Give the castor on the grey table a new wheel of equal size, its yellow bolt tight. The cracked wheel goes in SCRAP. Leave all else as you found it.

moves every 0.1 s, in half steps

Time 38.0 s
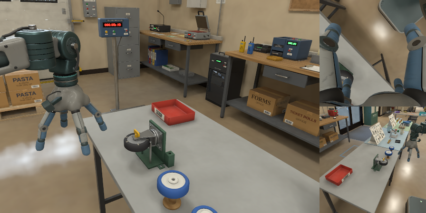C524 R437590396500600500439500579160t500407658i593500658m500593658r407500658e389533346

hold
R500496500
R500486500e500486500
R500470500e500470500
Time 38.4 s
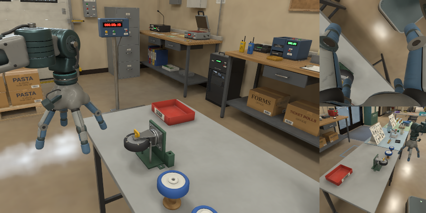C524 R437588396500600500439500579160t500407658i593500658m500593658r407500658e388532346

R500456500e500458500
R500446500e498456501
R500444500e496454501
R500448500e498454501
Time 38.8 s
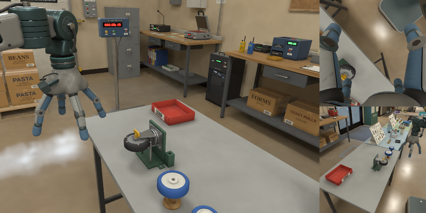C524 R437577396501600500439501579160t500407658i593500658m500593658r407500658e388523346

R500450500e500456500
R500452500e500456500
R500452500e500456500
R500452500e501456502
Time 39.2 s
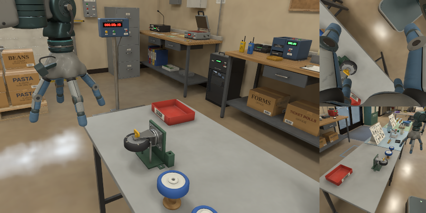C524 R437567396500600500439501579160t500407658i593500658m500593658r407500658e388513346

R500454500e503456501
R500456500e504456501
R500460500e507456502
R500472500e507466502
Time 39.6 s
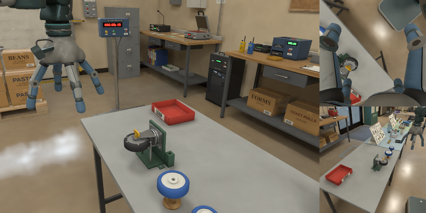C524 R437557396500600500439500579160t500407658i593500658m500593658r407500658e388503346

hold
hold
hold
hold
hold
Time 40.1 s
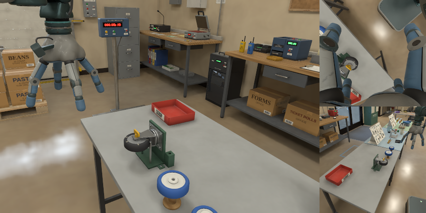C524 R437557396500600500439500579160t500407658i593500658m500593658r407500658e389501346

B501500502
B503500508
B505500518
B508500529
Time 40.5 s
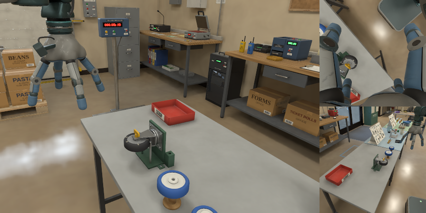C524 R437557399500600500437500578160t500407658i593500658m500593658r407500658e390501348

R499500503 B511500538
R499500503 B513501545
B516501552
B518501559
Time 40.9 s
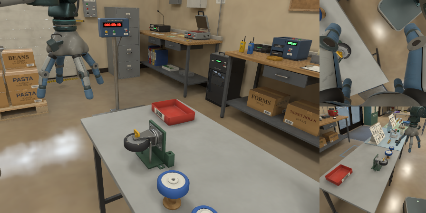C524 R434557416500600500427500568160t500407658i593500658m500593658r407500658e394501359

R501500502 B520501565
B521501570
B522502574
B523502578
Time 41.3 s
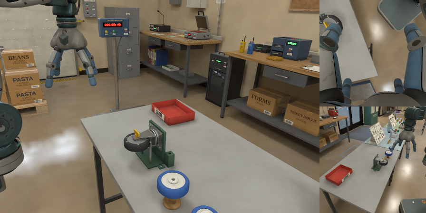C524 R425557442500600500414500551160t500407658i593500658m500593658r407500658e398501378

B524502579
B525502578
B525502579
R498500501 B524502578
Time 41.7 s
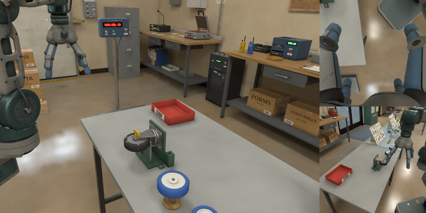C524 R411557465500600500405500532160t500407658i593500658m500593658r407500658e398501400

B523502576
B522502572
B520502567
B519501561
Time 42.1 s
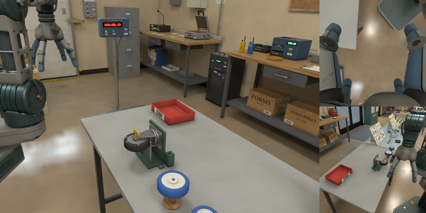C524 R387557488500600500400500506160t500407658i593500658m500593658r407500658e392501419

B517501554
B515501548
R502500499 B512501541
B509501532
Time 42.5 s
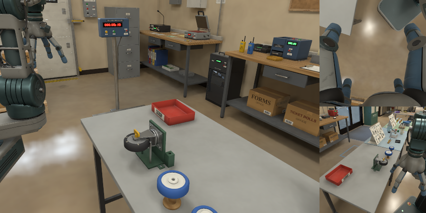C524 R371557499500600500400500491160t500407658i593500658m500593658r407500658e387501431

B507501523
B505501515
R502500499 B502501505
B501501495
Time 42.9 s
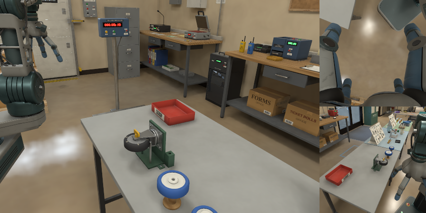C524 R366557502500600500401500487160t500407658i593500658m500593658r407500658e384501435

B503501486
B506500476
B509500466
R502500499 B512500457
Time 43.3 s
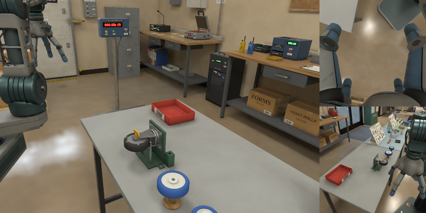C524 R371557503500600500400500492160t500407658i593500658m500593658r407500658e387501435

B514500450
B516500442
B517499435
R503500501 B519499428
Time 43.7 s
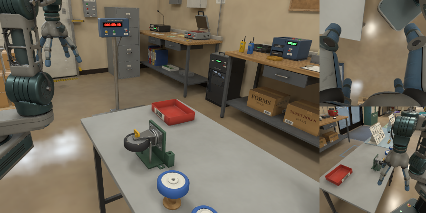C524 R390557505500600500400500509160t500407658i593500658m500593658r407500658e393501436

B521499423
B522499419
R500500500 B522498415
B522498414
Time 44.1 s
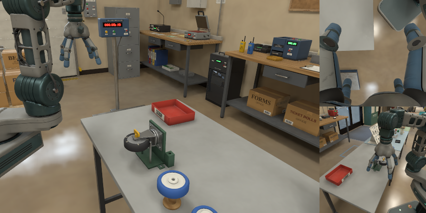C524 R415557503500600500405500532160t500407658i593500658m500593658r407500658e401501435

B523498415
B523498416
B523498417
B522498420
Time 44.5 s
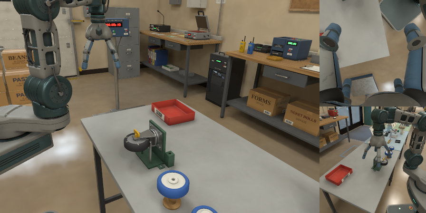C524 R440557494500600500416500554160t500407658i593500658m500593658r407500658e410501432

B520498425
B519498431
B518498438
B516499445
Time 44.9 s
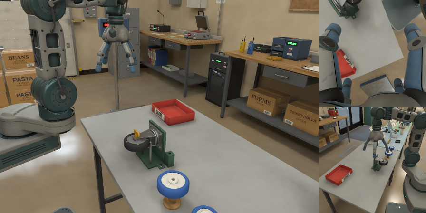C524 R459557482500600500429500571160t500407658i593500658m500593658r407500658e417501427

B513499453
R498498501 B511499461
B509499470
B506499479
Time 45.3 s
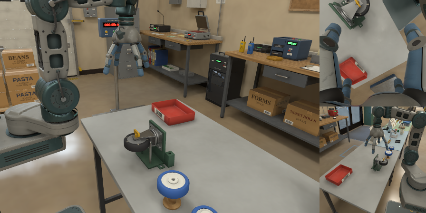C524 R468557474500600500438500578160t500407658i593500658m500593658r407500658e420501424

B503499489
R498498501
hold
hold
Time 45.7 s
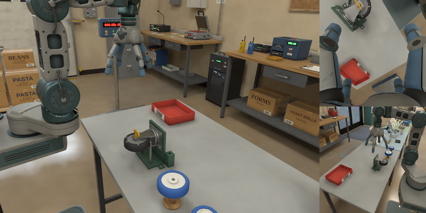C524 R471557472500600500440500580160t500407658i593500658m500593658r407500658e421501424

hold
R502506499500504500500t500503500i497500500m500497500r503500500e486500496 B500500500
R501514491500508500500t500512500i488500500m500488500r512500500e476500491
R499514484500510500500e480500492
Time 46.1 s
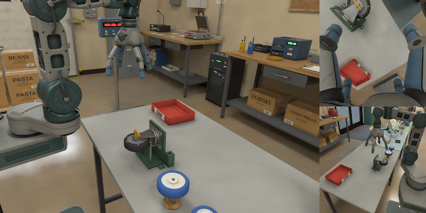C524 R471559472499600500442500581160t500409658i592500658m500592658r408500658e418501423

R504512480499512498500t500511500i489500500m500489500r511500500
R507530470500522500500t500511499i490500499m500490499r510500499
R507546460500530500500t500511500i489500500m500489500r511500500
R507554453500536500500t500511500i489500500m500489500r511500500
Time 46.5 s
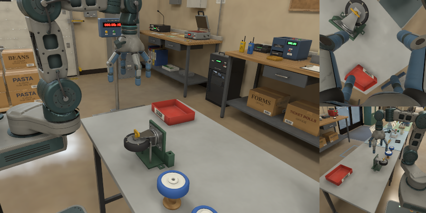C524 R472565465499600500456500590130t500427657i575500658m500575658r425500658e416501420

R509556453499536498500t500512500i489500500m500489500r511500500
R509556453499536498500t500511500i489500500m500489500r511500500
R509554453500536500500t500502500i497500500m500497500r503500500
R507554453500536500500t500511499i482500499m500482499r518500499
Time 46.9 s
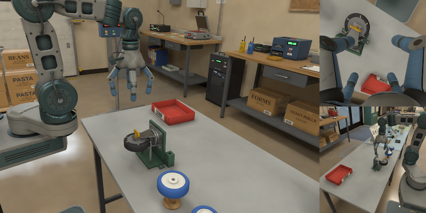C524 R474577455500600500481500598106t500438658i564500658m500564658r436500658e413501418

R507556453500536500500t500502500i497500500m500497500r503500500
R509556453499536498500t500514499i481500498m500481498r519500498
R509554453499534498500t500497500i503500500m500503500r497500500
R510552454500534500500i504500500m500504500r496500500
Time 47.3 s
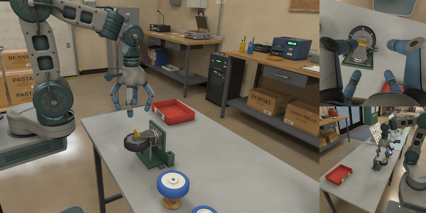C524 R476589445500600500508500600085t500447657i551500657m500551657r449500657e414501417

R508550455500534500500
R506540466499526498500
R503526478499516498500
R501512489500508500500
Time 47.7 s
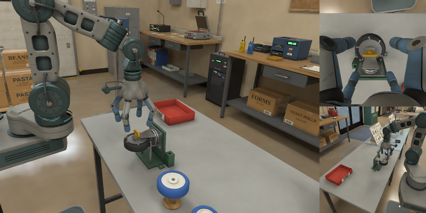C524 R477598438500600500527500596099t500441657i559500658m500559658r441500658e416501417

hold
hold
hold
hold
R509514501500496500500t500506500i494500500m500494500r506500500
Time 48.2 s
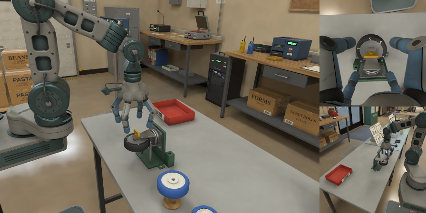C524 R477599437500600500528500596100t500441657i559500658m500559658r441500658e416501417

R514528504500494500500t500512500i488500500m500488500r512500500
R514538504498494501500t500512500i488500500m500488500r512500500
R509538503t500512500i488500500m500488500r512500500
R504534501499498498500t500512500i488500500m500488500r512500500
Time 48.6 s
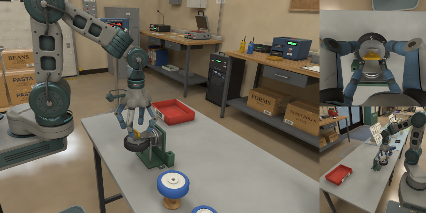C524 R480605438499600500524500597078t500452657i549500658m500549658r451500658e423501419

R502526499t500512500i488500500m500488500r512500500
R500514500t500512500i487500500m500487500r513500500
R500504500500498500500t500512500i487500500m500487500r513500500
R500500500500486500500t500512500i487500500m500487500r513500500
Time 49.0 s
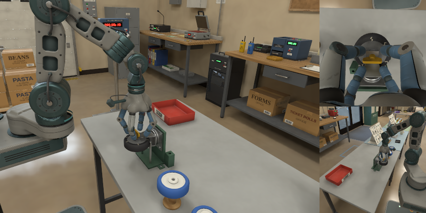C524 R480609438500600500523500597046t500468657i533500658m500533658r467500658e425501420

R500498500500470500500t500512500i487500500m500487500r513500500
R500498500500456500500t500512500i487500500m500487500r513500500
R500500500500448500500t500509500i490500500m500490500r510500500
R501500502500444500500t500505497i491500495m500491495r509500495
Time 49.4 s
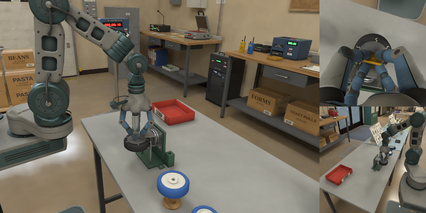C524 R480609438500600500494500600023t500479659i519500658m500521659r481500658e425501419

R501502502500446500500t500519490i475500486m500472485r525500486
R503502501502464499500t500529483i465500475m500460472r535500475
Rt500529483i468500477m500460472r532500477
R501498502i468500476m500465474
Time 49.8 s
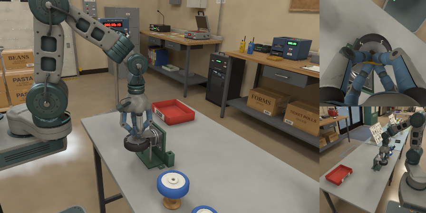C524 R480609438500600500469500595013t500484656i512500654m500515656r489500654e425502419

Rt500525485m500466475
Rt500519489i475500483m500473483r524500484
Rt500507497i491500495m500490495r508500495
Rt500499500i501500500m500501500r499500500
Rt500497500i503500500m500503500r497500500
Rt500495500i505500500m500505500r495500500
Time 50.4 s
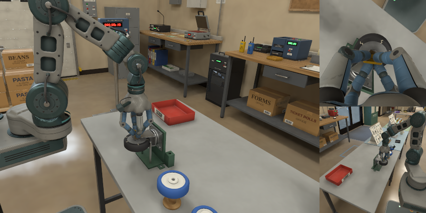C524 R480609438500600500469500595018t500481657i515500655m500518657r487500654e425502419

Rt500483500i520500502m500519500r479500502
Rt500477499i530500501m500527499r471500502
Rt500478499i524500502m500520500r477500502
Rt500491500i512500501m500510500r488500501
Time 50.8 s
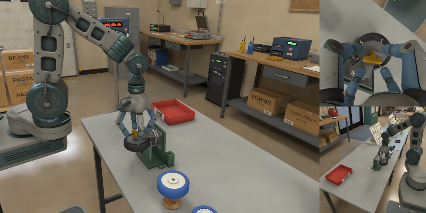C524 R480609438500600500469500595064t500457656i540500657m500541657r461500657e425502419

Rt500500501i502500501m500501501
hold
hold
R501500497
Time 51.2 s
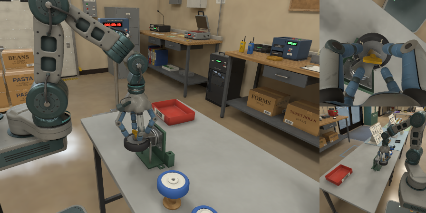C524 R480609438500600500469500595062t500459657i541500657m500540658r460500657e425502419

R505500484
R506500468500502500500
R490500465500510500500
R473500469500518500500
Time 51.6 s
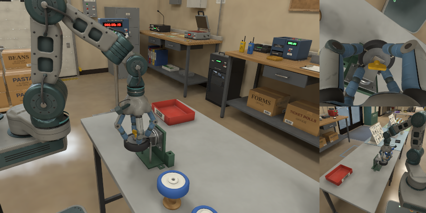C524 R480609433500600501472499596062t500459657i541500658m500541658r460500657e424502417

R474498467498516501500
R487498460
R506500460
R520500466m500496499
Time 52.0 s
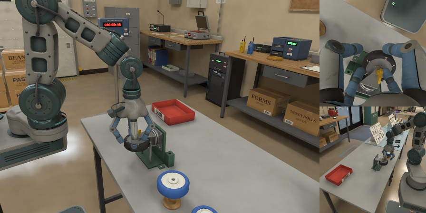C524 R478609424500600500479500598066t500459657i541500658m500544658r460500657e420501414

R532500477
R540500489m500494498
R540500507m500493498
R537500523
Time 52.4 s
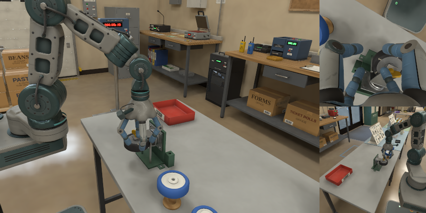C524 R484609422499600500479500598060t500459657i541500658m500538656r460500657e426502414

R525500536m500499500
R511500540m500502501
R494500540m500505502
R480500536m500506502
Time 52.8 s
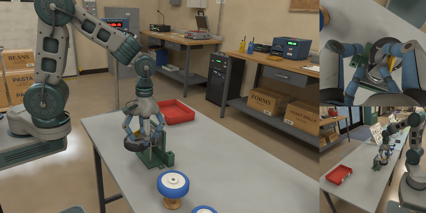C524 R487609431500600500479500598056t500459657i541500658m500535656r460500657e429503418

R468500525m500507502e477496495
R461500511m500508502
R460500494
R463500483m500506501
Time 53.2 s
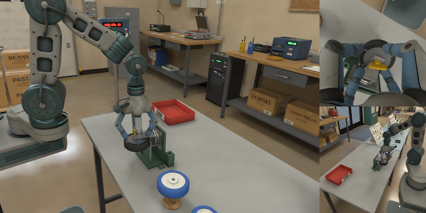C524 R479609432500600500479500598064t500459657i541500658m500542658r460500657e424502416

R473500471
R487500460
R504500461m500498500
R517500463m500496499
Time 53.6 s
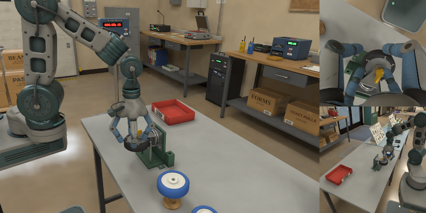C524 R478609425500600500479500598069t500459657i541500658m500547659r460500657e420501413

R529500473m500494499
R539500485m500492499
R543498502m500491498
R542498518m500491498
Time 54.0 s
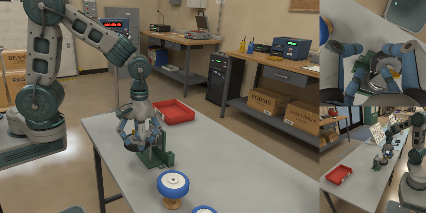C524 R484609422499600500478500598062t500459657i541500658m500540657r460500657e426502413

R530500532
R515500539
R499500540m500503501
R486500539m500505502
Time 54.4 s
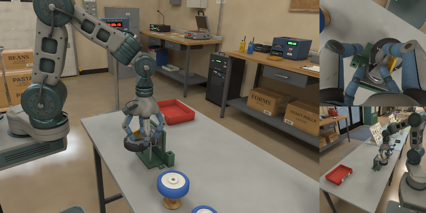C524 R487609430500600500479500598055t500459657i541500658m500534656r460500657e429503417

R472500529m500507502
R463500517m500508502
R460500501m500507502
R463500489m500506501
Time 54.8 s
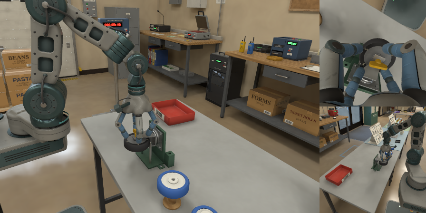C524 R480609433500600500479500598062t500459657i541500658m500541658r460500657e424502417

R477500489m500504501
R492500494
hold
Rm500498500
R499500496
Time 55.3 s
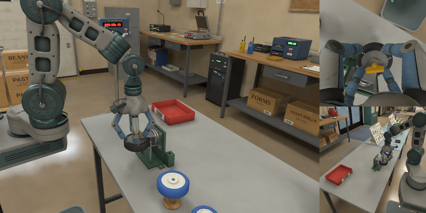C524 R478609432500600500479500598066t500459657i541500658m500544658r460500657e422501416

R494500483m500497499
R492500469m500496499
R499500460m500495498
R513500462m500494498
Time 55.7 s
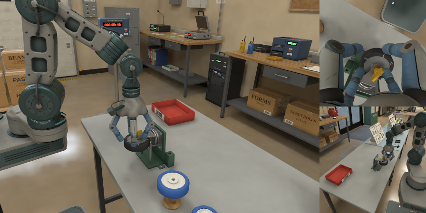C524 R477609427500600500479500598066t500459657i541500658m500545658r460500657e420501414

R526500470m500493498
R536498482m500492498
R541498497m500492499
R541500514m500493499
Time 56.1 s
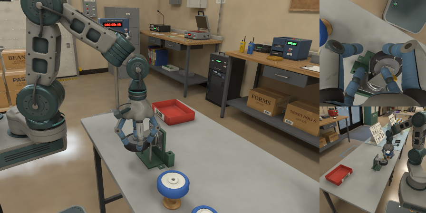C524 R483608422499600500478500598060t500459657i541500658m500539656r460500657e425502414

R530500528m500497500
R519500538m500501501
R503500541m500504501
R488500540m500506502
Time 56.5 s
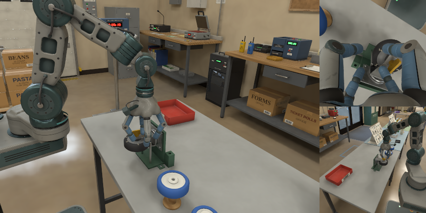C524 R488608429500600500479500598054t500459657i541500658m500533656r460500657e429503417

R474500530m500508502
R465500520m500509502
R460500505m500509502
R461500490m500508501
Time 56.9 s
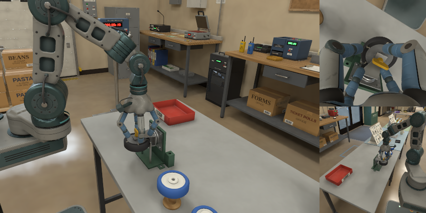C524 R481608433500600500479500598061t500459657i541500658m500539657r460500657e424502417

R468500475
R478500465
R494500462m500499500
R508500461m500497500
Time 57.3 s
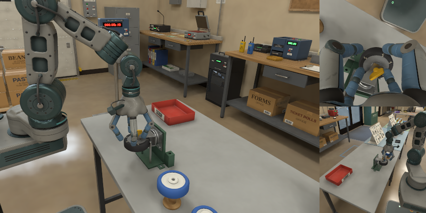C524 R477608428500600500479500598068t500459657i541500658m500547658r460500657e420501414

R525500466500500500500m500495500
R534500476m500493499
R540500493m500491499
R543498509m500490498
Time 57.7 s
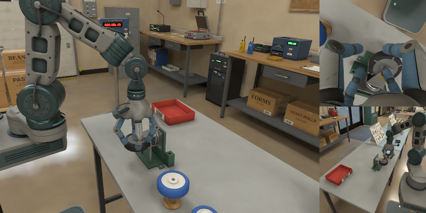C524 R482608422499600500478500598065t500459657i541500658m500544658r460500657e424502414

R538498525m500493499
R525500536
R508500542
R493500542m500504501
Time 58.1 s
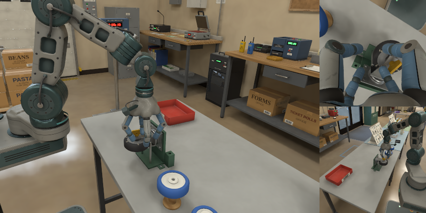C524 R488608427500600500479500598055t500459657i541500658m500534656r460500657e429503417

R478500535m500506501
R468500523m500507501
R461500509m500508501
R460500494m500507501
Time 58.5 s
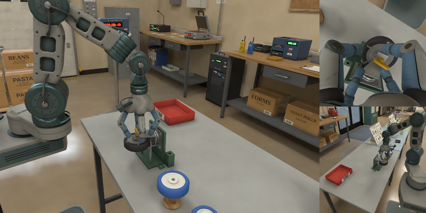C524 R482608433500600500479500598059t500459657i541500658m500538657r460500657e425502418

R466500480m500506501e471498476
R477500468m500501500
R491500461m500499500
R502500468m500498500
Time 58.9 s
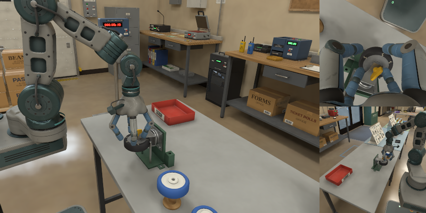C524 R477608428500600500479500598064t500459657i541500658m500543657r460500657e419501413

R499500496
R492498528
R507498559
R527500569
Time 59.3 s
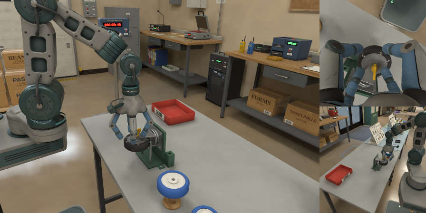C524 R477608432500600500479500598062t500459657i541500658m500541657r460500657e420501415

R527502548
hold
hold
hold
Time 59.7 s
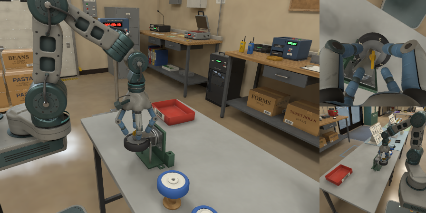C524 R480608438500600500479500598062t500459657i541500658m500541657r460500657e424502418

Rt500506500i494500500m500494500r505500500
Rt500512500i488500500m500488500r511500500
Rt500512500i488500500m500488500r511500500
Rt500512500i488500500m500488500r511500500
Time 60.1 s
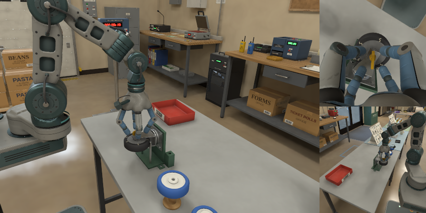C524 R480608438500600500479500598048t500467658i534500658m500534658r466500657e424502418

Rt500512500i488500500m500488500r511500500
Rt500512500i488500500m500488500r511500500
Rt500511500i488500500m500488500r511500500
Rt500505500i494500500m500494500r507500500
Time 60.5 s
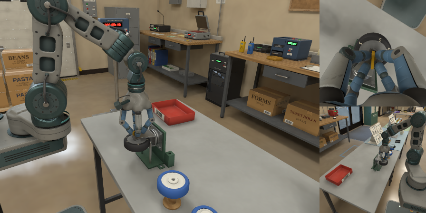C524 R480608438500600500479500598019t500482658i520500658m500520658r479500657e424502418

Rt500503500i495500500m500495500r505500500
Rt500502499i497500499m500498499r501500500
Rt500510495i485500492m500486493r512500494
Rt500516491i475500485m500477486r522500487
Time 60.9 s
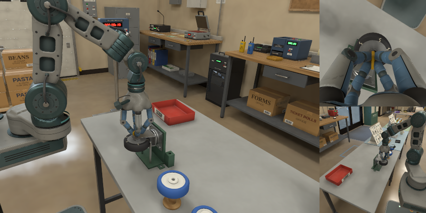C524 R480608438500600500479500598010t500486658i516500658m500515657r484500657e424502418

R500498500500498500500
R500482500500488500500t500513493i480500488m500481489r517500490
R500466500500478500500t500512494i481500489m500483490r516500491
R500448500500478500500
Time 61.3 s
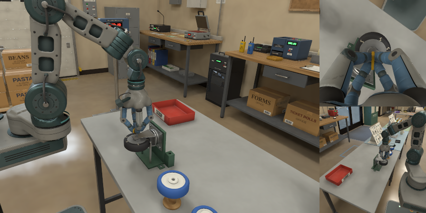C524 R480604438500600500471500596007t500487657i514500657m500513657r486500656e422501417

R501436502500484500500r515500491
R506432498500488500500i482500489
R517436494500490500500t500511494i482500490m500484491
R539456485501492502500
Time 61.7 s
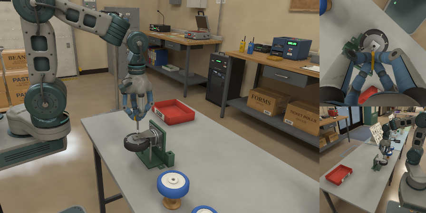C524 R481592437501600500462500592007t500487657i514500657m500513657r486500656e417501415

R564480478501492502500
R587500475500492500500
R597510480499490498500
R596518497499490498500
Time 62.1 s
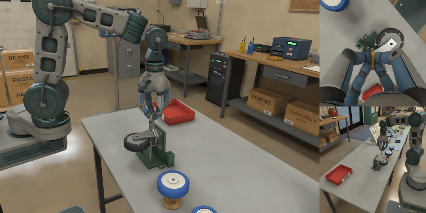C524 R498589433500600501455499589007t500487657i514500657m500513657r486500656e431503418

R587528513500492500500
R563546517499494498500
R535562511
R512572504
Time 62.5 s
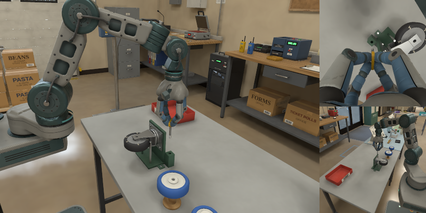C524 R512598435499600500451499587007t500487657i514500657m500513657r486500656e445508422

R503574501499500498500
R501558502i481499489m501484491r515499492
R500538500
R498518501
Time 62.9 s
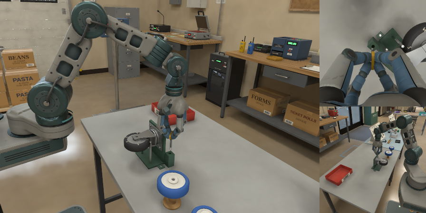C524 R513609435500600500451500587007t500487657i514500657m500513657r486500656e450511423

hold
hold
hold
R499504498
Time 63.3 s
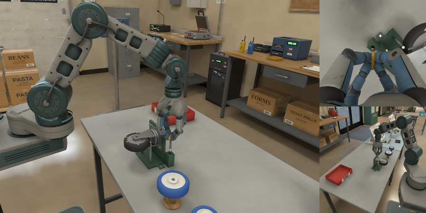C524 R512611435500600500451500587007t500487657i514500657m500513657r486500656e450511423

R497510497
R497514499
R500516500
R500522500
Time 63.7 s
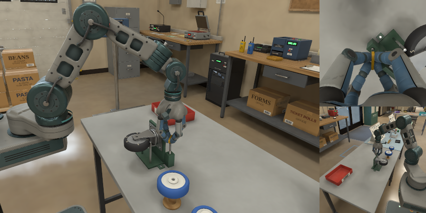C524 R512614435500600500451500587007t500487657i514500657m500513657r486500656e451511423

R501528502i481499489m501484491r515499492
R501536502i481499489m501484491r515499492
R501538502i481499489m501484491r515499492
R501534502i481499489m501484491r515499492
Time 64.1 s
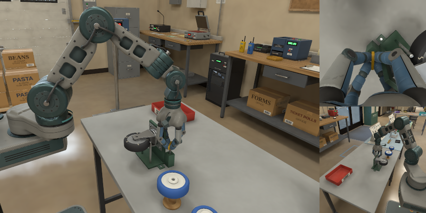C524 R512621435500600500451500587007t500487657i514500657m500513657r486500656e454514424

R501526502i481499489m501484491r515499492
R500522500i481499489m501484491r515499492e509514497
R500516500i481499489m501484491r515499492
R500508500i481498489m501484491r515498492
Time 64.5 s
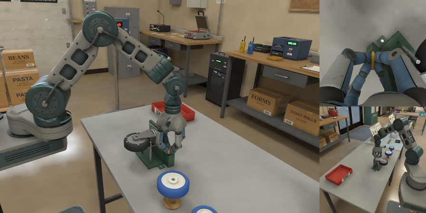C524 R512626435500600500451500587007t500487657i514500657m500513657r486500656e457516424

Ri481498489m501484491r515498492
Ri481498489m501484491r515498492
R500502500i481498489m501484491r515498492
Rt500496499i503500499m500505499r494500499
Rt500491498i506500500m500506500
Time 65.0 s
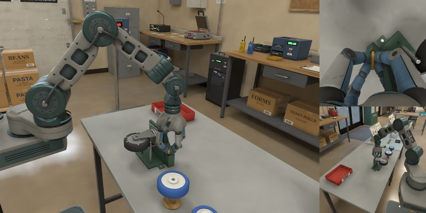C524 R512626435500600500451500587011t500485656i515500657m500515656r484500656e457516424

Rt500491498i506500500m500511503r489500503
Rt500491497i506500499m500515505r485500505
Rt500488500i506500500m500516505r485500505
Rt500483502i506500499m500516504r484500504
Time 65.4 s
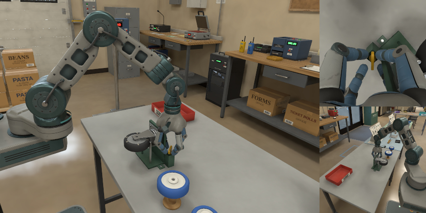C524 R512626435500600500451500587039t500472654i522500656m500530661r469500660e457516424

Rt500482504i508500500m500516503r484500503
Ri508500500m500516502r484500502
Ri510500501m500516502r483500502
Ri510500501m500515501r483500501
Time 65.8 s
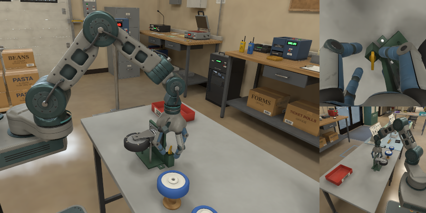C524 R512626435500600500451500587073t500457658i532500657m500549664r450500663e457516424

Ri511500501m500514500r484500500
Ri510500501m500512499r487500499
Rm500511498r488500498
R500496500m500511498r489500498
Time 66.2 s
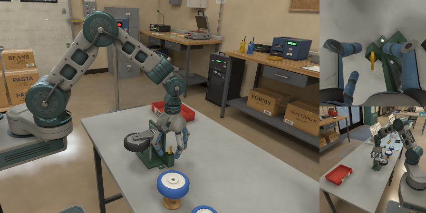C524 R512626435500600500451500587087t500457658i542500658m500563663r434500662e457516424

R500480500i501500500m500511498r489500498
R500458500m500512497r489500497
R500434500m500511497r489500497
R500416500m500511497r491500497
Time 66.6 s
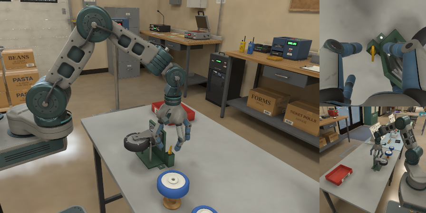C524 R512616435501600500451500587100t500457658i543500658m500576660r421500659e453513423

R500408500501502502500m500509497
R498410501501506502500
R492428501499512503500m500503499
R481450500498520501500
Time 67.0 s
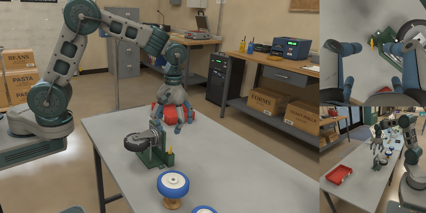C524 R512600435500600500455500589107t500457658i543500658m500583658r417500658e445508423

R455476498500528500500
R430494498501532502500
R412504496501536502500
R404506498501538502500
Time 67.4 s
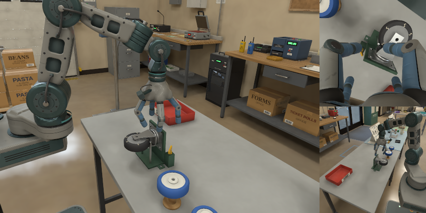C524 R496597435500600500480500598107t500457658i543500658m500583658r417500658e433503420

R400506498500538500500
R404508496501538502500
R417516496501536502500e441494476
R436528498501534502500e462498481
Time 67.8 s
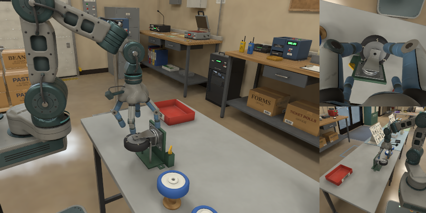C524 R477600434501600500508500600107t500457658i543500658m500583658r417500658e417501415

R461550498501532502500
R485568501501530502500
R498568501501518502500
R500558500e542508507
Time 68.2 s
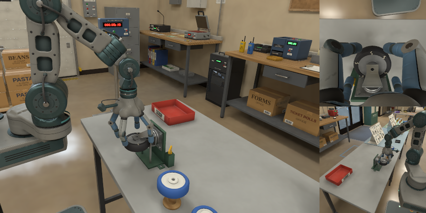C524 R474613434500600500525500597107t500457658i543500658m500583658r417500658e420501417

R500546500e535510499
R500534500500500500500e525508498
R500518500
hold
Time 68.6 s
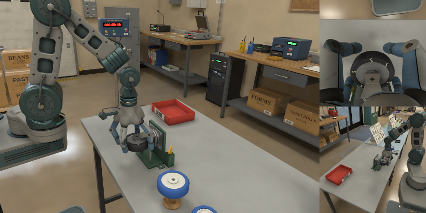C524 R474620434500600500525500597107t500457658i543500658m500583658r417500658e426503417

hold
hold
Rt500513500i491500500m500491501r508500501
hold
Ri491500500m500492501r508500501
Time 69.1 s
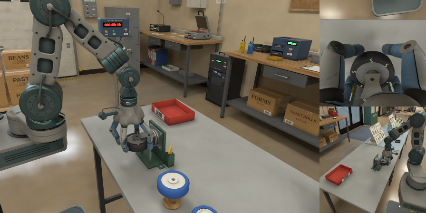C524 R474619434500600500525500597098t500463658i539500658m500580658r420500658e426503417

Ri493500500m500493500r506500500
Rt500504499m500494500r506500500
Rt500506499m500493500
Rt500507498i496500499m500492500r507500500
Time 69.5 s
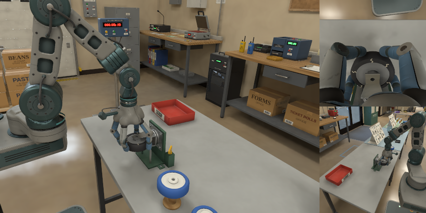C524 R473620434500600500525500597087t500468658i533500658m500574658r425500658e426503417

Rt500508497i494500498m500491500
Rt500508496i492500497
Rt500509496i491500497
Ri490500496
hold
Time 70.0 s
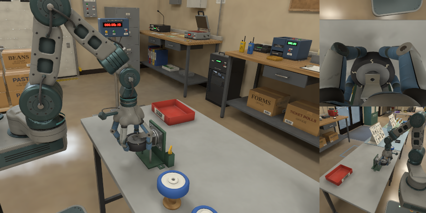C524 R473620434500600500525500597086t500469657i531500657m500574657r425500658e426503417

hold
R492498496
R482498491t500500501i499500501
R471498484e474498479
R466498480e465498472
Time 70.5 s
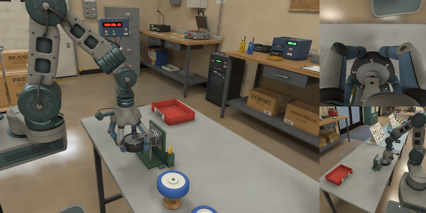C524 R471620433500600500525500597087t500468658i532500658m500574657r426500658e423502415

R455498473t500503500i496500499e458498470
R450498470t500504499i494500498e449496469
R446498472t500506498i493500497e447496469
R449496479e451498474
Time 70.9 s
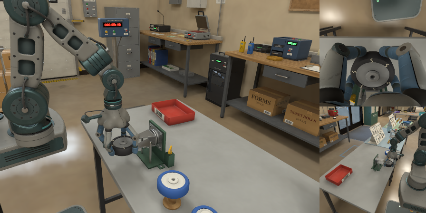C524 R460619426500600500525500597087t500468659i532500658m500574657r426500658e413502408

R456496506e463498485
R465496539t500501499i499500499e474500498
R464496569500502500500t500501498i498500499e484502510
R458494588t500502498i497500499
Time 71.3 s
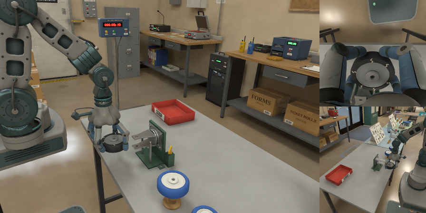C524 R451619433500600500526500597087t500468658i532500658m500574657r426500658e408502408

R462492599t500504497i495500498
R470494605t500506498i494500498
R490496607t500507498i492500497
R510498606502500499500
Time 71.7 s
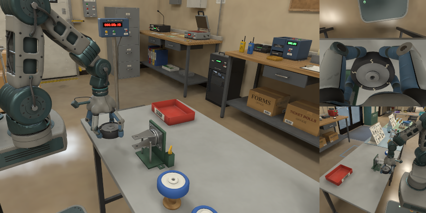C524 R445618455500600499526501596086t500469657i531500657m500574657r426500658e412502415

R536500600
R555500593
R567500587504502499500e551526565
R572502583
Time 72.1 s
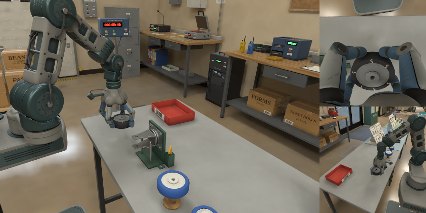C524 R456618475500600500527500596086t500469657i531500657m500574657r426500658e423506430

R575502578
R577502579
R575502580
R574502581
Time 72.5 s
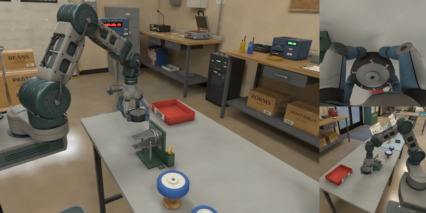C524 R471619492500600500527500596086t500469657i531500657m500574657r426500658e436513444

R574502581503502497500
R575502580e550542561
R574500581e548548562
R574500581
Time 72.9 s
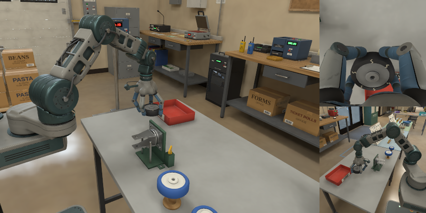C524 R487619510501600501528499596086t500469657i531500657m500574657r426500658e447522458

R574502581503500495500
R575502580
R575502580
R574502581
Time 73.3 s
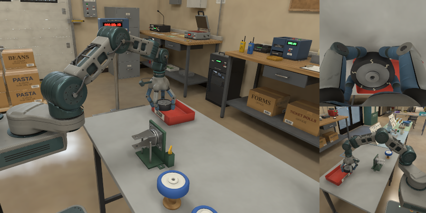C524 R503620527502600502528498596086t500469657i531500657m500574657r425500658e458532474

R568502576
R561500568
R546500548503502497500
R529500530
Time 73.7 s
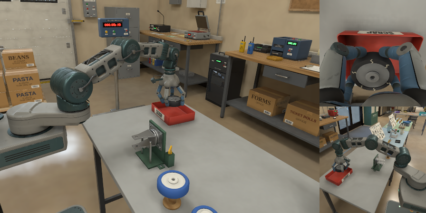C524 R516620541502600502528498596086t500469657i531500657m500574657r426500658e465544488

R515498512
hold
R500498500499500498500
hold
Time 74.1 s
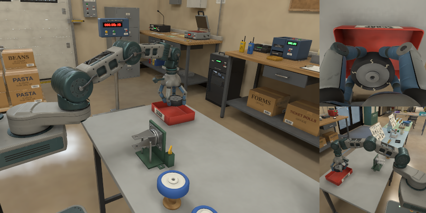C524 R518620543502600503529497596086t500469657i531500657m500574657r426500658e466545490

hold
R511510501503502495500
R522526501506504492500
R517550501e507528496
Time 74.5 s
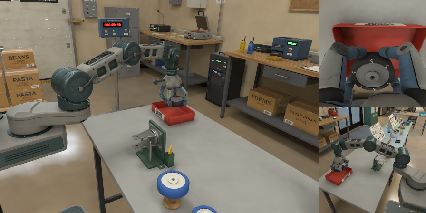C524 R520623543506600504530495595086t500469657i531500657m500574657r425500658e466546490

R504564501e506536498
R498562501
R500550500
R502534499
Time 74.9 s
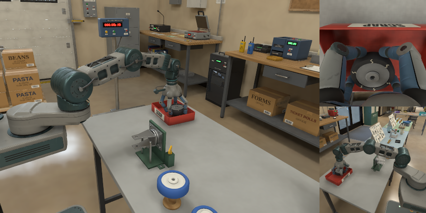C524 R520634543506600504530494595086t500469657i531500657m500574657r425500658e467553491

R500520500
R500508500
hold
hold
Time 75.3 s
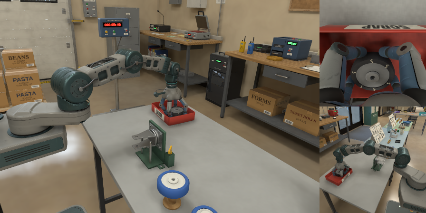C524 R520639543506600504530494595086t500469657i531500657m500574657r425500658e467554491

hold
Rt500490500i509500500m500506500r494500500
Rt500485499i508500499
Rm500507500r493500500
R499502498t500493500i507500500m500506500r494500500
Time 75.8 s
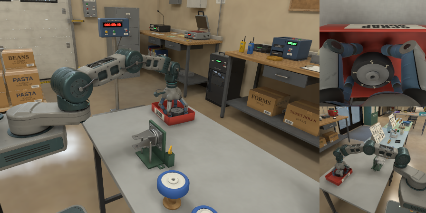C524 R521638543506600505530494595104t500457656i538500657m500579657r420500658e467554491

Rt500501501i503500501m500505500
Rt500504501m500502500r498500500
hold
hold
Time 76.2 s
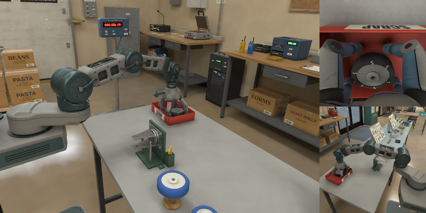C524 R520639543506600505530494595105t500459657i541500658m500583657r416500658e467554491

hold
hold
R500480500
R500456500
R500426500
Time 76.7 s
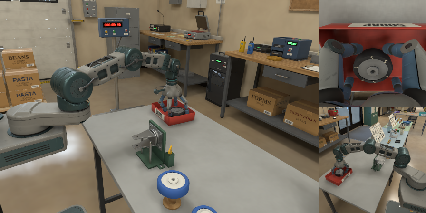C524 R521634543506600505530494595105t500459657i541500658m500583657r416500658e467552490

R499408496
R497404480
R496416457e492452458
R495438428499500503500
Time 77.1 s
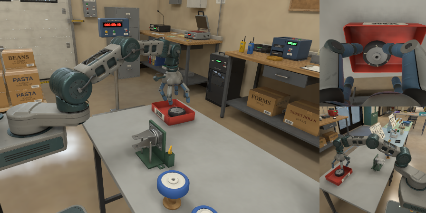C524 R520615539507600505530493595105t500459657i541500658m500583657r416500658e465541485

R492458406499498503500
R490470394499498503500
R488474390
R490476389
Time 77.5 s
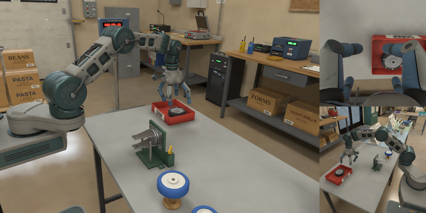C524 R518607514506600504530494595105t500459657i541500658m500583657r416500658e462530467

R490478389497498503500
R488478390
R488478390
R490476389499500503500
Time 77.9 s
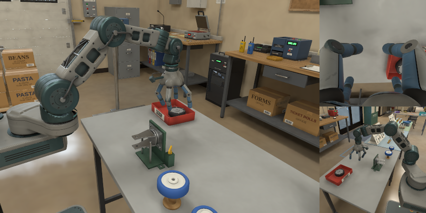C524 R516602491505600503529495596105t500459657i541500658m500583657r416500658e456521450

R490478389e475478426
R490482389499500504500
R490486387499498503500
R490490389499498503500
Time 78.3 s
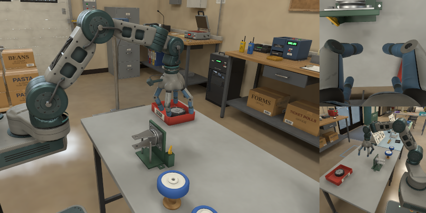C524 R514599470504600503528496596105t500459657i541500658m500583657r416500658e450516434

R488496390
R490498387497500503500
R490500387
R490500389
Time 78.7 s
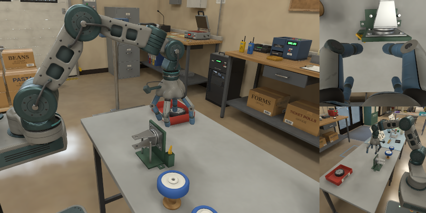C524 R511599443503600502527497596105t500459657i541500658m500583657r416500658e445512421

R490500387
R491500387499498503500
R490504387
R490512389e485508450
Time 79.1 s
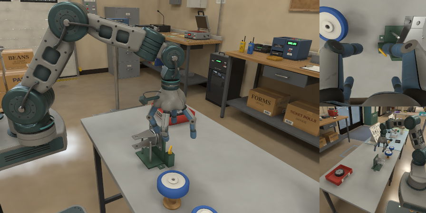C524 R509599422502600502526498596105t500459657i541500658m500583657r416500658e440511410

R488518390498500501500
R489526392
R492532395496498501500
R492536401
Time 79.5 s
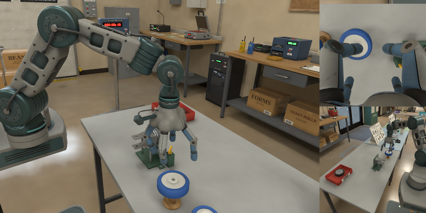C524 R507605396501600501525499597105t500459657i541500658m500583657r416500658e439514401

R492532412498500501500
R493524435
R497516461
R498508482
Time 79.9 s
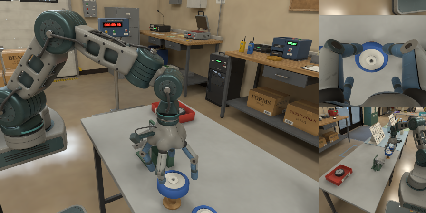C524 R506610384500600501525499597105t500459657i541500658m500583657r416500658e440516395

hold
hold
hold
R501518502
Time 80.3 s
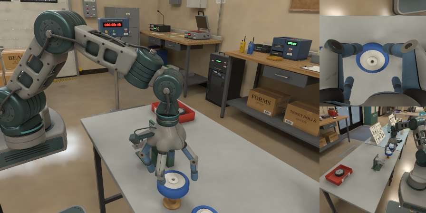C524 R506610383501600500526500597105t500459657i541500658m500583657r416500658e440516394

R500538500
R500550500
R500552500
R500546500
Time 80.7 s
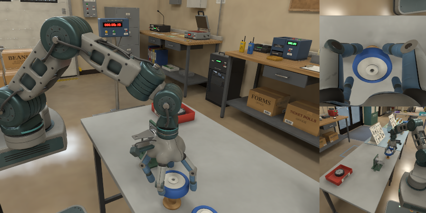C524 R506621383500600500525500597105t500459657i541500658m500583657r416500658e444519394

R500534500
R500518500e499512496
hold
hold
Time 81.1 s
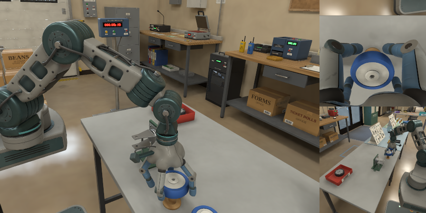C524 R506624383500600500526500597105t500459657i541500658m500583657r416500658e445522393

hold
Rt500511500i491500500m500493500r505500500
Rm500491501r508500501
Ri491500500m500491501r508500501
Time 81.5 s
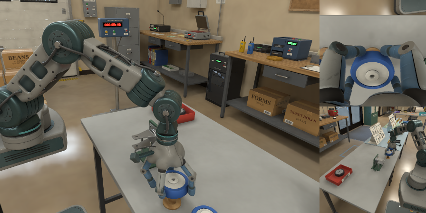C524 R506624383500600500526500597093t500466657i535500658m500579657r420500658e444522393

Rm500491501r508500501
Rt500504500m500492500r507500500
Rt500505500i496500499m500491500
Rt500506500i495500499r506500500
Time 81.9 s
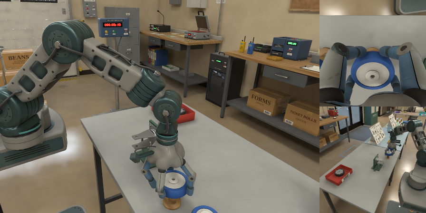C524 R506624383500600500526500597087t500469658i532500658m500574657r425500658e444522393

Rt500507499i493500499r508500500
Rt500508498i492500498
Rt500508496i491500497
Rt500508495i490500496
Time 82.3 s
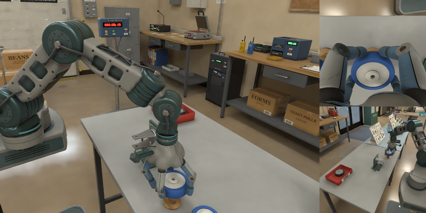C524 R506624383500600500526500597086t500470658i531500658m500575657r426500658e444522393

hold
R501498502
R501490502t500500501i500500499
R501480502
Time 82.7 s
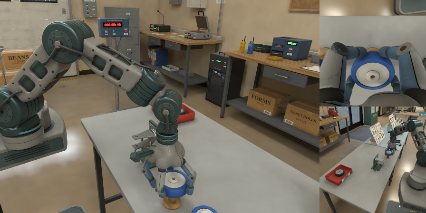C524 R506623383500600500526500597087t500468658i532500658m500574657r426500657e444522393

R499466503
R494458502t500502500i496500499
R478466510t500504499i494500499
R460480520t500505498i492500499
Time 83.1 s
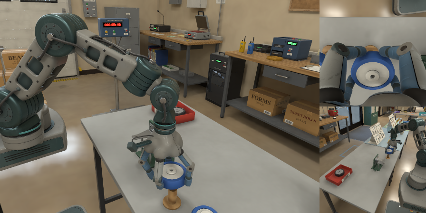C524 R504617384500600500525500597087t500468658i532500658m500574657r426500657e440518394

R435492532
R415498543
R405502549t500501499i499500499
R404502553t500502499i498500498
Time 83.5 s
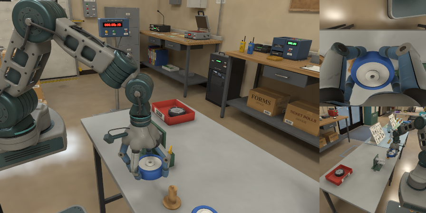C524 R485616394501600500526500597087t500468658i532500658m500574657r426500657e427510397

R410502560
R415504567t500504498i496500497
R422506577t500506498i494500497
R429508583t500506498i493500498
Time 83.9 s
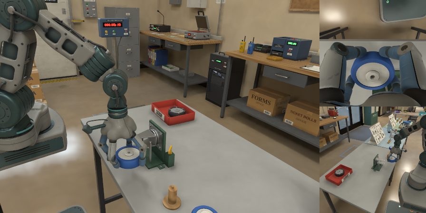C524 R467618409501600500526500597086t500469657i532500657m500574657r426500657e414505402

R441508583
R452506575
R467504558e487498511
R479502537e490504508
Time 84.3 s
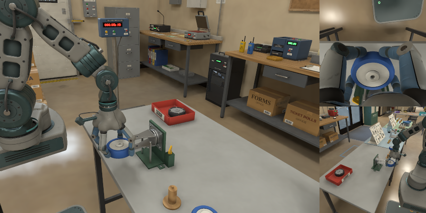C524 R458619423501600500526500597086t500469657i531500657m500574657r426500657e410503406

R489500516
hold
hold
R502500499
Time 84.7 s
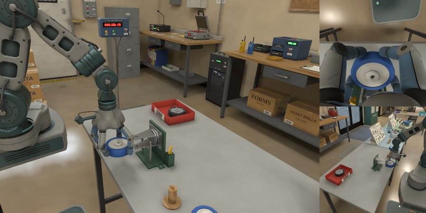C524 R457619425500600500526500597086t500469657i531500657m500574657r426500657e409503406

R502500499
R510498505
R520498510
R528498514
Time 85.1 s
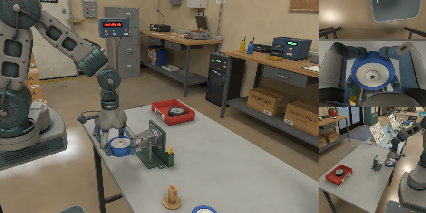C524 R460619426500600500526500597086t500469657i531500657m500574657r426500657e411504407

R533498516
R534498518
R532500519
R532500519
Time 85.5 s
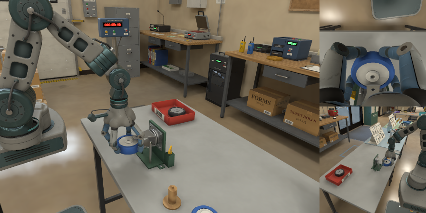C524 R467619430500600500526500597086t500469657i531500657m500574657r426500657e417505409

R532498519
R527498516
R519498513
R515500508
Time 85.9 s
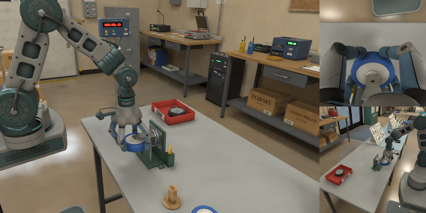C524 R472619433500600500526500597086t500469657i531500657m500574657r426500657e422506412

R513500506
hold
hold
R500498500
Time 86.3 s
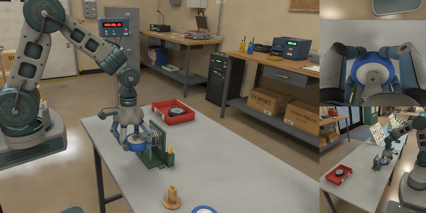C524 R473619434500600500526500597086t500469657i531500657m500574657r426500657e423507412

hold
Rt500486500i509500500m500504501r496500501
Rt500483501i510500501m500498503r502500503
Rt500483500i510500500m500494503r506500503
Rt500482499i511500500m500497502r503500502
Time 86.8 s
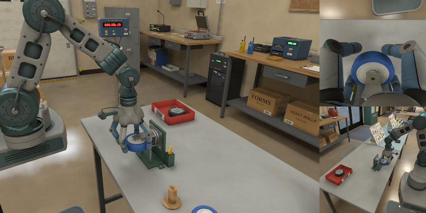C524 R474619434500600500526500597100t500456658i538500657m500576659r424500659e423507412

Rt500490500i511500500m500500502r500500502
Rt500495500i511500500m500502501r498500501
Rt500501500i509500500m500504500r495500500
Rt500502500m500509498r490500498
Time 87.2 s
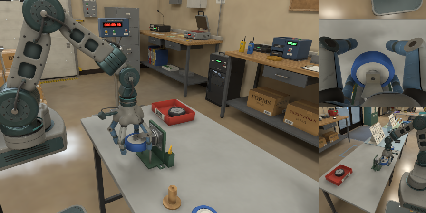C524 R473619434500600500526500597113t500445657i551500657m500577660r423500661e423507412

R500502500t500501500m500509498
Ri502500500m500508498r492500498
Rt500499500i502500500m500506499r494500499
Rr495500499
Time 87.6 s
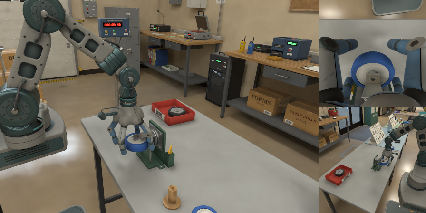C524 R473619433500600500526500597121t500446657i554500657m500585658r414500659e423507412

Rm500504500r495500499
R500496500t500506500i494500500m500495499r504500499
R500478500t500512500i488500500m500489499r511500499
R500454500500498500500t500512500i488500500
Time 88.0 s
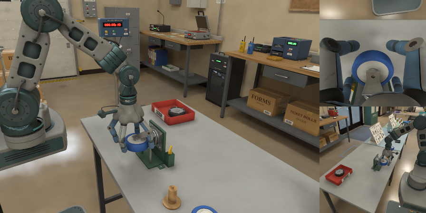C524 R473616433500600500525500597110t500453657i548500658m500582658r417500658e422506412

R500428500500490500500t500512500i488500500m500489500r511500500
R503414501500480500500t500512500i488500500m500488500r512500500
R517420501500470500500t500512500i488500500m500488500r512500500
R537438502499466503500t500512500i488500500m500489500r512500500
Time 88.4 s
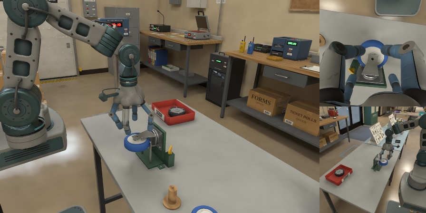C524 R476600434501600501509499600082t500467657i535500658m500568658r430500657e415503409

R565466504499464503500t500507500i488500500m500488500r512500500
R586486505498462501500t500505500i495500500m500488500r512500500
R596498504500462500500t500504500i495500500m500488500r512500500
R599500505500462500500t500503500m500488500r512500500e581532521
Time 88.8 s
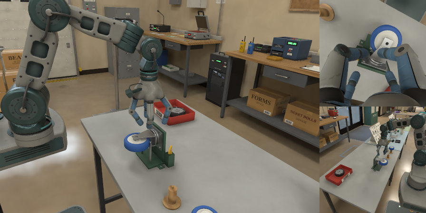C524 R494596434499600501482499598062t500475658i526500658m500555658r444500658e427506413

R598500503499464498500m500488500r512500500
R592502503499464498500m500488500r512500500
R571514504499468498500m500488500r512500500
R547532503499472498500m500487500r512500500
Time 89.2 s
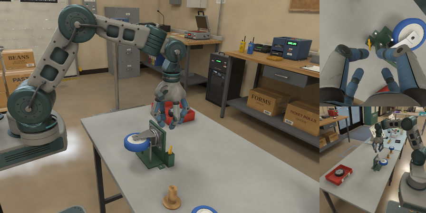C524 R511598435499600500458499591047t500476657i525500658m500541658r458500658e443513417

R522554501499480498500m500487500r512500500
R506572500499488498500m500487500r512500500
R500582500m500489500r513500500
R500580500t500505498i492500497m500493497r507500497
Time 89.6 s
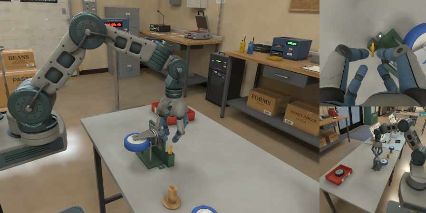C524 R512614435499600500451500587032t500476657i525500658m500527658r472500658e449517418

R500568500t500499500i499500500m500496500r504500500e515526501
R498554501t500499500i501500500r503500500
R497540499r502500501
R500530500
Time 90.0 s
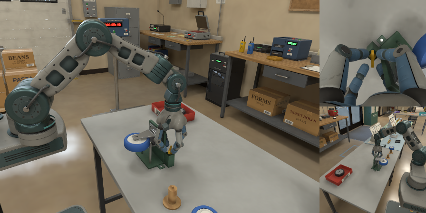C524 R512624435500600500451500587030t500476657i524500657m500525658r475500657e452522419

R501516502
hold
hold
hold
Rt500505500i495500500m500493499r505500500
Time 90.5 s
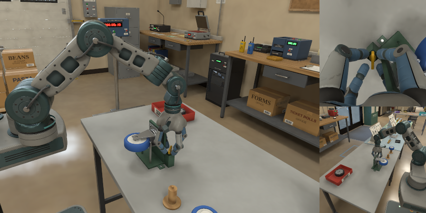C524 R512626435500600500451500587030t500476657i525500657m500525658r475500657e453523419

Rt500504500i496500499m500496499r504500499
Rt500510496i484500493m500484493r515500493
Rt500504500i496500500m500496500r504500500
Rt500503501
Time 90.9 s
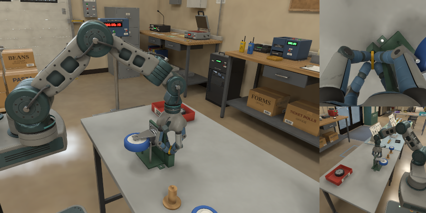C524 R512626435500600500451500587014t500483655i516500655m500516655r483500655e453523419

Rt500501500i499500500m500498499r501500500
Rt500510493i484500490m500482489r517500489
Rt500519487i470500479m500470478r529500479
R500498500t500519487i470500478m500469477r530500478
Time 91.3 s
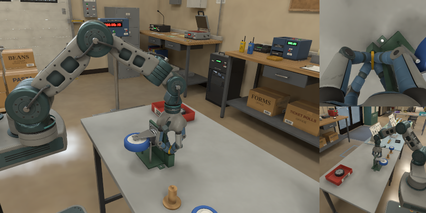C524 R512626435500600500451500587008t500486654i513500654m500513654r486500654e453523419

R500484500i473500481r528500481
R500468500m500471479
R500448500
R500434500
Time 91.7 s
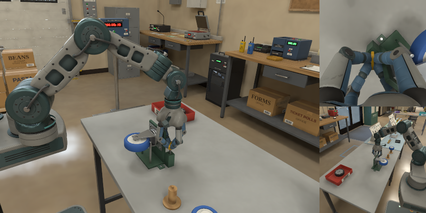C524 R512619435500600500451500587007t500486653i513500654m500513654r486500654e451520419

R500420500
R500412500
R500410500
R497414499
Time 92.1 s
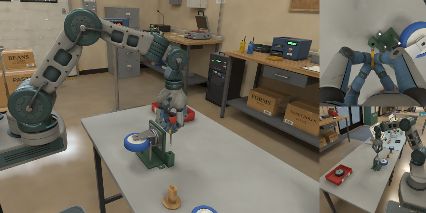C524 R512601435500600500451500587007t500487653i513500654m500513654r486500654e446514418

R485426494
R465444491
R436466486
R411484488
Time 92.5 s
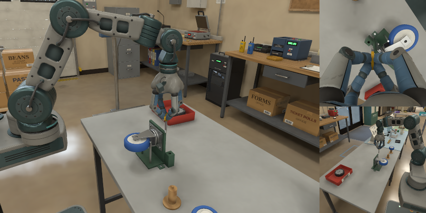C524 R505589433500600500451500587007t500487653i513500654m500513654r486500654e436509415

R400496504i474500482m500471478r527500482
R402504522
R418514527
R438520523
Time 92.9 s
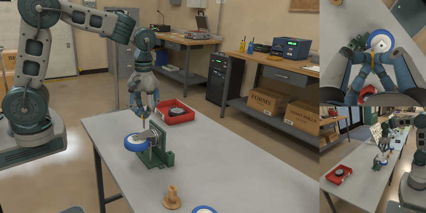C524 R485590436501600500451501587007t500487653i513500654m500513654r486500654e420503411

R465524514
R485524507
R496516501
Rm500470477
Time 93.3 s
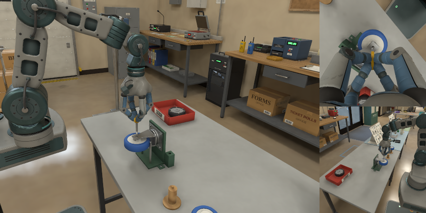C524 R480594438500600500451500587007t500487653i513500654m500513654r486500654e418503411

hold
hold
R501506502
R499512503
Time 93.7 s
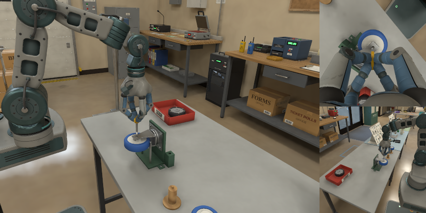C524 R480595438500600500451500587007t500487653i513500654m500512654r486500654e419503411

R499514503
R500516500
R500522500i475501483m500470476r526501482e506510500
R500526500
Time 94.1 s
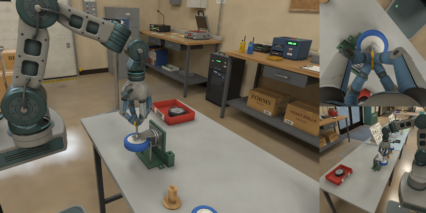C524 R480599438500600500451500587007t500487653i513500654m500512654r486500654e420504412

R498530501
R501532502
R500530500
R500526500
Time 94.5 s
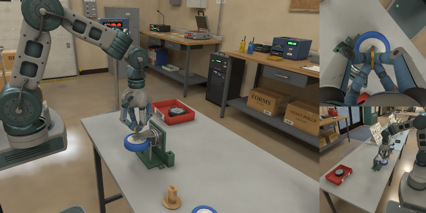C524 R480605438500600500451500587007t500487653i513500654m500512654r486500654e422505413

R500522500
R500518500500502500500
R500510500502512499500
R501504502502522499500
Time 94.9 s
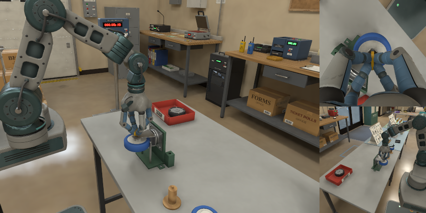C524 R480609438500600500452500588007t500487653i513500654m500512653r487500654e424506413

R501504502500532500500
R501504502500540500500
R501504502500544500500i475501484m499469476r525501483
R501504502500540500500
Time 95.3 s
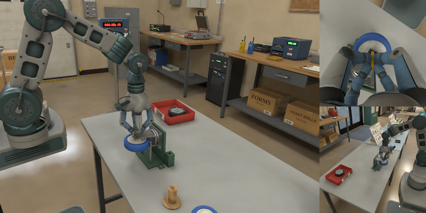C524 R480609438500600500480500598007t500487653i513500654m500512653r486500654e424506413

R501504504500524500500
R501504504501510502500
hold
R501504502500500500500
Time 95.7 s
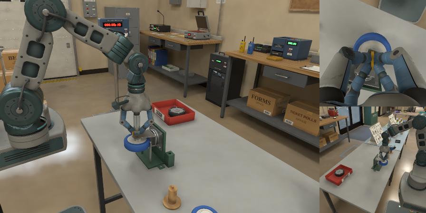C524 R480609438500600501491499600007t500487653i513500654m500512653r486500654e424506413

hold
Rt500513492i481501488m499475482r520501488
Rt500505498i493500497m500491495r507500497
Rt500499500i501500500m500501500r499500500
Rt500497500i503500500m500503500r497500500
Rt500495500i505500500m500505500r495500500
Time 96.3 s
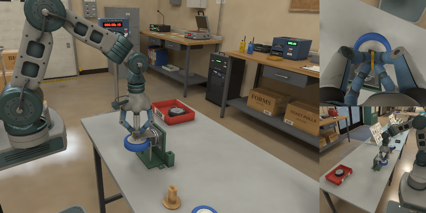C524 R480609438500600500491500600012t500484654i515500654m500515654r484500654e424506413

Rt500479502i521500502m500522502r479500502
R501502502t500473502i529500502m500529502r472500502
Rt500479502i522500502m500522502r478500502
Rt500492501i510500501m500510501r490500501
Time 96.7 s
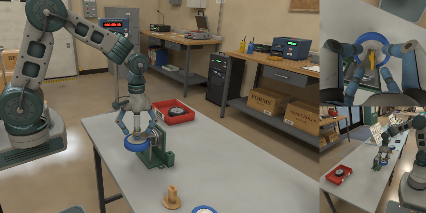C524 R480609438500600500490500600062t500459656i540500656m500540656r459500656e424506413

Rt500500501m500502501
Ri500500501m500500501r501500501
hold
R497500499
R482496498
R468492492
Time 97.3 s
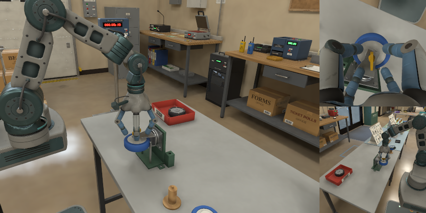C524 R480609438500600500491500600062t500460657i541500657m500541657r460500657e423505413

R470492480
R479498469
R479500469
R469500477
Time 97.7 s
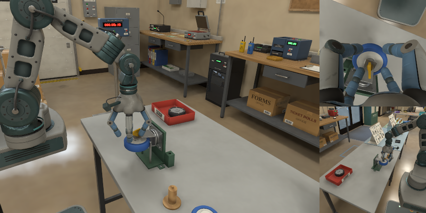C524 R474608433500600501491499600062t500460657i541500657m500541657r460500657e417504409

R461500492
R460500507
R469500521
R475500534
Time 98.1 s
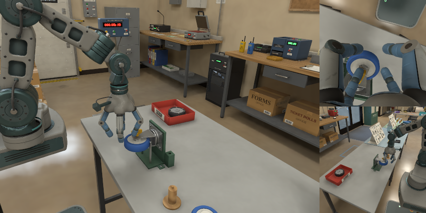C524 R466608433501600500491500600062t500460657i541500657m500541657r457500658e411502408

R491500541
R506500542r504500499
R523502537
R534502526r499500500
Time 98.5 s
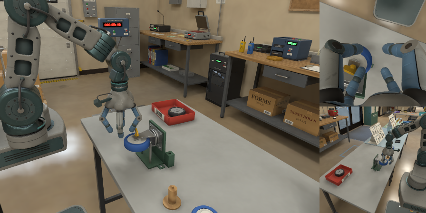C524 R466608441500600500491500600062t500460657i541500657m500541657r464500656e414503411

R539502510r496500501
R540500495
R535500478r494500501
R525500466r494500501e507510489
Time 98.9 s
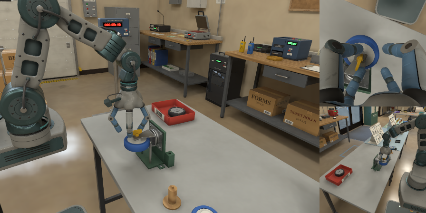C524 R474608441500600500490500600062t500460657i541500657m500541657r463500657e420504413

R510500461r494500501
R495500460
R480502467r497500501
R468500475
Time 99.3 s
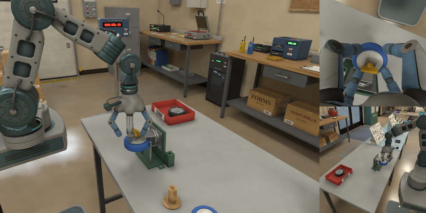C524 R474608433500600501490499600062t500460657i541500657m500541657r456500658e417504409

R460500488r501500500
R461500503r504500500
R467502520r506500499
R472502530r508500499
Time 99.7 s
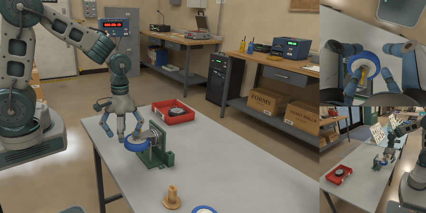C524 R467608432501600501491500600062t500460657i541500657m500541657r452500659e411503408

R486500541r510500498
R502500544r509500498
R520500542r504500499
R531500530
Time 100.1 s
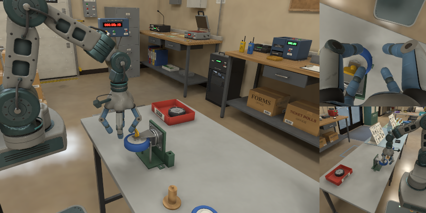C524 R466608441500600500491500600062t500460657i541500657m500541657r465500656e414503411

R540500512r497500501
R542502499r495500501
R536502482r493500502
R527500474r492500502
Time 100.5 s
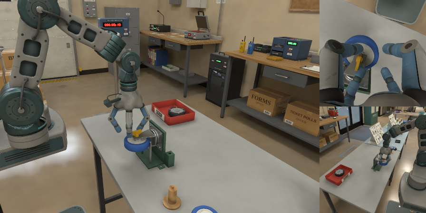C524 R473608442500600500490500600062t500460657i541500657m500541657r465500656e420504413

R514500478r493500502
Rr494500501
Rr495500501
R500500500
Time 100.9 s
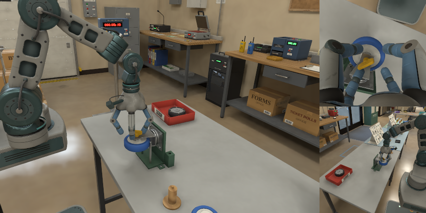C524 R476608438500600501490499600062t500460657i541500657m500541657r459500658e420505412

R499500498
R497500484
R494500468r502500499
R482500464r504500499
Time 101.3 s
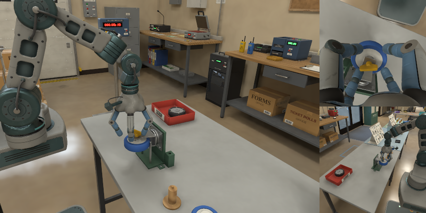C524 R475609435500600501490499600062t500460657i541500657m500541657r456500658e419504411

R471500472
R464500487r505500499
R460500501
R463500517r506500499
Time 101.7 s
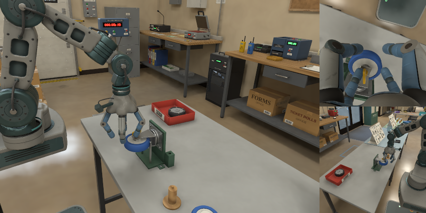C524 R467609432501600500491500600062t500460657i541500657m500541657r456500658e413503408

R472500529r507500499
R485500537
R499500542r506500499
R517500539
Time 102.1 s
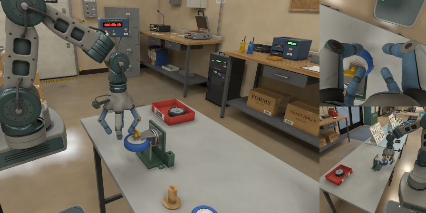C524 R465609439500600500491500600062t500460657i541500657m500541657r465500656e412503409

R530500532
R539502514r497500500
R540502501r494500501
R537502483r492500501
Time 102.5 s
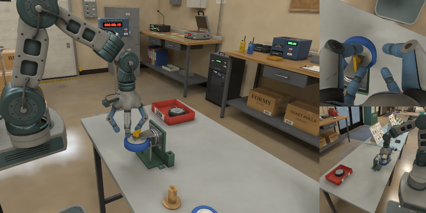C524 R472609442500600500490500600062t500460657i541500657m500541657r466500656e419504413

R529500473r491500502e513510494
R515500463r492500502e500508487
R501500460r493500502e488502483
R487500462
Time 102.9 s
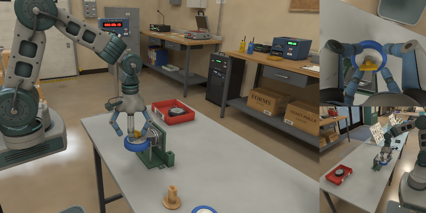C524 R475609435500600501490499600062t500460657i541500657m500541657r457500658e419505411

R473500471r497500501
R463500483r501500500
R459500497
R462500513r505500499
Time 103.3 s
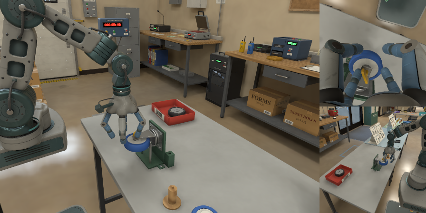C524 R468609432501600501491500600062t500460657i541500657m500541657r452500659e413503408

R469500527r507500499
R483502537r509500498
R496500544r510500498
R513500544r507500498
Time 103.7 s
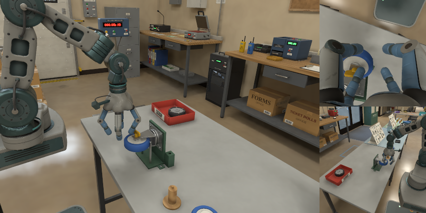C524 R464609438500600500492500600062t500460657i541500657m500541657r461500657e412503409

R529500535r502500500
R538502519
R541502503r496500501
R538500487r494500502
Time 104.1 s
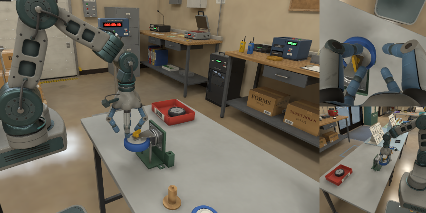C524 R471609442500600500491500600062t500460657i541500657m500541657r467500656e418504413

R532500475r492500502
R518500465r492500502
R509500463r492500502
R518500485r494500501
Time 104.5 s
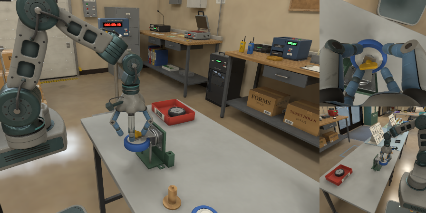C524 R476609436500600501490499600062t500460657i541500657m500541657r459500658e420505411

R532500513r496500501
R525502519r500500499
R510502509r502500499
R500498500r503500499
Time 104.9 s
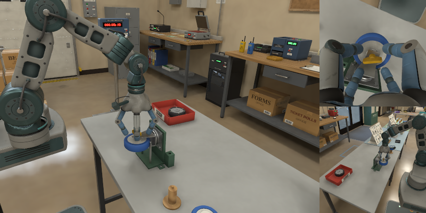C524 R480609438500600500491500600062t500460657i541500657m500541657r458500657e424506413

hold
Rt500505500i494500500m500495500r506500500
Rt500511500i488500500m500489500r512500500
Rt500511500i488500500m500489500
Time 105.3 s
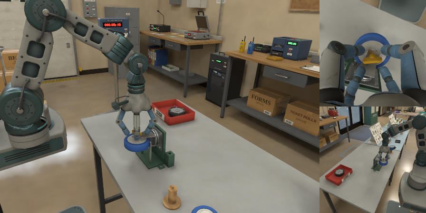C524 R480609438500600500491500600049t500467657i534500658m500534657r465500657e424506413

Rt500511500i488500500m500489500r512500500
Rt500511500i488500500m500489500r512500500
Rt500511500i488500500m500489500r512500500
Rt500511500i488500500m500488500r512500500
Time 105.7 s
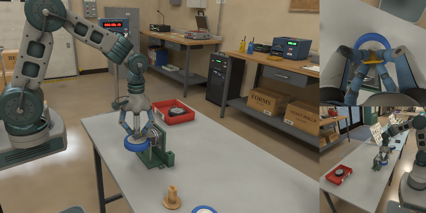C524 R480609438500600500491500600023t500480657i521500658m500522657r479500658e424506413

Rt500504500i495500500m500490500r505500500
Rt500504500i501500499m500495500r505500500
Rt500504498i491500496m500495497r506500497
Rt500513493i476500487m500482489r521500488
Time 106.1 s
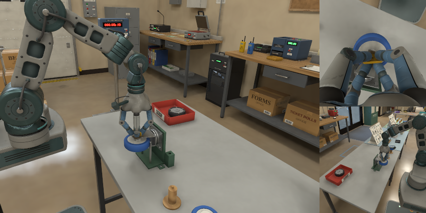C524 R480609438500600500491500600011t500484657i520500658m500515657r484500658e424506413

Rt500520487i465500478m500472480r530500479
R501500502500504500500t500521487i466500477m500472480r531500478
R503498501500524500500t500521486i465500475m500470477r532500476
R503498501500546500500t500521486i465500474m500470477r532500476
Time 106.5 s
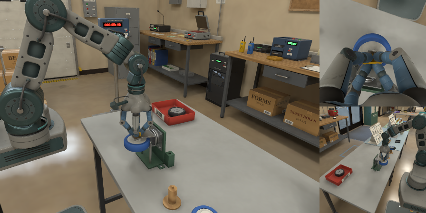C524 R480609438500600500502500600006t500487655i515500657m500511655r487500655e424506413

R501498502500564500500
R501496502500576500500e497502499
R501496502500582500500
R501496502499582498500
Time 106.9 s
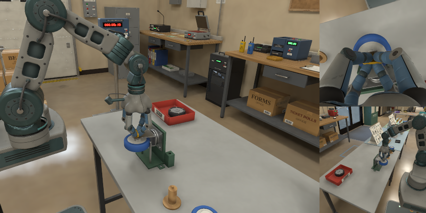C524 R480609438500600500555500584005t500487655i515500656m500511655r487500655e424506413

R501496502500582500500
R501496502500580500500
R501496502500572500500
R501496502500560500500
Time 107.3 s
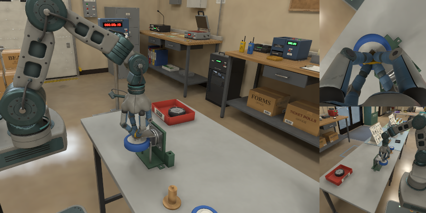C524 R480609438500600500588500547005t500487655i515500657m500511655r487500656e424506413

R501496502500548500500e497504497
R501496502500538500500
hold
R501498502500512500500t500519488i464500473r534500475
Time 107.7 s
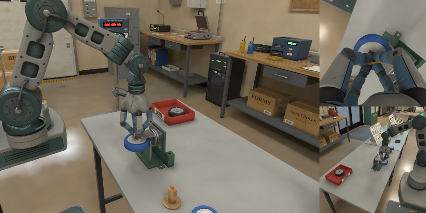C524 R480609438499600500597501526003t500489654i515500657m500511654r485500656e424506413

hold
hold
R501496502500504500500t500514492i471500481m500477484r527500482
R501496502499498498500t500505497i490500495m500492495r510500495
R501498502499496498500t500499500i501500500m500501500r499500500
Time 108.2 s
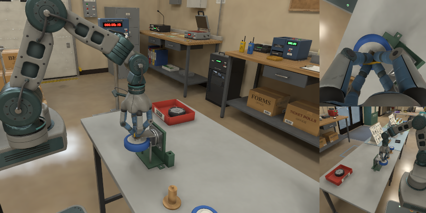C524 R480609438499600500596501528004t500488655i515500657m500511655r485500656e424506413

R501498502500496500500t500497500i503500500m500503500r496500500
R501498502500494500500t500496500i505500500m500504500r495500500
R500496500500494500500t500481501i519500500m500520501r481500500
R500482500t500470501i534500499m500537501r466500500
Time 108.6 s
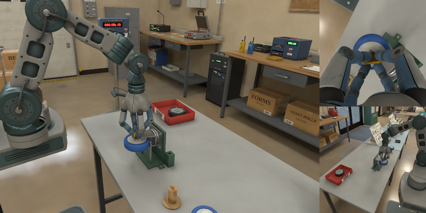C524 R480609438500600500594500535018t500481655i522500657m500518655r478500656e424506413

R500466500t500462502i541500499m500542501r460500500
R500452500500500500500t500460501i539500499m500541500r461500500
R497442499t500464501i537500500m500538500r463500500
R489430493t500465500i531500501m500534501r468500501
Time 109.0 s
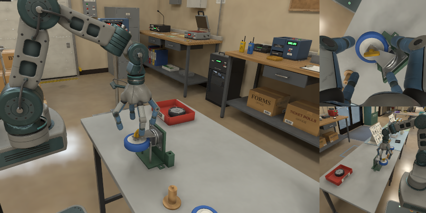C524 R480599438500600500594500535114t500433658i568500657m500566657r433500658e420504411

R479422488t500478500i521500501m500522501
R460422475t500488500i516500499m500516499r484500499
R444428466t500493499i508500499m500508499
R439436463
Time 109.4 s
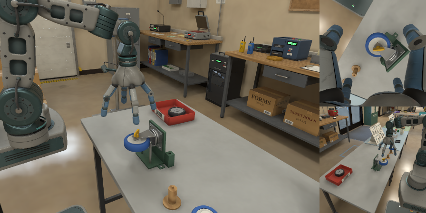C524 R472583433501600500594499535160t500410658i592500657m500591657r408500657e407501406

R443446469t500497500m500502500r498500500
R458462476
R474476486
R489488493
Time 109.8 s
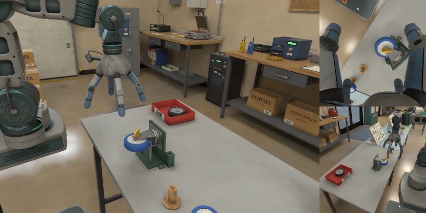C524 R463574428501600500594499535160t500406658i593500657m500593657r406500657e396501401

hold
R500500500
hold
hold
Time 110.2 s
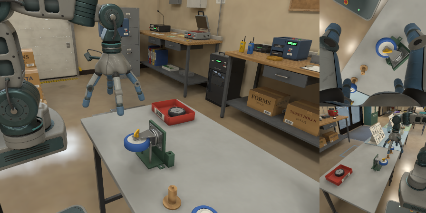C524 R463574428500600500594500535160t500406658i593500657m500593657r406500657e396501401

hold
hold
hold
hold
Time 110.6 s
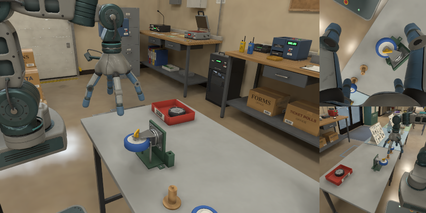C524 R463574428500600500594500535160t500406658i593500657m500593657r406500657e396501401

done
